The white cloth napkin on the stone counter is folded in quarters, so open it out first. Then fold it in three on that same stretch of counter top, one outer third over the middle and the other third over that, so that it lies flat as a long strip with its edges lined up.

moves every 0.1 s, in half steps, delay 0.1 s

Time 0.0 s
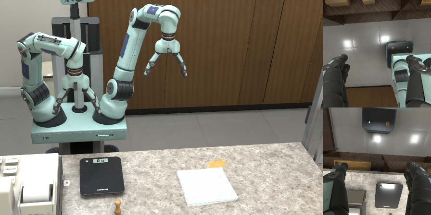C532 R425759653500600500599500516152t500408677i515590678m485590678e365715713 L520744720500600500401500484152t500592677i515409678m485409678e485707795

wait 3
R500502500e494488500 Le499490504
Re492480500 L500502500e497482506
Re492474500 Le496478507
Re492474500 Le495476509
Re489470501 Le496472510
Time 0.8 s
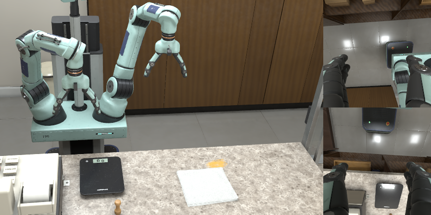C532 R425759653500600500599500516152t500408677i515590678m485590678e364711713 L520744720500600500401500484152t500592677i515409678m485409678e485703797

Re489466501 Le496468510
Re489462501 Le496466510
Re489460501 Le496462510
Re487458499 Le496460510
Re489456498 Le496458510
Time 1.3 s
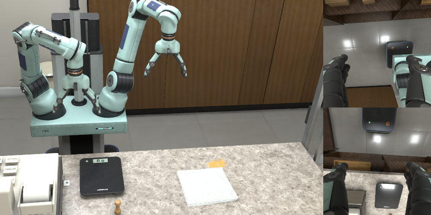C532 R425759653500600500599500516152t500408677i515590678m485590678e361701713 L520744720500600500401500484152t500592677i515409678m485409678e484693799

Re491456498 Le498458509
Re493458499 Le496458507
Re494460497 Le497460506
Re493460496 Le497460506
Re494460495 Le499458504
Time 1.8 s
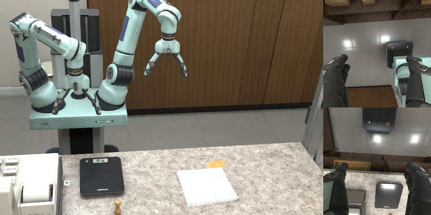C532 R425759653500600500599500516152t500408677i515590678m485590678e359690712 L520744720500600500401500484152t500592677i515409678m485409678e483682800

Re496458496 Le499458504
Re497460494 Le500458503
Re497460494 Le500458503
Re498460493 Le501458501
Re500464494 Le500460500
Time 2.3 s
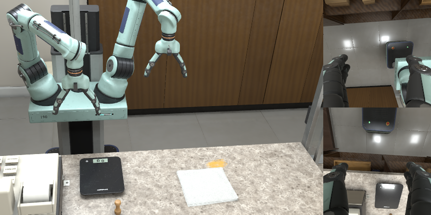C532 R425759653500600500599500516152t500408677i515590678m485590678e359679710 L520744720500600500401500484152t500592677i515409678m485409678e484671801

R500498500e500470494 L500498500e500468500
Re498476496 Le500474500
Re500482497 Le500480500
hold
Re499490499 Le500490500
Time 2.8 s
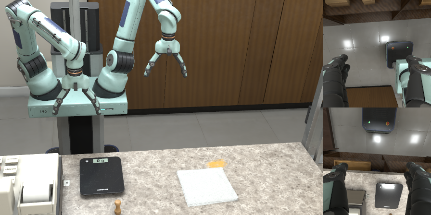C532 R425759653500600500599500516152t500408677i515590678m485590678e359674709 L520744720500600500401500484152t500592677i515409678m485409678e484665800

hold
hold
hold
hold
R504502493505514494500t500502500i500498500m500498500 L512506460494492495500t500498500i500502500m500502500
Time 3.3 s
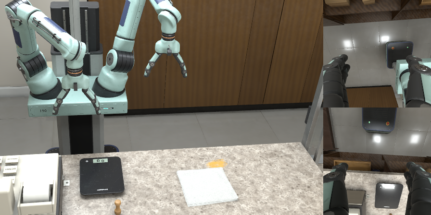C532 R425759653500600500599500516152t500408677i515590678m485590678e359673709 L520744720500600500401500484152t500592677i515409678m485409678e484664800

R506508484511526485500t500505500i500495500m500495500 L525516417488484489500t500494500i500506500m500506500
R509514478513532482500t500508500i500492500m500492500 L532522394485480487500t500491500i500509500m500509500
R508514480513532482500t500510500i500490500m500490500 L532522394484478488500t500490500i500510500m500510500
R509510484513532482500t500510500i500490500m500490500 L532520397482478487500t500490500i500510500m500510500
R508510483513532482500t500509500i500490500m500490500 L532522397484480485500t500492500i500510500m500510500
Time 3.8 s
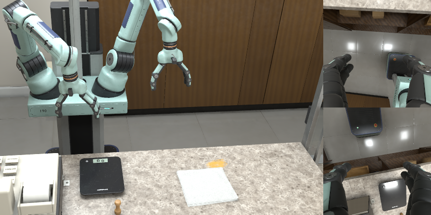C532 R428762649515598509598486489135t500420677i515578679m485578679e356675704 L528749695511599490406507466134t500579677i515423678m485423678e492664785

R508512480513532482500t500507499i500490499m500490499 L529522394484480485500t500494500i500510500m500510500
R506512481513532482500t500505499i500490499m500490499 L531520395482480487500t500494500i500510500m500510500
R508512483513532482500t500506500i500490500m500490500 L531520395481480485500t500494500i500504500m500504500
R508512483513532482500t500507500i500490500m500490500 L532522394481480485500t500493500i500504500m500504500
R508512483513532482500t500508500i500489500m500489500 L532522394484480485500t500497500i500500499m500500499
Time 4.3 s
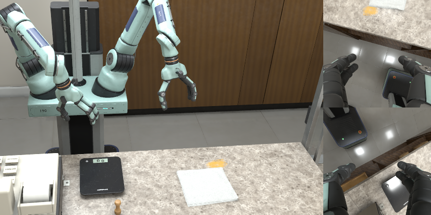C532 R430765644533593513587475459108t500431677i515562678m485562678e352678701 L536755667525595480415512448112t500569677i515434678m485434678e501668766

R508512483513532482500t500508500i500488500m500488500 L533522395484480485500i500506500m500506500
R509512484513532482500t500509500i500488500m500488500 L532522394482480484500t500502500i500501500m500501500
R506512484513532482500t500509500i500488500m500488500 L532520394481480485500t500499499i500502500m500502500
R506512484513532482500t500509500i500489500m500489500 L531520395482480487500t500498500i500502500m500502500
R508512483513532482500t500509500i500489500m500489500 L531522395484480485500t500489500i500509500m500509500
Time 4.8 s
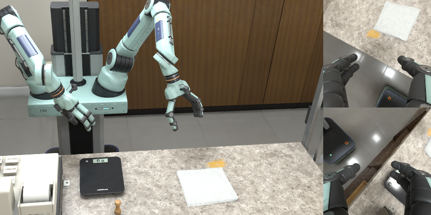C532 R433768639551585512567469432077t500444677i515544678m485544678e347680698 L544761640540588473428513432107t500567677i515437678m485437678e506676744

R508512483513532482500t500509500i500489500m500489500 L532522394484478485500t500499500i500501500m500501500
R509512484513532482500t500510500i500488500m500488500 L532522394482478484500t500499500i500498500m500498500
R508514485512532484500t500510500i500490500m500490500 L532522394482480484500
R508514485512532484500t500511500i500495500m500495500 L531526395484482485500e490566404
R508512483513532482500t500511500i500497500m500497500 L531534401487484488500e490576407
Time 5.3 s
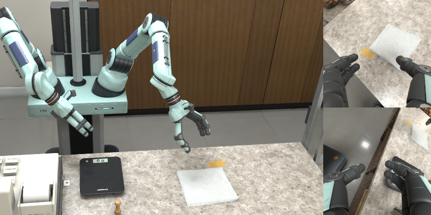C532 R435771635566575504539471413047t500459677i515529678m485529678e342681697 L553767612555578471443510418103t500564677i515438678m485438678e504691718

R509512484513532482500t500511500 L528544410488488489500
R508514485513532482500t500502499i500496499m500496499 L525552420493494493500
R509512487513534482500t500507498i500492498m500492498 L524558430496498496500
R509512484513534482500t500503500i500500501m500500501 L524562435
R508512485512530484500t500504500i500499500m500499500 L520562440
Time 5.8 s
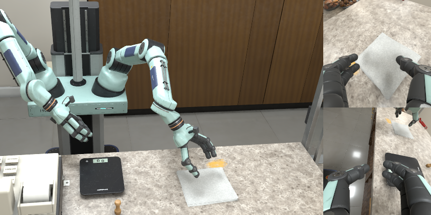C532 R438774630576564491507479402031t500471676i515524677m485524677e337683695 L559781592560575471449509415103t500564677i515438678m485438678e501714698

R504508490508518491500t500500501i500504501m500504501 L512540463
R501502499503506497500 L505514486
hold
hold
hold
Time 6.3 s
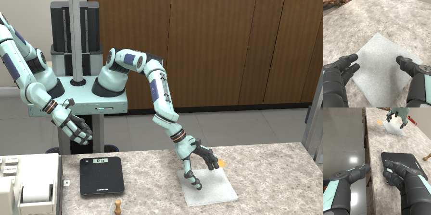C532 R439775629578561487498482402034t500471676i515527678m485527678e335684694 L561786587561574471449508415103t500564677i515438678m485438678e500722693

hold
hold
hold
hold
R501498501 L500514500
L500528500
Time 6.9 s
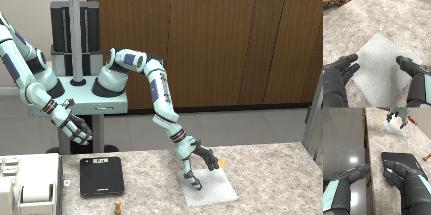C532 R439775629578561487498482402034t500471676i515527678m485527678e336684694 L561786587561574471449508415103t500564677i515438678m485438678e500722693

L500532500
L500524500
L500516500
R500500500 L500510500
hold
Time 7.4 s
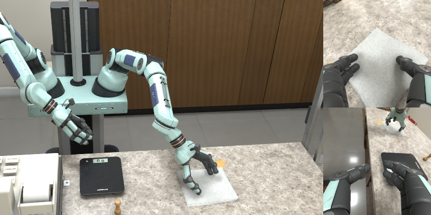C532 R439775629578561487498482402034t500471676i515527678m485527678e336684694 L561792587561574471449508415103t500564677i515438678m485438678e501724693

hold
R504506493505514491500 L488504508503514503500
R509510487511526485500 L475504512504530504500t500501499
R509514487513532482500 L465506517506538505500
R509512487512532484500 L467506516506538505500e540458548
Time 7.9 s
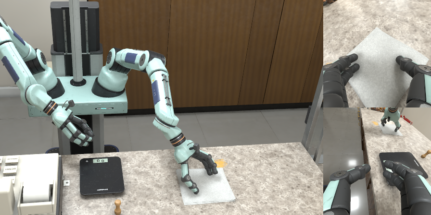C532 R440776627580557481485487402034t500471676i515527678m485527678e331688691 L558792588555575464438508422103t500564676i515438678m485438678e505715699

R505512488511524488500 L472504513506530505500t500501500
R504508493507516493500 L482504508504520504500
R505504494504512493500e467536480 L487504505503514503500
R504506496503510494500e458546475 L487504505503514503500
R504508498504510496500e443568464 L488504508504514501500
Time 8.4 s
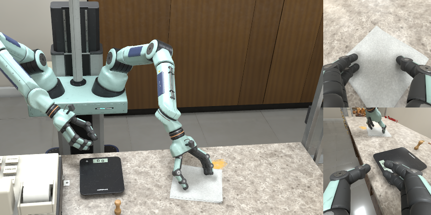C532 R442779625580552470467497406034t500471676i515527678m485527678e321697686 L552792590544578455423508437104t500564676i515438678m485437678e511710706

R503504494505510494500e435588462 L488504508504514501500
R500498492503508494500 L479506508504522501500t500501501
R498496496 L472506513506532503500
L468506517507538504500
L468506517507540504500
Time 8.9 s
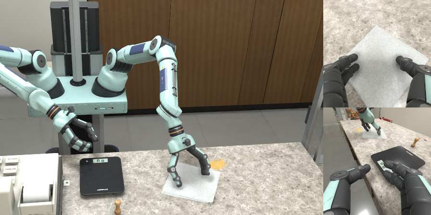C532 R442779624580550467461500408034t500471676i515527678m485527678e313709681 L547792592533580449412508454104t500564677i515438678m485437678e516707712

L465506514509540502500
L465506514509540502500
L465506514509540502500
L467506516510540501500
L467506516508540500500t500502499
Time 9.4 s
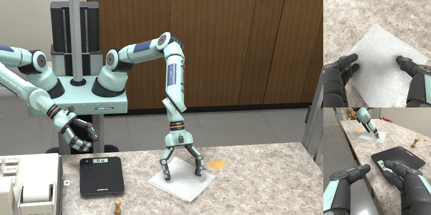C532 R442779624580550467462500408034t500471676i515527678m485527678e312709681 L537792596513583446401507487103t500564677i515438678m485437678e524708719

L465506514508540500500
L465506514508540500500
L467506513508540500500e521526503
L465506514508540500500e518526501
L465506514508540497500e511522497
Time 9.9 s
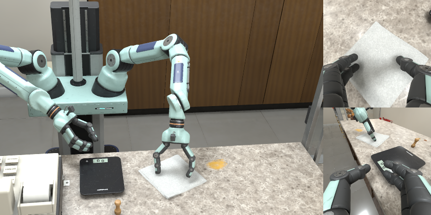C532 R442779624580550467462500408034t500471676i515527678m485527678e313709681 L528792600495587450403506522103t500564676i515438678m485437678e530713721

L465506514508538497500
L464506513508538497500
L464506513508540497500t500503501
L467506513506538497500
L478506510503526497500
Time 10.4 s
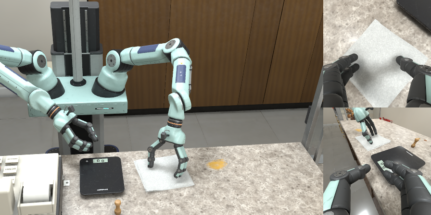C532 R442779624580550467462500408034t500471676i515527678m485527678e313709681 L519792603481590460416506553103t500563677i515438678m485437678e530717719

L490506505
hold
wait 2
Lt500504499
L499498501t500499499i500503500m500503500
L499482501t500494500i500507500m500507500
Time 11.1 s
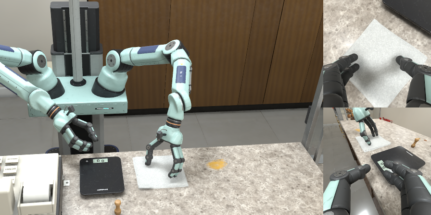C532 R442779624580550467462500408034t500471676i515527678m485527678e313709681 L517792604478590463420505560104t500564677i515438678m485437678e530717718

L496468502501500499500t500490500i500510500m500510500
L493464505501496499500t500489500i500511500m500511500
L488474508503488497500i500511500m500511500
L482484511506482497500t500495500i500511500m500511500
L478490512506480497500t500495500i500511500m500512500
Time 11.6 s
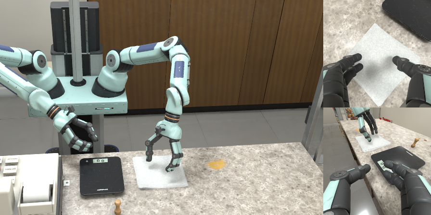C532 R442779624580550467462500408034t500471676i515527678m485527678e313709681 L515786606482591463417506555078t500552676i515452678m485452678e527710720

L478496515506478497500t500492500i500512500m500512500
L478496515506478497500t500490500i500512500m500512500e486474506
L478496515506478497500t500489500i500512500m500512500
L477496514506478497500t500489500i500505500m500505500
L475498515506478497500t500489500i500504500m500505500
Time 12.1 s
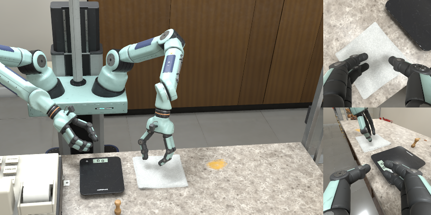C532 R442779624580550467462500408034t500471676i515527678m485527678e312709681 L510785609491593465408506538047t500539677i515470678m485469678e522703721

L475496515507478498500t500497499i500503499m500503499
L477496514507478498500t500490497i500511497m500511497
L478496515506478497500t500498500i500501500m500501500
L478496515506478497500t500498500i500501500m500500501
L475496515507478495500t500493499i500504500m500504500
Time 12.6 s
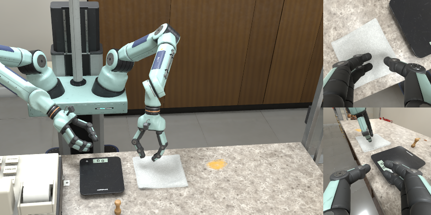C532 R442779624580550467462500408034t500471676i515527678m485527678e312709681 L504784613499595468402506521029t500528675i515477677m485477676e517698721

L477498514507478495500t500500501i500497501m500498501
L477498514506478497500
L478496515507478498500
L477496514507478498500i500498500
L477498514506478497500
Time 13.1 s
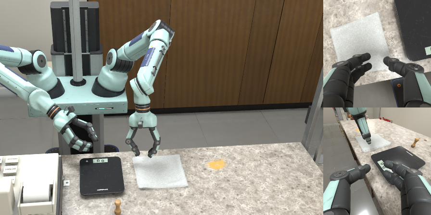C532 R442779624580550467462500408034t500471676i515527678m485527678e312709681 L498783617508596475400508499033t500529676i515473678m485473678e509694719

L479502514506480497500
L482506511506482497500
L486514506504486498500e491506486
L492522506e501510490
L497520503
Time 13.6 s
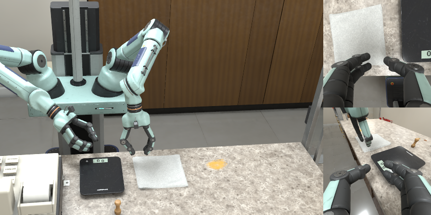C532 R442779624580550467462500408034t500471676i515527678m485527678e312709681 L493785620514597481402511484034t500529677i515472678m485473678e506693716

L499510501
hold
L500500500
hold
hold
L504512501
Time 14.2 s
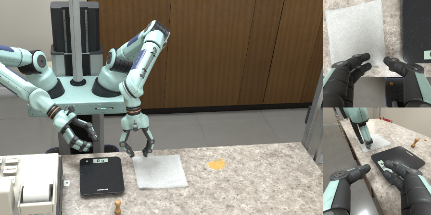C532 R442779624580550467462500408034t500471676i515527678m485527678e313709681 L493787620514597481402511484034t500529677i515472678m485473678e506694716

L510522501
L510520501
L504508501
hold
hold
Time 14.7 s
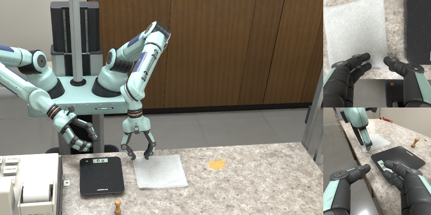C532 R442779624580550467462500408034t500471676i515527678m485527678e313709681 L495790621514597481402511484034t500529677i515472678m485473678e507695716

hold
L500508500
L500516500
hold
L500504500
hold
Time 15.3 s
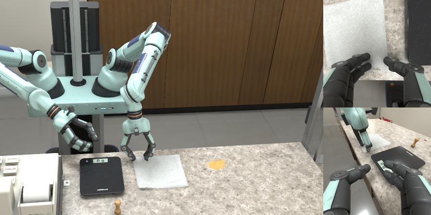C532 R442779624580550467462500408034t500471676i515527678m485527678e313709681 L495792621514597481402511484033t500529676i515472678m485473678e507696715

hold
L500500500
L503496500
L507496501
L511498502
L511500502
L510500501
L510500501
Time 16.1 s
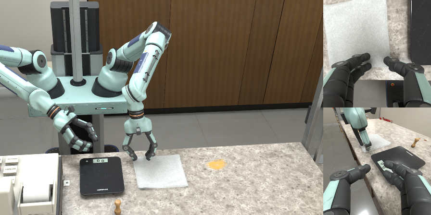C532 R442779624580550467462500408034t500471676i515527678m485527678e313709681 L497792621514597481402511484034t500529677i515472678m485473678e508695716

L511500502
L514500502
L514500502
L509500502
hold
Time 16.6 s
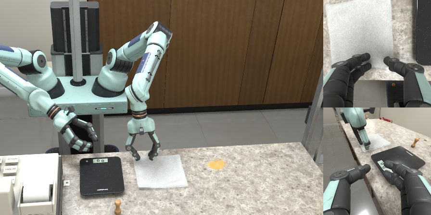C532 R442779624580550467462500408034t500471676i515527678m485527678e313709681 L500792621514597481402511484034t500529677i515472678m485473678e509695717

hold
hold
L503498500
L504498501
hold
hold
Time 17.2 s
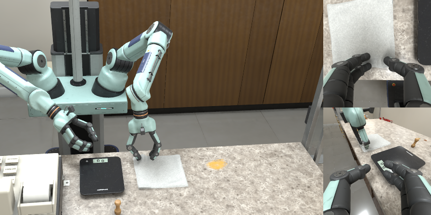C532 R442779624580550467462500408034t500471676i515527678m485527678e313709681 L501792622514597481402511484034t500529677i515472678m485473678e509695717

hold
L490498499
L481498497
L474500496
L477500495
L484500496
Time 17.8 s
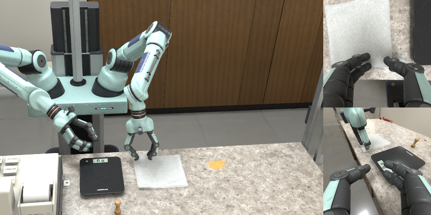C532 R442779624580550467462500408034t500471676i515527678m485527678e313709681 L498791621514597481402511484034t500529677i515472678m485473678e508695716

hold
hold
hold
L504500501
L509500502
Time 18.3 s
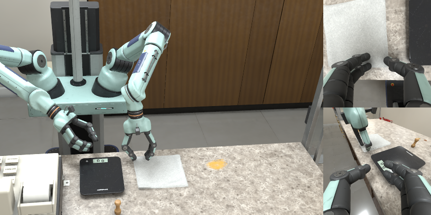C532 R442779624580550467462500408034t500471676i515527678m485527678e313709681 L496791621514597481402511484034t500529677i515472678m485473678e507695716

L513500504
L513500504
L511500502
L510500501
L510500501
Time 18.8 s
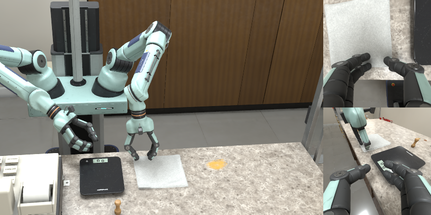C532 R442779624580550467462500408034t500471676i515527678m485527678e313709681 L499792621514597481402511484034t500529677i515472678m485473678e508695717

L509500502
hold
hold
hold
L491500498e501506496
L481498497
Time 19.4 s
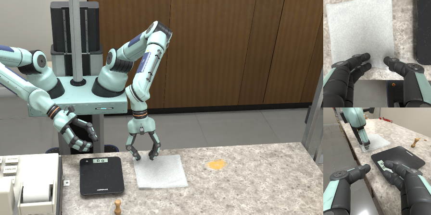C532 R442779624580550467462500408034t500471676i515527678m485527678e313709681 L500792622514597481402511484034t500529677i515472678m485473678e509695717

L476498497
L477498495
L489500498
L500500500
L509500502
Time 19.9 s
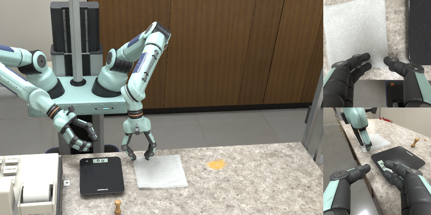C532 R442779624580550467462500408034t500471676i515527678m485527678e313709681 L495791621514597481402511484034t500529677i515472678m485473678e507695716

L513498504
L514498502
L513500501
L511500502
L511500502
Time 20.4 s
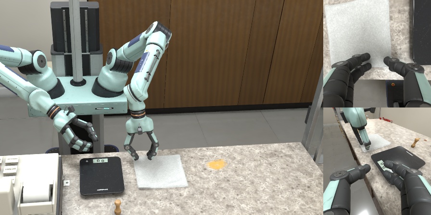C532 R442779624580550467462500408034t500471676i515527678m485527678e313709681 L499791621514597481402511484034t500529677i515472678m485473678e508695717

hold
hold
hold
L486500498
L473500497
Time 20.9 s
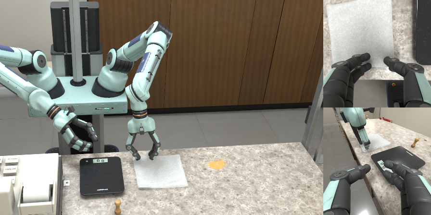C532 R442779624580550467462500408034t500471676i515527678m485527678e313709681 L500791621514597481402511484034t500529677i515472678m485473678e508695717

L479500497
hold
L507500501
L511500502
L511500502
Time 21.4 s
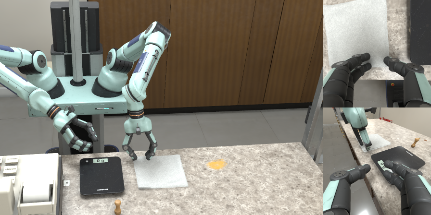C532 R442779624580550467462500408034t500471676i515527678m485527678e313709681 L497791621514597481402511484034t500529677i515472678m485473678e507695716

L510500501
L511500502
L511500502
hold
hold
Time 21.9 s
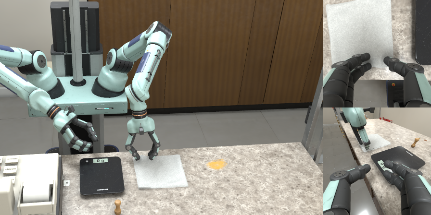C532 R442779624580550467462500408034t500471676i515527678m485527678e313709681 L500791622514597481402511484034t500529677i515472678m485473678e509695717

hold
L501500501t500498500i500501500m500502500
Lt500495500i500505500m500506500
L504500501t500492500i500508500
Lt500495500i500505500m500506500
Lt500495500i500505500m500506500
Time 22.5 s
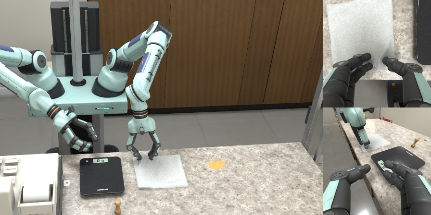C532 R442779624580550467462500408034t500471676i515527678m485527678e313709681 L500791622514597481402511484023t500523677i515478678m485478678e509695717

Lt500499500i500501500m500501500
Lt500497499i500502500m500502499
Lt500499500m500501500
Li500501500m500501500
Lt500497499i500502499m500503499
Lt500494498i500504499m500505498
Lt500499500i500502500m500501500
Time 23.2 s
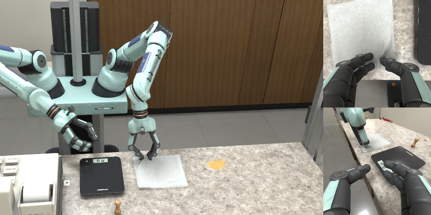C532 R442779624580550467462500408034t500471676i515527678m485527678e313709681 L500791622514597481402511484011t500517675i515482677m485484677e509695717

Lt500500501m500500501
Li500499501m500498501
Lt500497501i500503501m500503501
Lt500496500i500504500m500505500
Lt500495500i500505500m500505500
Lt500495500i500505500m500506500
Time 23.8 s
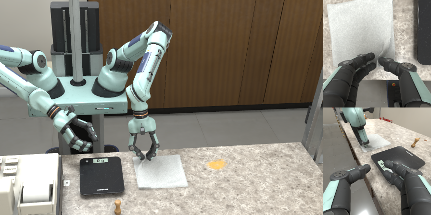C532 R442779624580550467462500408034t500471676i515527678m485527678e313709681 L500791622514597481402511484004t500514676i515486678m485488678e509695717

Lt500495500i500505500m500505500
Lt500495500i500505500m500505500
Lt500495500i500505500m500506500
Lt500495500i500505500
Li500506500m500505499
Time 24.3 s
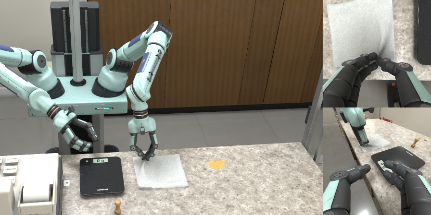C532 R442779624580550467462500408034t500471676i515527678m485527678e313709681 L500791622514597481402511484000t500508678i515493678m485492680e509695717

Lt500495498i500503499m500506498
Lt500491496i500505497m500509496
Lt500489495i500507497m500511496
Lm500511495
hold
L497500500
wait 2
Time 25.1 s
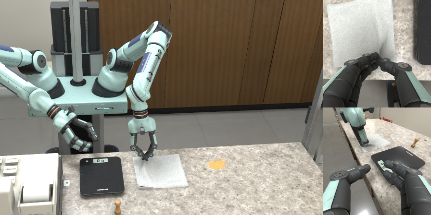C532 R442779624580550467462500408034t500471676i515527678m485527678e313709681 L500791622514597481402511484000t500508678i515497678m485492680e509695717

L499500499
hold
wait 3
L501496501
L501488501
L504474501
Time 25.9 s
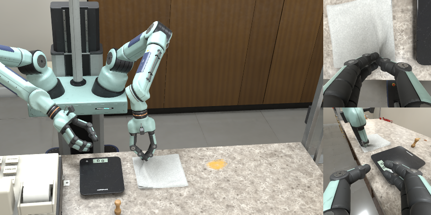C532 R442779624580550467462500408034t500471676i515527678m485527678e313709681 L500791622514597481402511484000t500508678i515497678m485492680e508695717

L507462498
L507468498
L503484497
hold
hold
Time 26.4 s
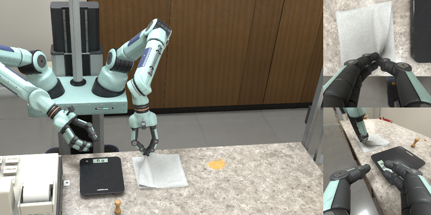C532 R442779624580550467462500408034t500471676i515527678m485527678e313709681 L501785621514597481402511484000t500508678i515497678m485492680e508693719

hold
L511480497500502500500e507500504
L521462489496506502500e512498511
L526464486490514505500
R504500498501502501500 L522480488485522508500
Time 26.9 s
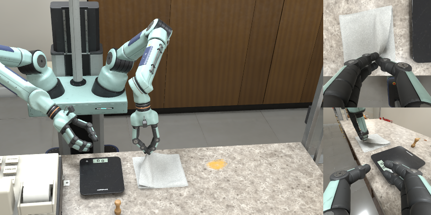C532 R442779624580550467462500408034t500471676i515527678m485527678e313709681 L504780620513597479401510487000t500508678i515497678m485492680e510693721

R525500496506510508500e526498489 L521490486481528509500
R548498495511520515500e560486485 L519496485479530511500
R562498494514526521500e587472488 L522498482479530511500
R563498493514526521500 L525498482479528511500
R561498493514526521500 L522496482479528511500
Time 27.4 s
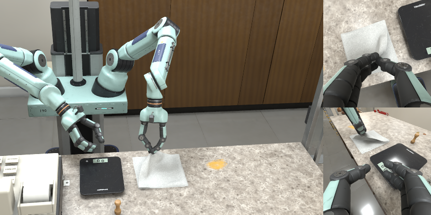C532 R450780622571559462451502413034t500471676i515528678m485528678e323706679 L508778616499593463400502508000t500507677i515497678m485492680e519694728

R559500492514526521500 L522496482479528511500i500505497
R561500493514526521500 L522498482481528509500
R562500492514528521500 L522500482481528509500
R562498492514528521500 L520498481479530511500
R561498493515526519500 L523498481479530511500
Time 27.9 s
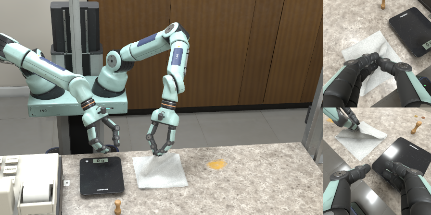C532 R467780620547577456430502429034t500471676i515528678m485528678e357702677 L514777610478583449407497536000t500507677i515496678m485492680e533706733

R562500492515526519500 L523498481479528511500
R559502492514526521500 L520498481479528511500
R555502493512522519500 L520498483482526511500
R549500494509520517500 L519500485485522508500
R544502494509518514500 L515500484485522508500e519564485
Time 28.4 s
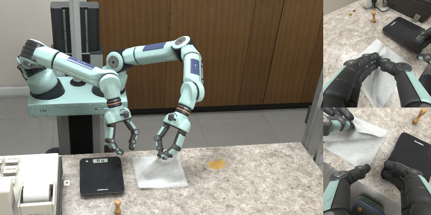C532 R482781618523589460416497446034t500471676i515528678m485528678e387710680 L519776605457571444419497558000t500507677i515496678m485492680e542722732

R542508498508516512500 L515498484482524508500
R543516501506514511500 L519500485485522508500
R540526507 L512500490490514505500
R532528510
R517518508
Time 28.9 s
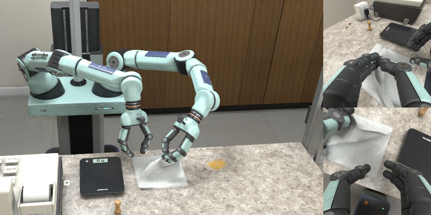C532 R492784618511593464411493455034t500471676i515528678m485528678e406721685 L523776602444562445430500571000t500507677i515497677m485492680e544733727

hold
R500500500500500500500
hold
hold
hold
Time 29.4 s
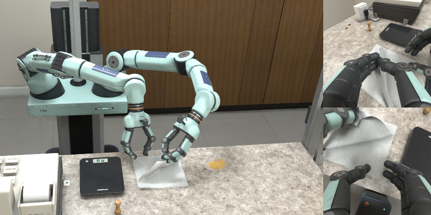C532 R494787619511592463411493455034t500471676i515528678m485528678e408723686 L522776601444562445430500571000t500507677i515497677m485492680e544734727

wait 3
R510508504
R517516508
R516518506
R507514501
R500510500
hold
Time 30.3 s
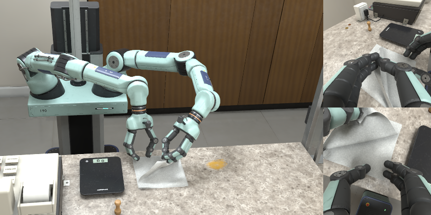C532 R497790620511592463411492455034t500471676i515528678m485528678e411726687 L522776602444562445430500571000t500507677i515497677m485492680e544734727

hold
hold
hold
R500508500
R500514500
R500512500
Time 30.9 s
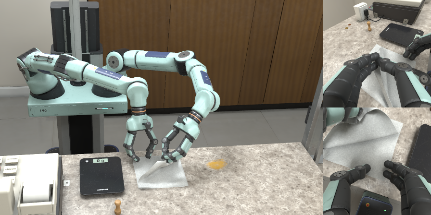C532 R497792620511592463411492455034t500471676i515528678m485528678e410726686 L522775602444562445430500571000t500507677i515497677m485492680e544734727

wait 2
R500500500
R500498500
R504498504
R509498505
R512498505
R510498504
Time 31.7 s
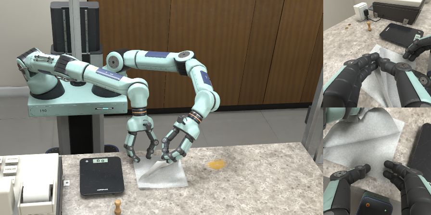C532 R498792621511592463411492455034t500471676i515528678m485528678e412727687 L522775602444562445430500571000t500507677i515497677m485492680e544734727

R510498507
R512498508
R513500506
R512500505
hold
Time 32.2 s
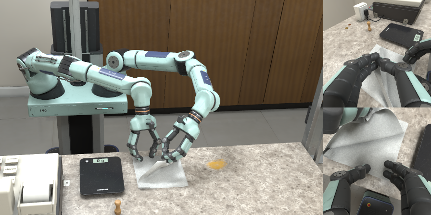C532 R501792622511592463411493455034t500471676i515528678m485528678e415729689 L522775602444562445430500571000t500507677i515497677m485492680e544734727

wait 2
R500500500
hold
R497498500
R494494497
R485494492
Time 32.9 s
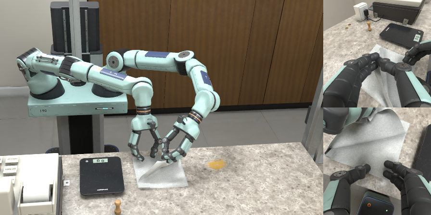C532 R501791622511592463411492455034t500471676i515528678m485528678e415729689 L522776602444562445430500571000t500507677i515497677m485492680e544734727

R471498487
R468502487
R478502491
R494504497
R500508500
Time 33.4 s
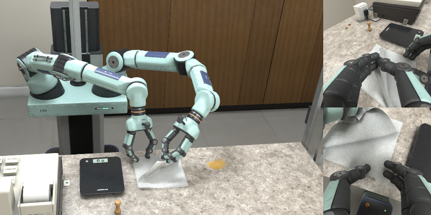C532 R496791620511592463411493455034t500471676i515528678m485528678e409725686 L522775601444562445430500571000t500507677i515497677m485492680e544734727

R500508500
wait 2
R500500500
R500498500
R504498504
R510498507
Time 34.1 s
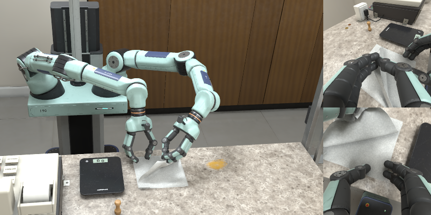C532 R496792620510592463411492455034t500471676i515528678m485528678e410726686 L522776602444562445430500571000t500507677i515497677m485492680e544734727

R510498507
R510500504
R509500502
R510500507
R510498507
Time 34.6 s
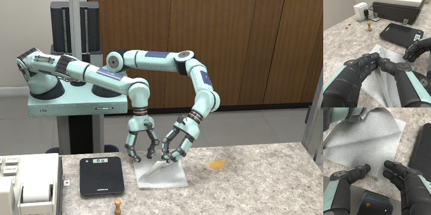C532 R499792621511592463411492455034t500471676i515528678m485528678e412727688 L522776601444562445430500571000t500507677i515497677m485492680e544734727

R510498507
hold
hold
hold
hold
hold
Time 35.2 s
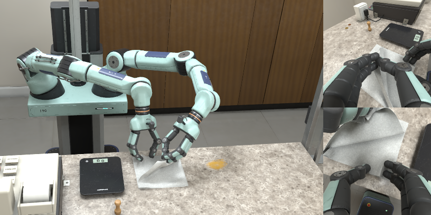C532 R500792622511592463411493455034t500471676i515528678m485528678e414728688 L522775602444562445430500571000t500507677i515497677m485492680e544734727

hold
R499500499
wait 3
R501500501t500503500i500497500m500497500
R503500503t500507500i500493500m500493500
R504500501t500510500i500490500m500490500
R504500501t500505500i500495500m500495500
Rt500504500i500495500m500495500
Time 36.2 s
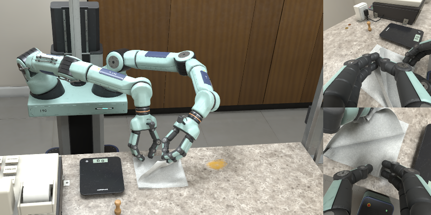C532 R501792622511592463411492455018t500479676i515519678m485520678e415729689 L522775602444562445430500571000t500507677i515497677m485492680e544734727

Rt500503499i500498499m500497499
Rt500506498i500495498m500495498
Rt500507497i500494498m500494498
R500498500
Rt500497501i500503501m500503501
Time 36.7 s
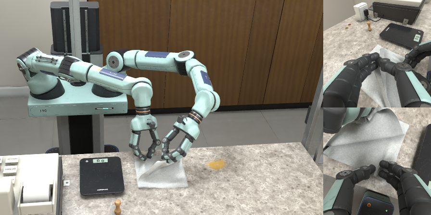C532 R501792622511592463411492455004t500487674i515513676m485514676e415729689 L522776602444562445430500571000t500507677i515497677m485492680e544734727

Rt500495503i500504502m500503502
hold
Rm500501501
hold
Rt500502500i500498500m500498500
R501500501t500505500i500495500m500495500
Rt500505500i500495500m500495500
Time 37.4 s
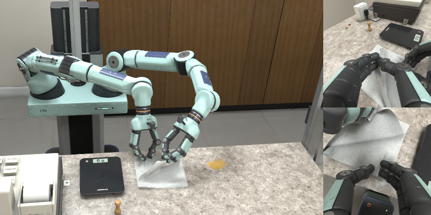C532 R501792622511592463411493455009t500484677i515515678m485515678e415729689 L522776602444562445430500571000t500507677i515497677m485492680e544734727

R503500503t500505500i500495500m500495500
Rt500505500i500495500m500495500
R501500501t500505500i500495500m500495500
Rt500505500i500494500m500495500
Rt500505500i500494500m500495500
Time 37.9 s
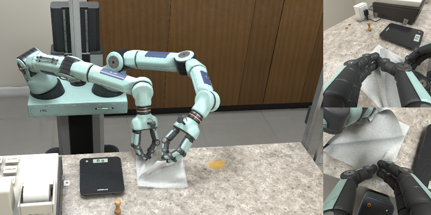C532 R502792623511592463411492455000t500491677i515508678m485508678e416729690 L522775602444562445430500571000t500507677i515497677m485492680e544734727

Rt500501500i500499500m500499500
R500500500t500505498i500497498m500495498
Rt500509496i500494497m500492497
Rt500510496i500493497m500491497
hold
R501492501
R503484500
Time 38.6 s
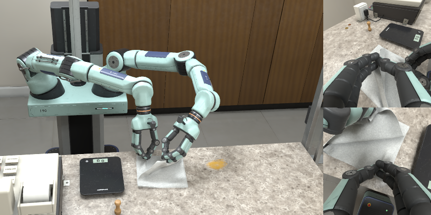C532 R502791623511592463411493455000t500493677i515504678m485507679e416729690 L522776602444562445430500571000t500507677i515497677m485492680e544734727

R506470500
R507464498
R504474498
R501490499
hold
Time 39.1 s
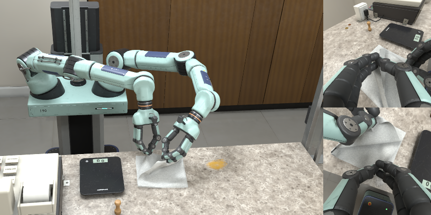C532 R503785622511592463411493455000t500493677i515504678m485507679e419730693 L522776602444562445430500571000t500507677i515497677m485492680e544734727

hold
hold
R500488500496496496500 L510492507497502494500
R496478502491490492500 L522484515495504487500
R492472503488488492500 L528478520494504483500
R492472506488486492500 L529478524494504483500
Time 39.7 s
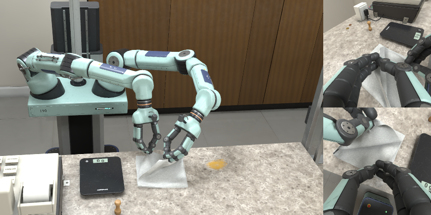C532 R503782623515590460413493452000t500493677i515504678m485507679e411721689 L525773603447564444431506572000t500507677i515497677m485492680e544730730

R493464507488480495500 L541476529490506478500
R489454509487474499500 L551468533490506472500
R485450511486470506500 L553462537490506469500
R488450510485468511500 L554464539490508469500e506468544
R489452509486468512500 L557468538490508469500
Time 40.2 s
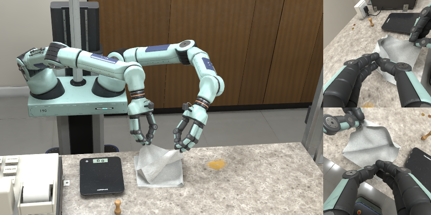C532 R501772624524585454423488437000t500493677i515504678m485507679e401711687 L536767610457569441438525574000t500507677i515497677m485492680e546723738

R489452509488468513500 L555466537489508471500
R486452509488470513500 L553464537487508469500
R486452512488470513500 L553464537489508468500
R486452509485468513500 L554466539490506469500
R486452509485468513500 L553464537490506469500
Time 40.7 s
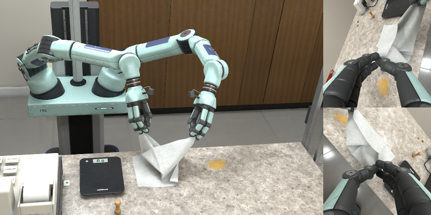C532 R498758627528582451449470420000t500493677i515504678m485507679e392703687 L553757621475572436455550574000t500507677i515497677m485492680e547713753

R486446509485470513500 L548462539487508469500
R485444511487470515500 L544456540490508469500
R482440511484472515500 L540446545496502472500e486464545
R479438511484472515500 L535432548502498474500
R479434514482472516500 L531424550503496476500
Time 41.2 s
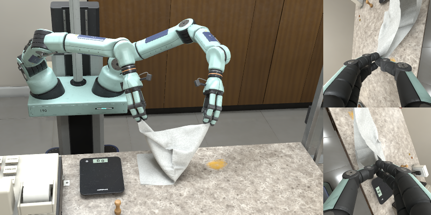C532 R494744630532579448477453415000t500493677i515504678m485507679e385697689 L565745632491572431474565571000t500507677i515497677m485492680e544703765

R481434512482472516500 L526422551505496477500
R482434514482472516500 L522422550505496477500
R482434511484474515500 L519418547505498477500
R485430513485478513500 L513414542502498483500
R485422513486482509500 L510412536499498489500e468466517
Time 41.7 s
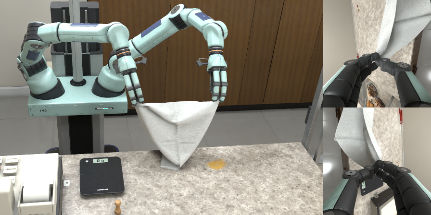C532 R489726633534575444506439421000t500493677i515504678m485507679e380691693 L572724645508574433486567573000t500507677i515497677m485492680e532689772

R491410519489488503500t500509496 L504410531497498494500e476476511
R491402522492496500500 L498408528497500497500
R493404531493500499500 L492414533496500499500
R492416539494500497500 L492430541496500499500
R492450544 L494462546
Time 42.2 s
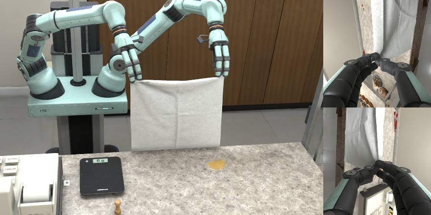C532 R486702639537571440512432427000t500493677i515504677m485507679e380684700 L572701654512571431488570570000t500507677i515497677m485492680e525682776

R492484547 L492492544e488490546
R494502533 L494506533e499500540
R498502517 Le501502520
hold
hold
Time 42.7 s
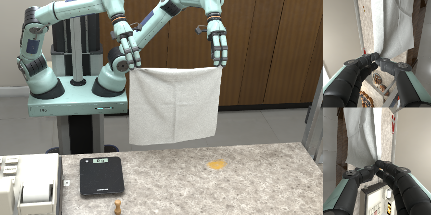C532 R485698647537570439512432428000t500493677i515504677m485507679e377680703 L571699662512571430489571570000t500507677i515497677m485492680e524680783

hold
hold
hold
hold
hold
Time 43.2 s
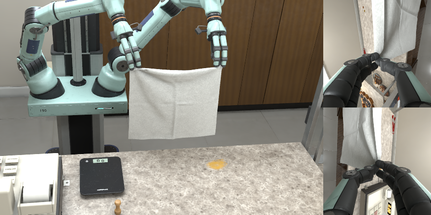C532 R485699647537571440512432428000t500493677i515504677m485507679e377681703 L571699662512571431489570570000t500507677i515497677m485492680e524681783

hold
hold
hold
hold
hold
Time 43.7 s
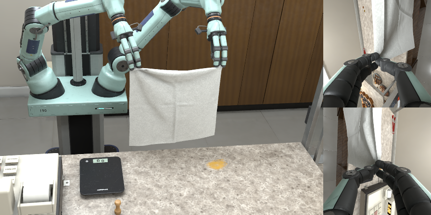C532 R485699647537571440512432428000t500493677i515504677m485507679e377681703 L571699662512571431489570570000t500507677i515497677m485492680e524681783

hold
hold
hold
hold
hold
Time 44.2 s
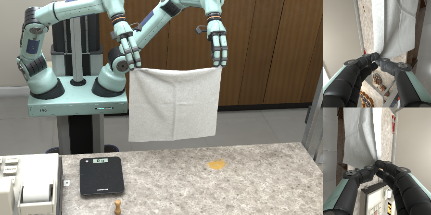C532 R485699647537571440512432428000t500493677i515504677m485507679e377681703 L571699662512571431489570570000t500507677i515497677m485492680e524681783

hold
hold
hold
hold
hold
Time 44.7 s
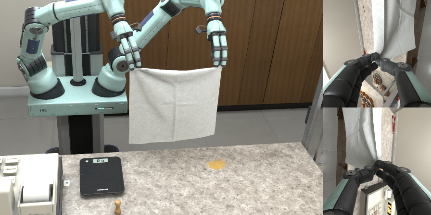C532 R485699647537571440512432428000t500493677i515504677m485507679e377681703 L571699662512571431489570570000t500507677i515497677m485492680e524681783

hold
hold
hold
hold
hold
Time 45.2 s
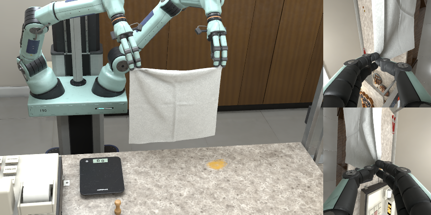C532 R485699647537571440512432428000t500493677i515504677m485507679e377681703 L571699662512571431489570570000t500507677i515497677m485492680e524681783

hold
hold
hold
hold
R499532489 L502534489
R500564476 L506566476
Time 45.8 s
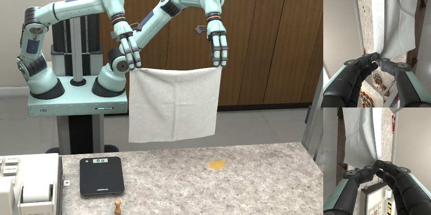C532 R485699647537570440512432428000t500493677i515504677m485507679e377681702 L571699661512571431489570570000t500507677i515497677m485492680e524681783

R502580459 L511582458499500499500
R508576450497498500500 L513576447499498499500
R507568442496498499500e494534459 L511568437500496497500
R510564433494498497500 L511564429500494494500
R511562426494498497500 L511564423500494494500
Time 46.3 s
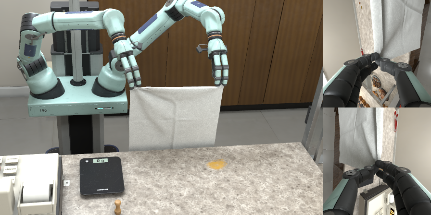C532 R487718635538569438512430429000t500493677i515503677m485507679e375688693 L574719649514571431488570570000t500507677i515497677m485492680e531687776

R512562427493498496500 L512564422500494494500
R512564427493498496500 L515564421500494494500e527538435
R511564426494498497500 L513564420500494494500e525542434
R512564424494498497500 L512564422500494494500e520542431
R512562424491498498500 L513564420498494493500
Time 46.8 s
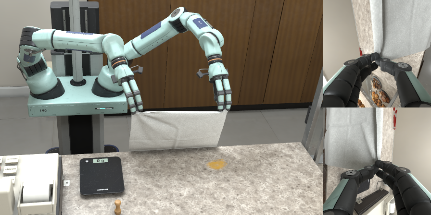C532 R490735615540565435512426433000t500493677i515503677m485507679e377699683 L577736628520571432488571570000t500507677i515497677m485492680e537697758

R511564426491498498500 L513564420498494493500
R511564426493500496500 L513564420500494494500
R511564426493500496500m500491496 L513564423500494494500
R511564426493498496500 L515564421500494494500
R511564426493498496500 L515564421500494494500
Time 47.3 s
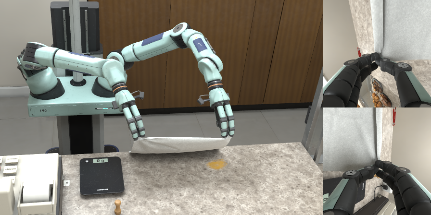C532 R493752595542560432511422438000t500493677i515503677m485507679e382713676 L580753607526570433488571569000t500507677i515497677m485492680e538710737

R514564426493498496500 L513564420500494494500e489566417
R514562426491498498500 L515564421498494493500
R514562426491498498500 L516566423498494493500
R512562427491500498500 L512564430498494493500
R510562430490500496500 L510562439497496494500
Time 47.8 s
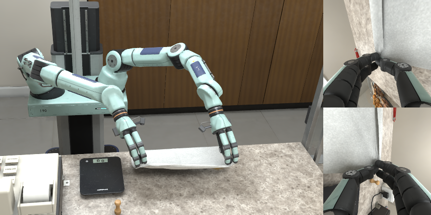C532 R496769576544555429511419443000t500493677i515503677m485507679e392731672 L584771587532569435488571569000t500507677i515498677m485492679e533727715

R509558443486498495500 L511560453491496495500
R506552454481498494500 L510558463488496495500
R505550462478498494500 L507556469487498496500
R505548464478498494500 L507554471487498496500
R505532477484500496500 L506538481
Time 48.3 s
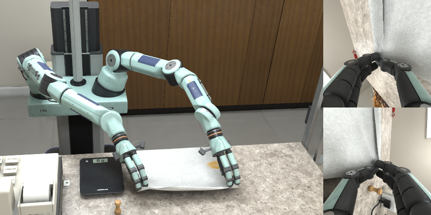C532 R498783562547543423508411455000t500493677i515503677m485507679e397746672 L586786575535562430489577563000t500507677i515498677m485492679e530741707

hold
R500496500
hold
L500502500
hold
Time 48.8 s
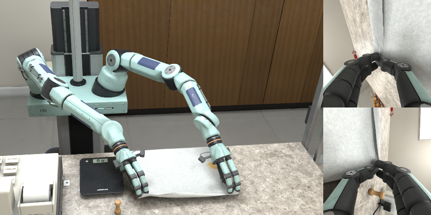C532 R499786560548539421507409460000t500493677i515503677m485507679e398748672 L586789574537560429489578561000t500507677i515498677m485492679e529742706

hold
hold
R500498500
L500498500
hold
hold
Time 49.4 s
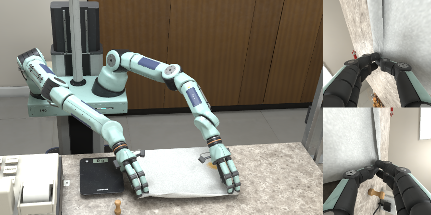C532 R499786560548539421507409460000t500493677i515503677m485507679e398748672 L586789574537560429489578561000t500507677i515498677m485492679e529742706

hold
R494478522514502502500e484480494 L497476519507502501500
R492460544529504507500e480460498 L495452536513502504500
R490452564534502510500e483450501 L494438551519502506500e507452525
R492466571536502511500 L491450560523502507500
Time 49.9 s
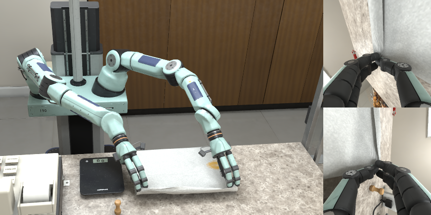C532 R497780568545552427509416446000t500493677i515503677m485507679e395741671 L585781580534566434488573567000t500507677i515498677m485492679e531735710

R492482571537504510500 L492470571529504507500
R491490575537504510500 L489480580532504510500
R489504574535504513500 L489500580533504511500
R490520570535506515500 L491520573535504513500
R492530566535506515500 L490534567535504515500
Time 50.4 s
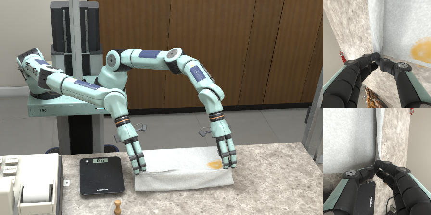C532 R495780587536576446514438423000t500493677i515503677m485507679e396734674 L583779600526584453486552584000t500507677i515498677m485492680e532725715

R492530563533506514500 L490532564533504514500
R492520539522504509500 L492520541522502509500
R496508516
R497502503 L499504501
hold
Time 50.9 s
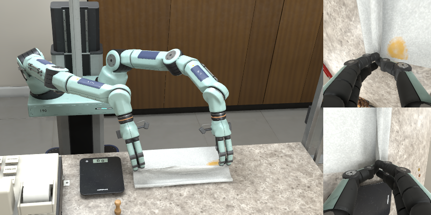C532 R494784596530585458515452414000t500493677i515503677m485507679e400735676 L581784609520592466484537591000t500507677i515498677m485492680e530726713

hold
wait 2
R500502497 L501500501
L501502501
hold
hold
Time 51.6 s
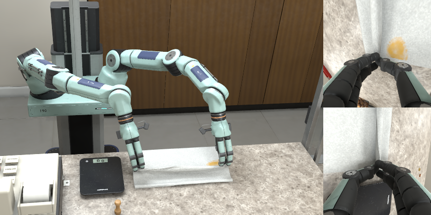C532 R494784596530586458515452414000t500493677i515503677m485507679e401735676 L582784609520592466484537592000t500507677i515498677m485492680e530727713

hold
R497508506 L500508506
R498516511 L499516510
R498522509 L498520509
R499520504 L497520503
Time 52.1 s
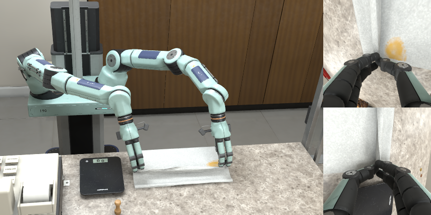C532 R494787597530585457515452414000t500493677i515503677m485507679e398735675 L581787610520592466484537592000t500507677i515498677m485492680e532726715

R500522500 L499520501
R500518500 L500518500
R500510500 L500510500
hold
hold
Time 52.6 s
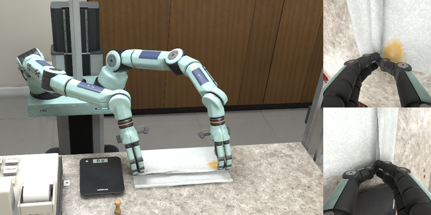C532 R494791597530586458515452414000t500493677i515503677m485507679e398736674 L581791610520592466484537592000t500507677i515498677m485492680e533727716

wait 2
R497502506 L500502506e509504508
R495504512 L501504511
R494502516 L499504516
R495500517 L498500517
R495500517 L498498517
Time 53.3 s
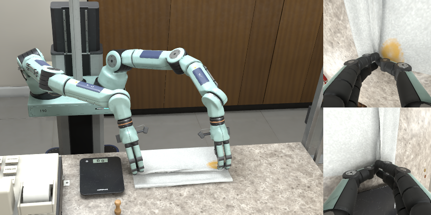C532 R493791600530585457515452414000t500493677i515503677m485507679e394735673 L581792613520592466484537592000t500507677i515498677m485492680e536726720

R495500514 L499498513
R498500509 L499500507
hold
hold
hold
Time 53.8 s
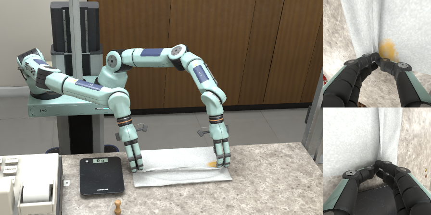C532 R492791602530586458515452414000t500493677i515503677m485507679e393733672 L581791615520592466484537592000t500507677i515498677m485492680e537724722

hold
hold
R501500501m500492496 L499500499m500511496
R504498501t500504497i500501499m500496497 L496498499t500496497i500499500m500506497
Rt500494499i500509501m500504499 Lt500505499i500491501m500497498
R501496501t500488500i500513501m500510499 L499496501t500512499i500487501m500490498
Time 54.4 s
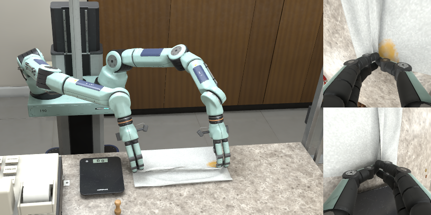C532 R493791602530586458515452414000t500493676i515505677m485508678e393734673 L581791615520592466484537591000t500508676i515496677m485492679e537724722

R499494501t500487501i500513502m500511500 L499496501t500513500i500486501m500489499
R499492504m500508500 L499494504i500491501
R499494507t500497500i500504500m500503500 L497494506t500503500m500497500
R499494507 L497494506m500499500
R497494506 L497496506
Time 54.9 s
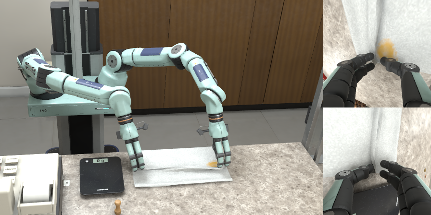C532 R493790603530586458515452414015t500480677i515518678m485518678e393733673 L580790616520592466484537591015t500520676i515483678m485482678e537723723

R497494506 L499496504
L500496503
hold
hold
R500500500
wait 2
L497498500
hold
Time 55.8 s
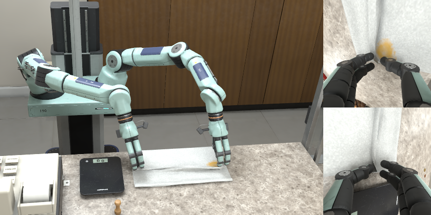C532 R493789604530586458515452414015t500480677i515518678m485518678e392732673 L580789616520592466484537592015t500520676i515483678m485482678e537722724

hold
hold
R500488494 L486490495503500503500
R502478486 L468480487507502504500
R504480471 L442476474507502504500
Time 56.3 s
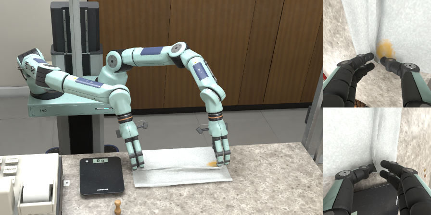C532 R493788604530586458515452414015t500480677i515518678m485518678e392732673 L579789616519592467484536592015t500520676i515483678m485482678e536721723

R505492462 L422482461507502504500
R505508462 L407492453507500504500
R503516470 L401498451507500504500
R500518492 L403504455507500504500e455512445
R498514511 L410508459507502504500e457518450
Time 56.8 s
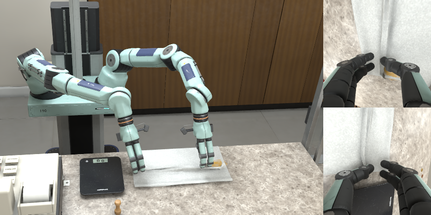C532 R494788595530586458515452413015t500480677i515518678m485518678e401737676 L556785605515595473484529594015t500520676i515483678m485482678e523721709

R494510524 L424518468
R493508531 L438522476
R492502536 L463522490
R492500539 L486516503
R492498536 L512510514
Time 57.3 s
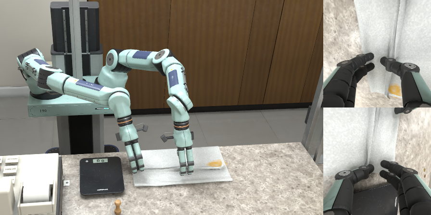C532 R492790603530585457515452414015t500480677i515518678m485518678e391732672 L540790599514596476484526595015t500520676i515483678m485482678e519722705

R495494536 L528502517
R495482536 L542500519
R494472533 L549500518
R494478522 L555498517
R498490509 L556500516
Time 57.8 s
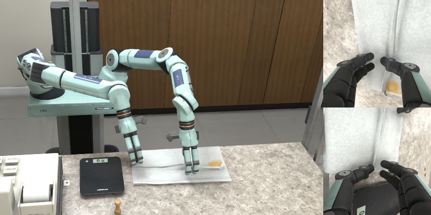C532 R491786612530585457515451414015t500480677i515518678m485518678e387725672 L550791604514596475484527595015t500520676i515483678m485482678e523723708

R500500500 L556502513
L554500512
L533498508
L511498502
hold
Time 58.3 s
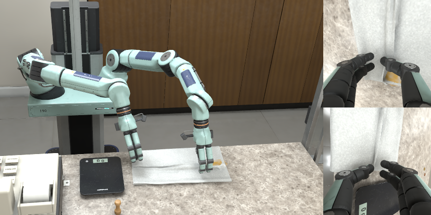C532 R491786612530586458515452414015t500480677i515518678m485518678e387725672 L561791607513596476484526595015t500520676i515483678m485482678e525726708

hold
L499500501
hold
hold
L519498503497498497500
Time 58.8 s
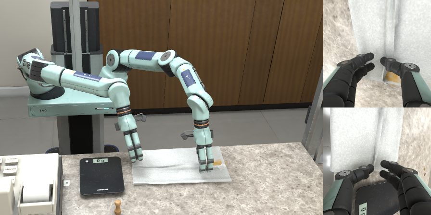C532 R491786612530586458515452414015t500480677i515518678m485518678e387725672 L561791607514596475484527595015t500520676i515483678m485482678e525725708

L538498505496498496500e516510512
L550500508494498495500
L551502509493498493500
L550498508491498495500
L551496509491498495500
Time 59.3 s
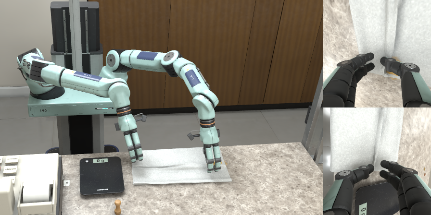C532 R491786612530586458515452414015t500480677i515518678m485518678e387725672 L572791608518594471484532593015t500520676i515483678m485482678e530727712

L549498509493498493500
L546500512493498493500
L539498517
L534500523
L523498529
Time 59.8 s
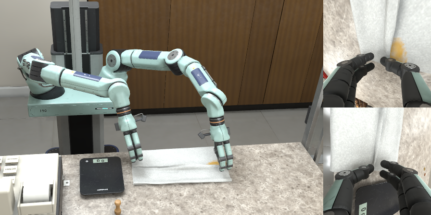C532 R491786612530586458515452414015t500480677i515518678m485518678e387725672 L584790611522591466484538591015t500520676i515483678m485482678e534727717

L510492539
L492476550
L476468553e519446571
L478474536
hold
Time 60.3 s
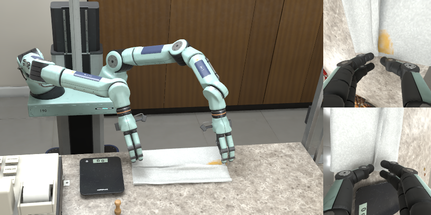C532 R491786612530586458515452414015t500480677i515518678m485518678e387725672 L583786622523591466484538591015t500520676i515483678m485482678e539717731

hold
hold
hold
L475506486508498497500t500503500i500496500m500497500
L455516470515496495500
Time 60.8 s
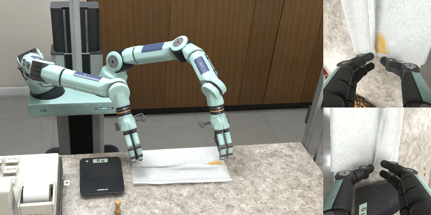C532 R491786612530586458515452414015t500480677i515518678m485518678e387725672 L583785623523592467484537591015t500520676i515482678m485482678e538717729

L449522461520496493500
L459524468520496493500
L476520476514498497500
L491512481
L499506483
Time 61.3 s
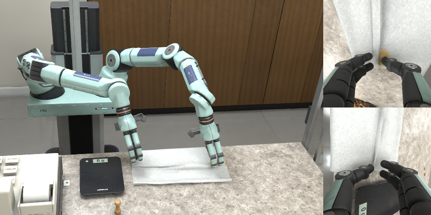C532 R491786612530586458515452414015t500480677i515518678m485518678e387725672 L573791615527594481483524595021t500523676i515479678m485479678e528722713

L503500481
L503500479
L502500480
L502500489
L501498496
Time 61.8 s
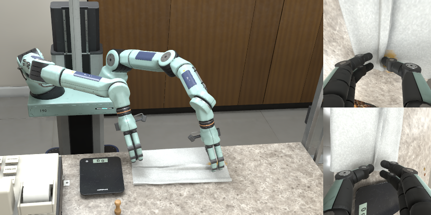C532 R491786612530586458515452414015t500480677i515518678m485518678e387725672 L573791610527594481483524596021t500523676i515479678m485479678e525727707

hold
hold
hold
Lt500497500i500504500m500503500
Lt500496500i500505500m500504500
Lt500496500i500505500m500504500
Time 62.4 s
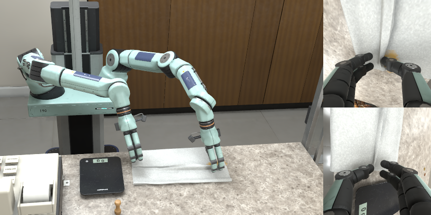C532 R491786612530586458515452414015t500480677i515518678m485518678e387725672 L573791610527594481483524595019t500521676i515480678m485480678e525727707

Lt500496500i500505500m500504500
Lt500496500i500505500m500504500
Lt500496500i500505500m500504500
Lt500496500i500505500m500505500
Lt500496500i500505500m500505500
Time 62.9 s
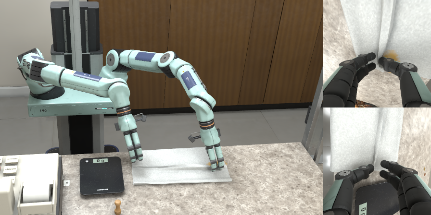C532 R491786612530586458515452414015t500480677i515518678m485518678e387725672 L573791610527594481483524595004t500514676i515488678m485487678e525727707

Lt500496500i500505500m500505500
Lt500496500i500506500m500505500
L499500501t500496500i500506500m500505500
L499500504t500496500m500505500
L499500507t500495500m500505500
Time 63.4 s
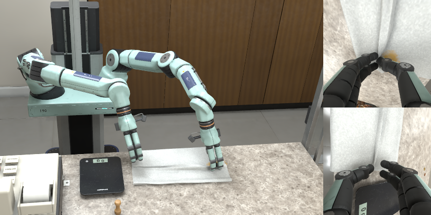C532 R491786612530586458515452414015t500480677i515518678m485518678e387725672 L573791610527594481483524595000t500510677i515494679m485494678e525726708

L499500507t500494500
L497502506t500496499i500505498m500503499
L497500506t500493496i500508496m500506497
L499500507t500490495i500510496m500509496
L499500507t500489495i500510496m500509496
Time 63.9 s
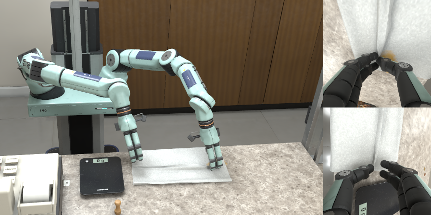C532 R491786612530586458515452414015t500480677i515518678m485518678e387725672 L573791612527594481483524595000t500509678i515494679m485494679e526725710

L499502507
L499500507
L500500506
hold
L497496500
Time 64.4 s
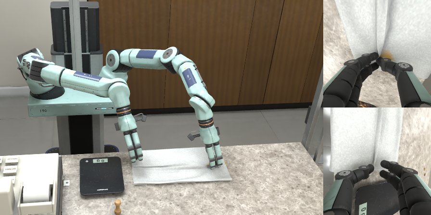C532 R491786612530586458515452414015t500480677i515518678m485518678e387725672 L573792614527594481483525595000t500509677i515494679m485495679e528723712

L499488501
L499478504
L499472510
L496474510
hold
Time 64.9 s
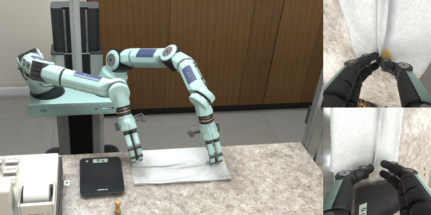C532 R491786612530586458515452414015t500480677i515518678m485518678e387725672 L573787615527594481483524595000t500509677i515494679m485495679e527721713

hold
hold
hold
L500498500
L501494499
L500480492
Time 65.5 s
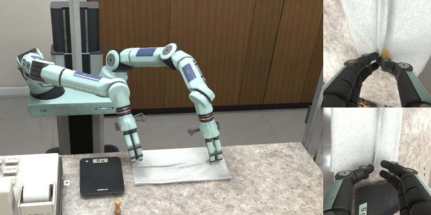C532 R491786612530586458515452414015t500480677i515518678m485518678e387725672 L572786615527594481483524595000t500509677i515494679m485495679e527720713

L498466487
L495458490
L496468499
L498496514e514488521
L497524524e529488540
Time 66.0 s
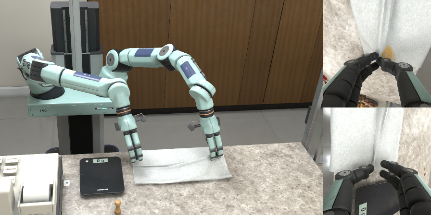C532 R491786612530586458515452414015t500480677i515518678m485518678e387725672 L572779613527594481483524595000t500509677i515494679m485495679e524719711

L498540528
L500542524
L499540518
L501534511
L500524506
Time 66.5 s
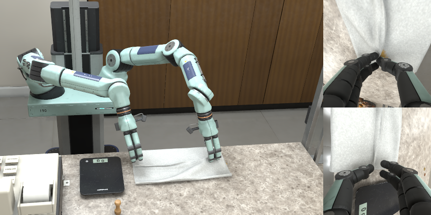C532 R491786612530586458515452414015t500480677i515518678m485518678e387725672 L572789620527594481483524595000t500509677i515494679m485495679e531717719

L499516501
hold
hold
hold
hold
Lt500491496i500507496m500507497
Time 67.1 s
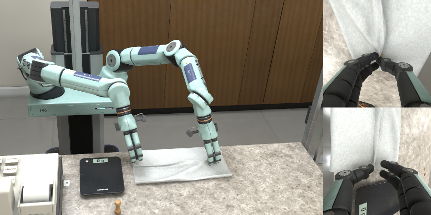C532 R491786612530586458515452414015t500480677i515518678m485518678e387725672 L572792620527594481483524595000t500509677i515494679m485495679e531718719

L499500499t500499498i500499498m500499499
Lt500507499i500491499m500490499
Lt500510499i500488499m500488499
Lt500510500i500489500m500488500
Li500494500m500494500
Lt500502500
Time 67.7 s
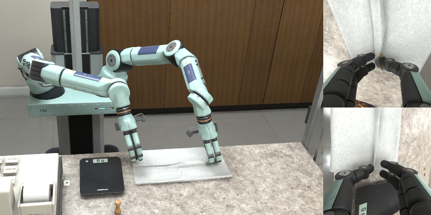C532 R491786612530586458515452414015t500480677i515518678m485518678e387725672 L572792620527594481483524595015t500519676i515482678m485482678e531718719

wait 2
L500498503
L500496503
L500494506
L499492507
L499488507
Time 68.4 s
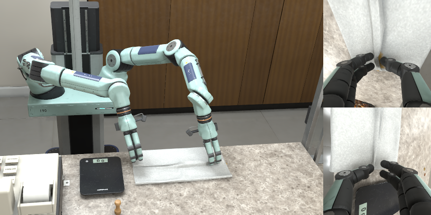C532 R491786612530586458515452414015t500480677i515518678m485518678e387725672 L572791621527594481483524595015t500520676i515482678m485482678e532717720

L499480504
L499474501
L499478499
L500488500
hold
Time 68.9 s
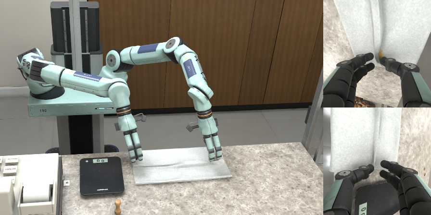C532 R491786612530586458515452414015t500480677i515518678m485518678e387725672 L571786621527594481483524595015t500520676i515482678m485482678e531714721

hold
hold
L480502474496502504500
L464506454492504509500
L464514454489506512500
L480520471489504512500
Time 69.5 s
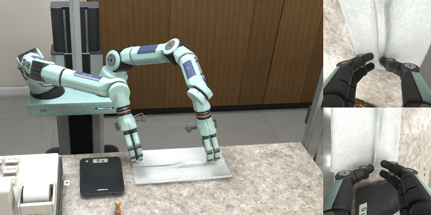C532 R491786612530586458515452414015t500480677i515518678m485518678e387725672 L567787615523595477484527595015t500520676i515482678m485482678e530718717

L505520491493502507500
L521516503
L536508508
L546502509e511522502
L551500509
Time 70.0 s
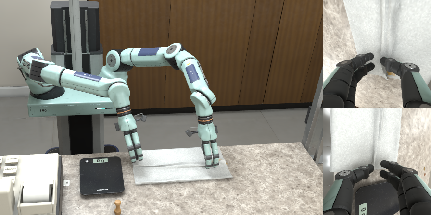C532 R491786612530586458515452414015t500480677i515518678m485518678e387725672 L570791614518595473484530594015t500520676i515482678m485482678e532722718

L553502510
L546500515
L541498521
L531496528
L518492533
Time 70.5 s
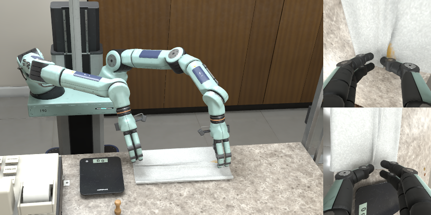C532 R491786612530586458515452414015t500480677i515518678m485518678e387725672 L583791618518595473484530594015t500520676i515482678m485482678e535725719

L499478540
L486464545
L487470532
hold
hold
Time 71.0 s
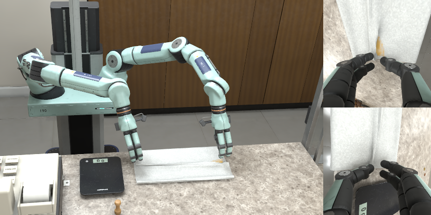C532 R491786612530586458515452414015t500480677i515518678m485518678e387725672 L582785627518594473484530594015t500520676i515482678m485482678e538717728

hold
L499498501
hold
L500500500
R499496510496502499500t500496500i500504500m500504500 L500498508494500500500t500504500i500496500m500496500
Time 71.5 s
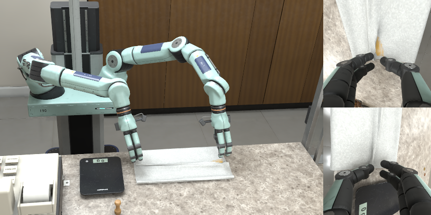C532 R491786612530586458515452414015t500480677i515518678m485518678e387725672 L582785627518595473484530594015t500520676i515482678m485482678e537717728

R500492530487502499500t500493500i500507500m500507500 L498494523484502499500t500508500i500492500m500492500
R498488547480502501500t500490500i500510500m500510500 L495492536476502497500t500510500i500490500m500490500e533468598
R498488558476502500500t500489500i500511500m500511500e487456515 L491490543470502497500t500511500i500489500m500489500e526460611
R497488560474504498500t500489500i500511500m500512500e491454519 L489492547466504499500t500511500i500488500m500488500e514452613
R497490562472504498500t500491500i500510500m500510500e501454525 L490490550465504500500t500509500i500490500m500490500e505454610
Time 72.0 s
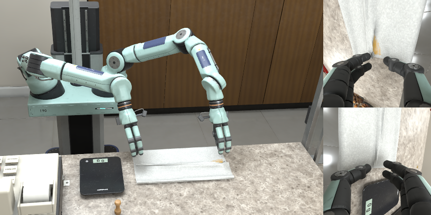C532 R491784621529578445513439422038t500469677i515529678m485529678e383715675 L582784634520588456486547587039t500532676i515470678m485470678e543707751

R496490564470504500500t500494500 L491490551465504500500i500494500m500494500
R497498557470502497500 L492494550465504500500
R496506545471498496500 L490498550463504499500
R493512534476496494500 L492502544467502497500
R494512527481496494500 L493504534473500497500
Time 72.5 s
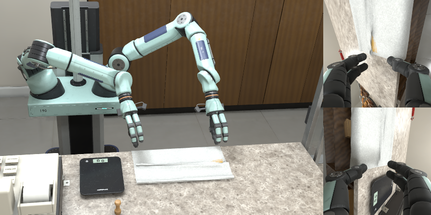C532 R490783635531560426511421440054t500461677i515538678m485537678e386707682 L579782646519569430489572568054t500539676i515463678m485463678e542699775

R495510520483496495500 L491510522479500497500
R495510517484498496500 L491512522481500497500
R495512520483498495500 L491510524480500498500
R495512523481496494500e514512499 L493510529477500495500
R496514526480496495500 L496514531476498494500
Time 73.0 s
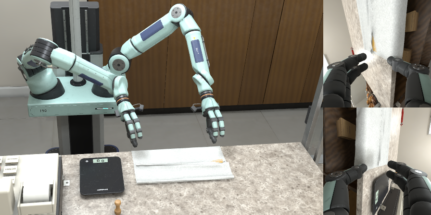C532 R488785641536545418508412454054t500461677i515538678m485537678e389708683 L577784653521554418491584553054t500539676i515462678m485462678e534690773

R494518524477496495500 L497518533471498493500e519520515
R494522524474494493500 L496524537466498493500
R497534521471496493500 L496536534464498492500
R498546517469498493500 L496546526464498492500
R498554511469498493500e559574497 L496556516463498493500e573610512
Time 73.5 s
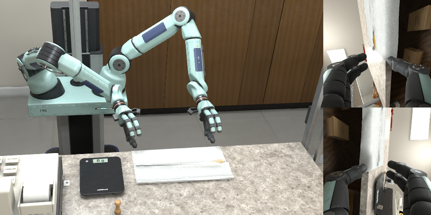C532 R487791647541524412504403475054t500461677i515538678m485538678e399716683 L576790661525528407496596527054t500539676i515462678m485462678e544702777

R499556507470498494500e552582496 L499564507464500495500e569620495
R499540501479500497500 L497548500474500496500e546588488
R500518500
L497500500
hold
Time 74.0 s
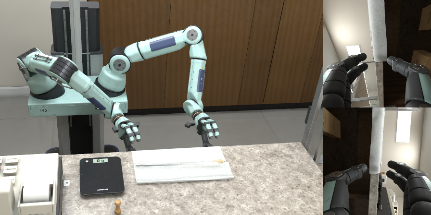C532 R488800648543506410501400493054t500461677i515538678m485538678e407728683 L576800663527507404499600507054t500539676i515462678m485462678e554719776

hold
hold
R498504496 L498508496
R499508489 L501520490
R502510477 L505522477
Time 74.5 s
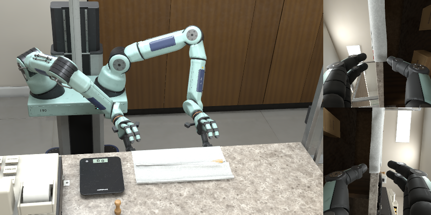C532 R487800647543507410501400493054t500461677i515538678m485538678e407728682 L576801662527507404499600507054t500539676i515462678m485462678e554722775

R503508467 L506512467
R504504463 L504502460
R505500464 L505498462
R505494477 L504488474
R501490490 L501480490
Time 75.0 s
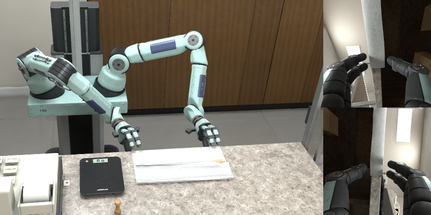C532 R488802639542506410501400493054t500461677i515538678m485538678e405729681 L577803653527507404499600507054t500539676i515462678m485462678e555724770

R497490503 L499480504
R498492509 L498486511
R498494514 L497490519
R497490519 L495488520
R495488520 L497484519
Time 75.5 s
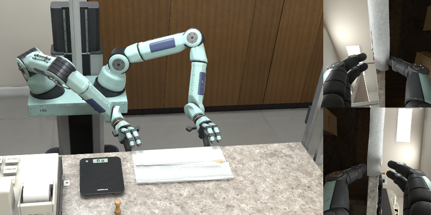C532 R488800640543507410501400493054t500461677i515538678m485538678e405727682 L577799655527507404498600507054t500539676i515462678m485462678e554721771

R498486517 L496482516
R498482511 L498480511
R499480504 L499480507
R499486501 L499486504
hold
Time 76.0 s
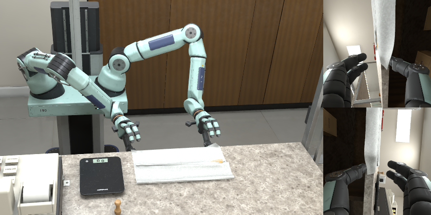C532 R487795644543507410501400493054t500461677i515538678m485538678e404723683 L576794659527507404499600507054t500539676i515462678m485462678e552715774

L500500500
hold
hold
R500496500t500501500i500499500 L500496500i500501500
R500494500t500504500i500496500m500496500e493500496 L500494500t500496500i500504500m500504500
R500494500t500505500i500495500m500495500 Li500505500
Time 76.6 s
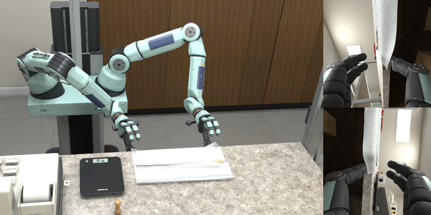C532 R488794644543507410501400493052t500462677i515537678m485537678e404723683 L576794659527507404499600507052t500538676i515463678m485463678e551715774

Rt500505500i500495500m500495500 L500498503t500496500i500505500m500504500
R500496500t500505500i500495500m500495500 Lt500496500i500505500m500504500
Rt500505500i500495500m500495500 Lt500496500i500505500m500504500
Rt500505500i500495500m500495500 Lt500496500i500505500m500504500
R500500500t500505500i500495500m500495500 Lt500496500i500505500m500504500
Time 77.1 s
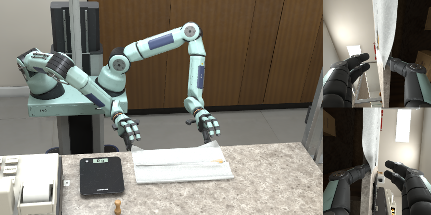C532 R487794644543507410501400493036t500470677i515529678m485529678e403723683 L576793659527507404499600507039t500532676i515471678m485469678e551715775

Rt500505500i500495500m500495500 L500498500t500496500i500505500m500504500
R500498500t500505500i500495500m500495500 L499498501t500496500i500505500m500504500
Rt500505500i500495500m500495500 Lt500496500i500505500m500504500
Rt500505500i500495500m500495500 Lt500496500i500505500m500504500
Rt500505500i500495500m500495500 Lt500496500i500505500m500504500
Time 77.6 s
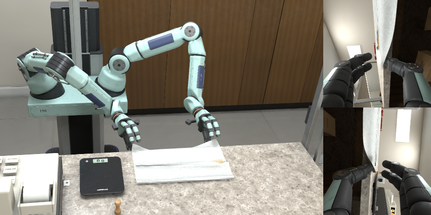C532 R488794644543507410501400493023t500477677i515522678m485522678e403723683 L576793659527507404499600507027t500526676i515478678m485475678e551714775

R500498500t500505500i500495500m500495500 Lt500496500i500505500m500504500
Rt500505500i500495500m500495500 L499498501t500496500i500505500m500504500
Rt500505500i500495500m500495500 Lt500496500i500505500m500504500
R500498500t500505500i500495500m500495500 Lt500496500i500505500m500504500
Rt500505500i500495500m500495500 Lt500496500i500505500m500504500
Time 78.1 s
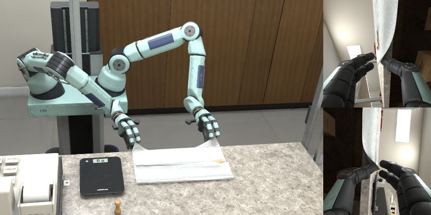C532 R488793644543507410501400493006t500486677i515514678m485514678e403722683 L576793660527507404499600507013t500519676i515486678m485481678e551714775

R499502501t500505500i500495500m500495500 L500502503t500496500i500505500m500504500
R499504501t500505500i500495500m500495500 L500504503t500496500i500505500m500504500
R500506500t500505500i500495500m500495500 L500508500t500496501i500505500m500504501
R500506500t500505500i500495500m500495500 L500506500t500496501i500505500m500504501
R500508500t500504500i500494500m500495500 L500506500t500495500i500505500m500505500
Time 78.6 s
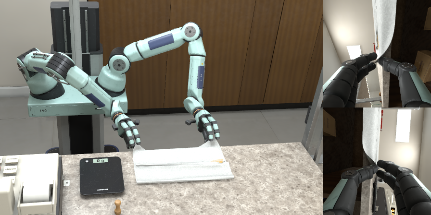C532 R488794644543507410501400493000t500492677i515509679m485507678e404723683 L576794660527507404499600507001t500513677i515493678m485487679e551715775

R499506501t500502499i500497499m500499500 L499504501t500494500i500504500m500506500
Rt500507497i500494497m500496498 Lt500494500m500506500
Rt500510495i500491496m500494497 L500500500t500494499m500506499
Rt500511495m500493497 L500500500t500497498m500502499
Lt500494497i500507497m500503498
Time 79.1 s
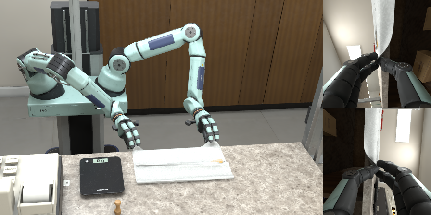C532 R488795644543507410501400493000t500493677i515508679m485505678e404724683 L576795660527507404499600507000t500509677i515494680m485494678e552716775

Lt500491496i500509496m500505498
Lt500490496i500510496m500506498
Lt500490496
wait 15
R500496497503500500500 L500496497503500500500
R500482492513500501500 L502480491514500502500
R501464484524500503500 L501462484526500504500
R500454479530500506500 L502452477531500504500
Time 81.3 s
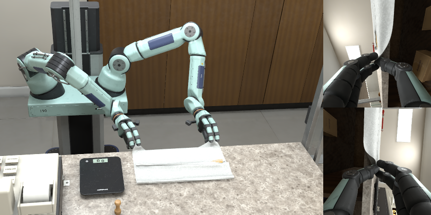C532 R488793643542512410502401487000t500493677i515507679m485505678e400718683 L577793659527513405498599513000t500507677i515494680m485496677e547707773

R503456473531500507500 L504454471533500506500
R507458463533500506500 L507458463533500506500
R506458454533498506500e442462493 L508460456533500506500
R505462450530498506500e446472491 L508464453531500507500
R506466452529498504500e459480495 L508468453530500506500
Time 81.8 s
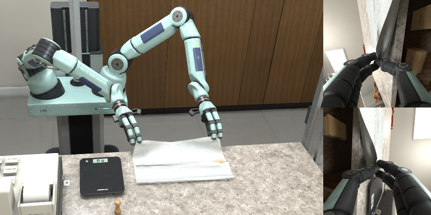C532 R489783633541539417507408460000t500493677i515508679m485505678e386706682 L578782650525541412494591541000t500507677i515494680m485496677e534691767

R507476469520500502500 L507478469521498503500
R502488486
hold
R500500500
L500500500
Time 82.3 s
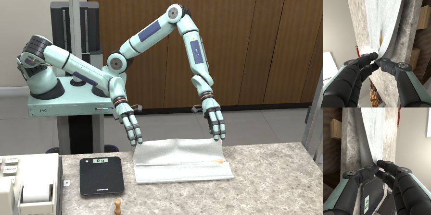C532 R490779628540548422508414450000t500493677i515508679m485505678e383704682 L579779644525552418491585551000t500507677i515494680m485496677e532689765

hold
hold
R502494486507500501500 L499496486509502502500
R503488473514500502500 L503488473516502504500
R505484464517500502500 L507484469520500502500
R507490457516498504500 L511486461517498502500
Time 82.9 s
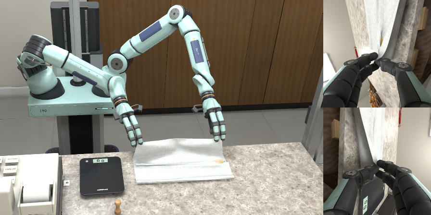C532 R490778625540552425508416446000t500493677i515508679m485505678e382704682 L579778642523556421491582556000t500507677i515494680m485496677e535692767

R507496442511498502500 L512492443514498502500
R509506427510500501500e503538476 L512502427511500502500
R512512424510500501500 L513510423511500502500
R511516432510500501500 L514514429510500501500
R510518441510500501500 L511518434510500501500
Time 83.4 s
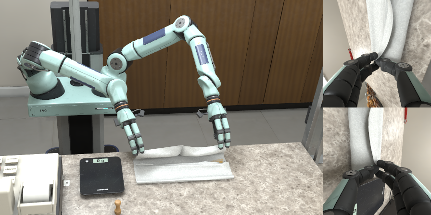C532 R492778610539562431510423437000t500493677i515508679m485505678e382710678 L582778627522567429489574566000t500507677i515493680m485496677e542703757

R506522449510500501500 L509522443511500502500
R505526456510500501500 L509524451513500501500
R507526460510500501500 L509526457513498501500e499544439
R507526460510500501500 L507526457513498501500
R507528460510500501500 L507528457513500501500
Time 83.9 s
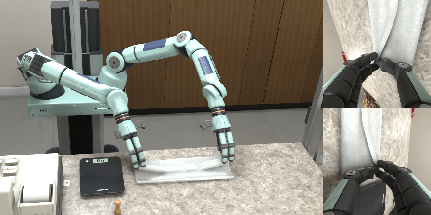C532 R495785596538569439511431429000t500493677i515508679m485505678e389724674 L585785611521576438487565575000t500507677i515493680m485496677e543718736

R507528460511500502500 L507528457513500501500
R504520469509500502500 L506522467510500501500
R502510486
hold
hold
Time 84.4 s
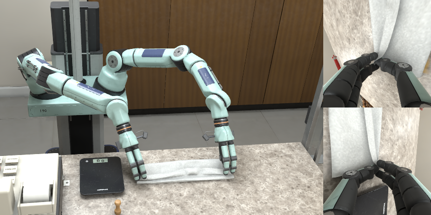C532 R496791588537574444513436424000t500494677i515508679m485505678e394733673 L586790603519581444487559580000t500507677i515493680m485496677e539726725

L500500500
hold
hold
hold
R500498500
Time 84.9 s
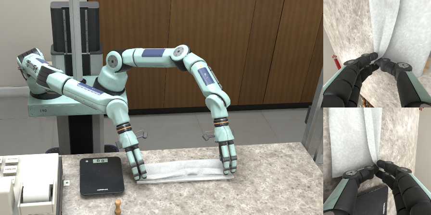C532 R496790588537574443512436424000t500494677i515508679m485505678e394733673 L586790604520580444487559580000t500507677i515493680m485496677e540726725

hold
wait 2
R497494500503500500500 L501494499504500501500
R496488499507500501500 L504488498507500501500
R494486497510500501500 L503486497510500501500
R496486499510500501500 L501486499510500501500
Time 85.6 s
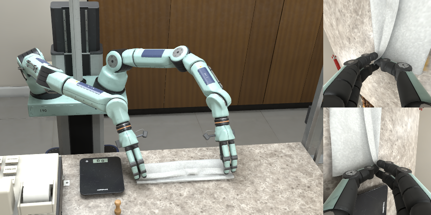C532 R495788588537576446513438422000t500494677i515508679m485505678e395733673 L587789604519582447487556582000t500507677i515493680m485496677e537727721

R496486499510500501500 L501486499510500501500
R496486499509500502500 L504486498509500502500
L503492500
R499498499503500500500
L500498500501498499500
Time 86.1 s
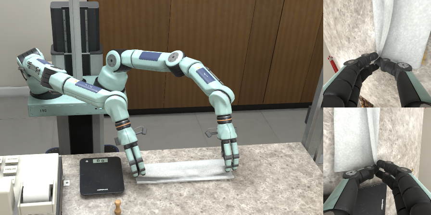C532 R495786588536580451513444418000t500494677i515508679m485505678e398735675 L587786603518586452486550585000t500507677i515493680m485496677e534729715

R497498500500500500500
hold
R500500500
hold
hold
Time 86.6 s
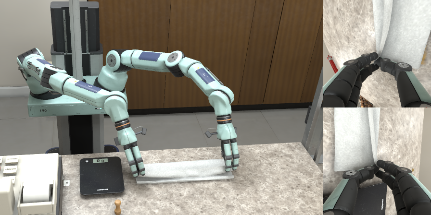C532 R494786588536580451513444418000t500494677i515508679m485505678e398735674 L587786603519586453485550585000t500507677i515493680m485496677e533729715

hold
R497500500 L500500500
R496502499 L503502500
R496504496 L504504498
R496504496 L506504497
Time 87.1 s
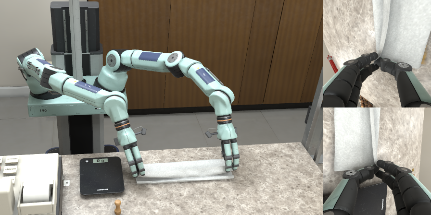C532 R494786588536580451513444418000t500494677i515508679m485505678e397735674 L588786603519586453486550585000t500507677i515493680m485496677e533730714

L503502497
hold
hold
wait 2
R500508494t500507497i500493497m500496498 L501508496499500499500t500494497i500508496m500502499
R501516490497500500500t500497498i500502498m500505499 L501516490497500500500t500504499i500498498m500493500
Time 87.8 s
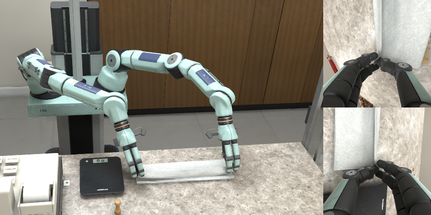C532 R493787588536580451513444418000t500494677i515508679m485505678e397735674 L588787603519586453486550585000t500507677i515493680m485496677e533731713

R502516486496500499500t500487500i500512499m500512500 L502516486496500499500t500514500i500487499m500484501
R504506484493500499500t500486500i500516500m500512500 L502506483493500499500t500514500i500483499m500487500
R502498480491500498500t500485501i500514500m500515501 L502498480490500499500t500515501i500485500m500487501
R506494478489500498500i500507500m500510501 L503494476489500498500t500508500m500492500
R507494474487500499500 L500494473489500498500t500504500i500497500
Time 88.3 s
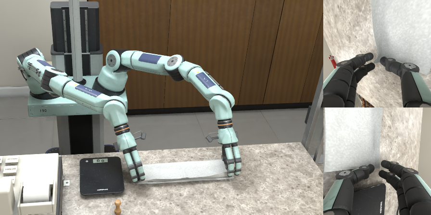C532 R494789583537577447513440421021t500478677i515522678m485520678e398738674 L589789598519583448486555582022t500523677i515478678m485480678e533734712

R509486478486500498500 L497488476486500498500
R506472484484500496500 L499472483483500498500
R502458491481500497500 L502456491481500497500
R499442504484500496500 L499440504484502496500
R495434520489500498500 L495432520489502498500
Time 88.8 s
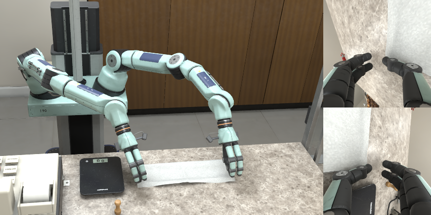C532 R496782579538568437512429430026t500475677i515523678m485523678e396733674 L589782593521575437487566574026t500525676i515476678m485476678e536729718

R492430541500500500500 L493432543500500500500e512446552
R487436561510500501500 L489436563509500502500
R486438571514500502500 L486440571514500502500
R486440574516500504500 L486440574516500504500
R488440576517500505500 L485440573517500505500
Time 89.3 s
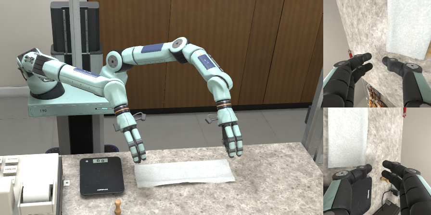C532 R493765592538570439511431428026t500475677i515523678m485524678e388717677 L587765607521577440488563576026t500525676i515476678m485476678e537712732

R489446571516500504500 L488446570516500504500
R494466546511500502500 L492466544511500502500
R497488519
L501502499
hold
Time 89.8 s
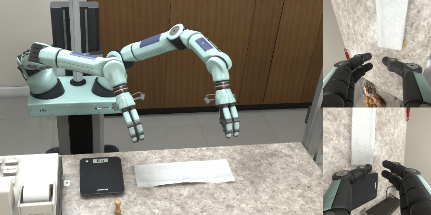C532 R491756604537576446512438422026t500475677i515523678m485524678e386710679 L585756619520582447486556582026t500525676i515476678m485476678e535705737

L499498501
hold
hold
L500502500
R500500500
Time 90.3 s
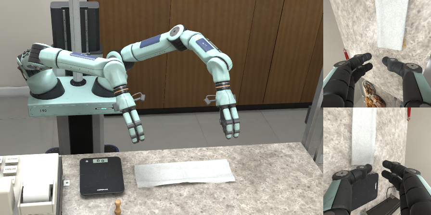C532 R492756604537576446513439422026t500475677i515523678m485524678e386711679 L585756619520583447486556582026t500525676i515476678m485476678e535705736

hold
hold
hold
hold
hold
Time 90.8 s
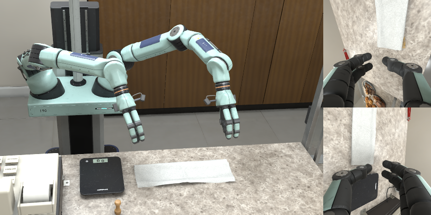C532 R492756604537576446513439422026t500475677i515523678m485524678e386711679 L585756619520583447486556582026t500525676i515476678m485476678e535705736

hold
hold
hold
hold
hold
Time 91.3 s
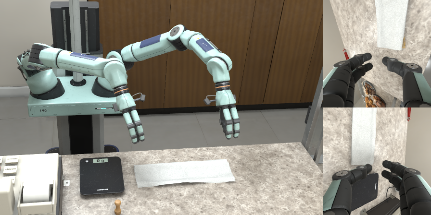C532 R492756604537576446513439422026t500475677i515523678m485524678e386711679 L585756619520583447486556582026t500525676i515476678m485476678e535705736

done
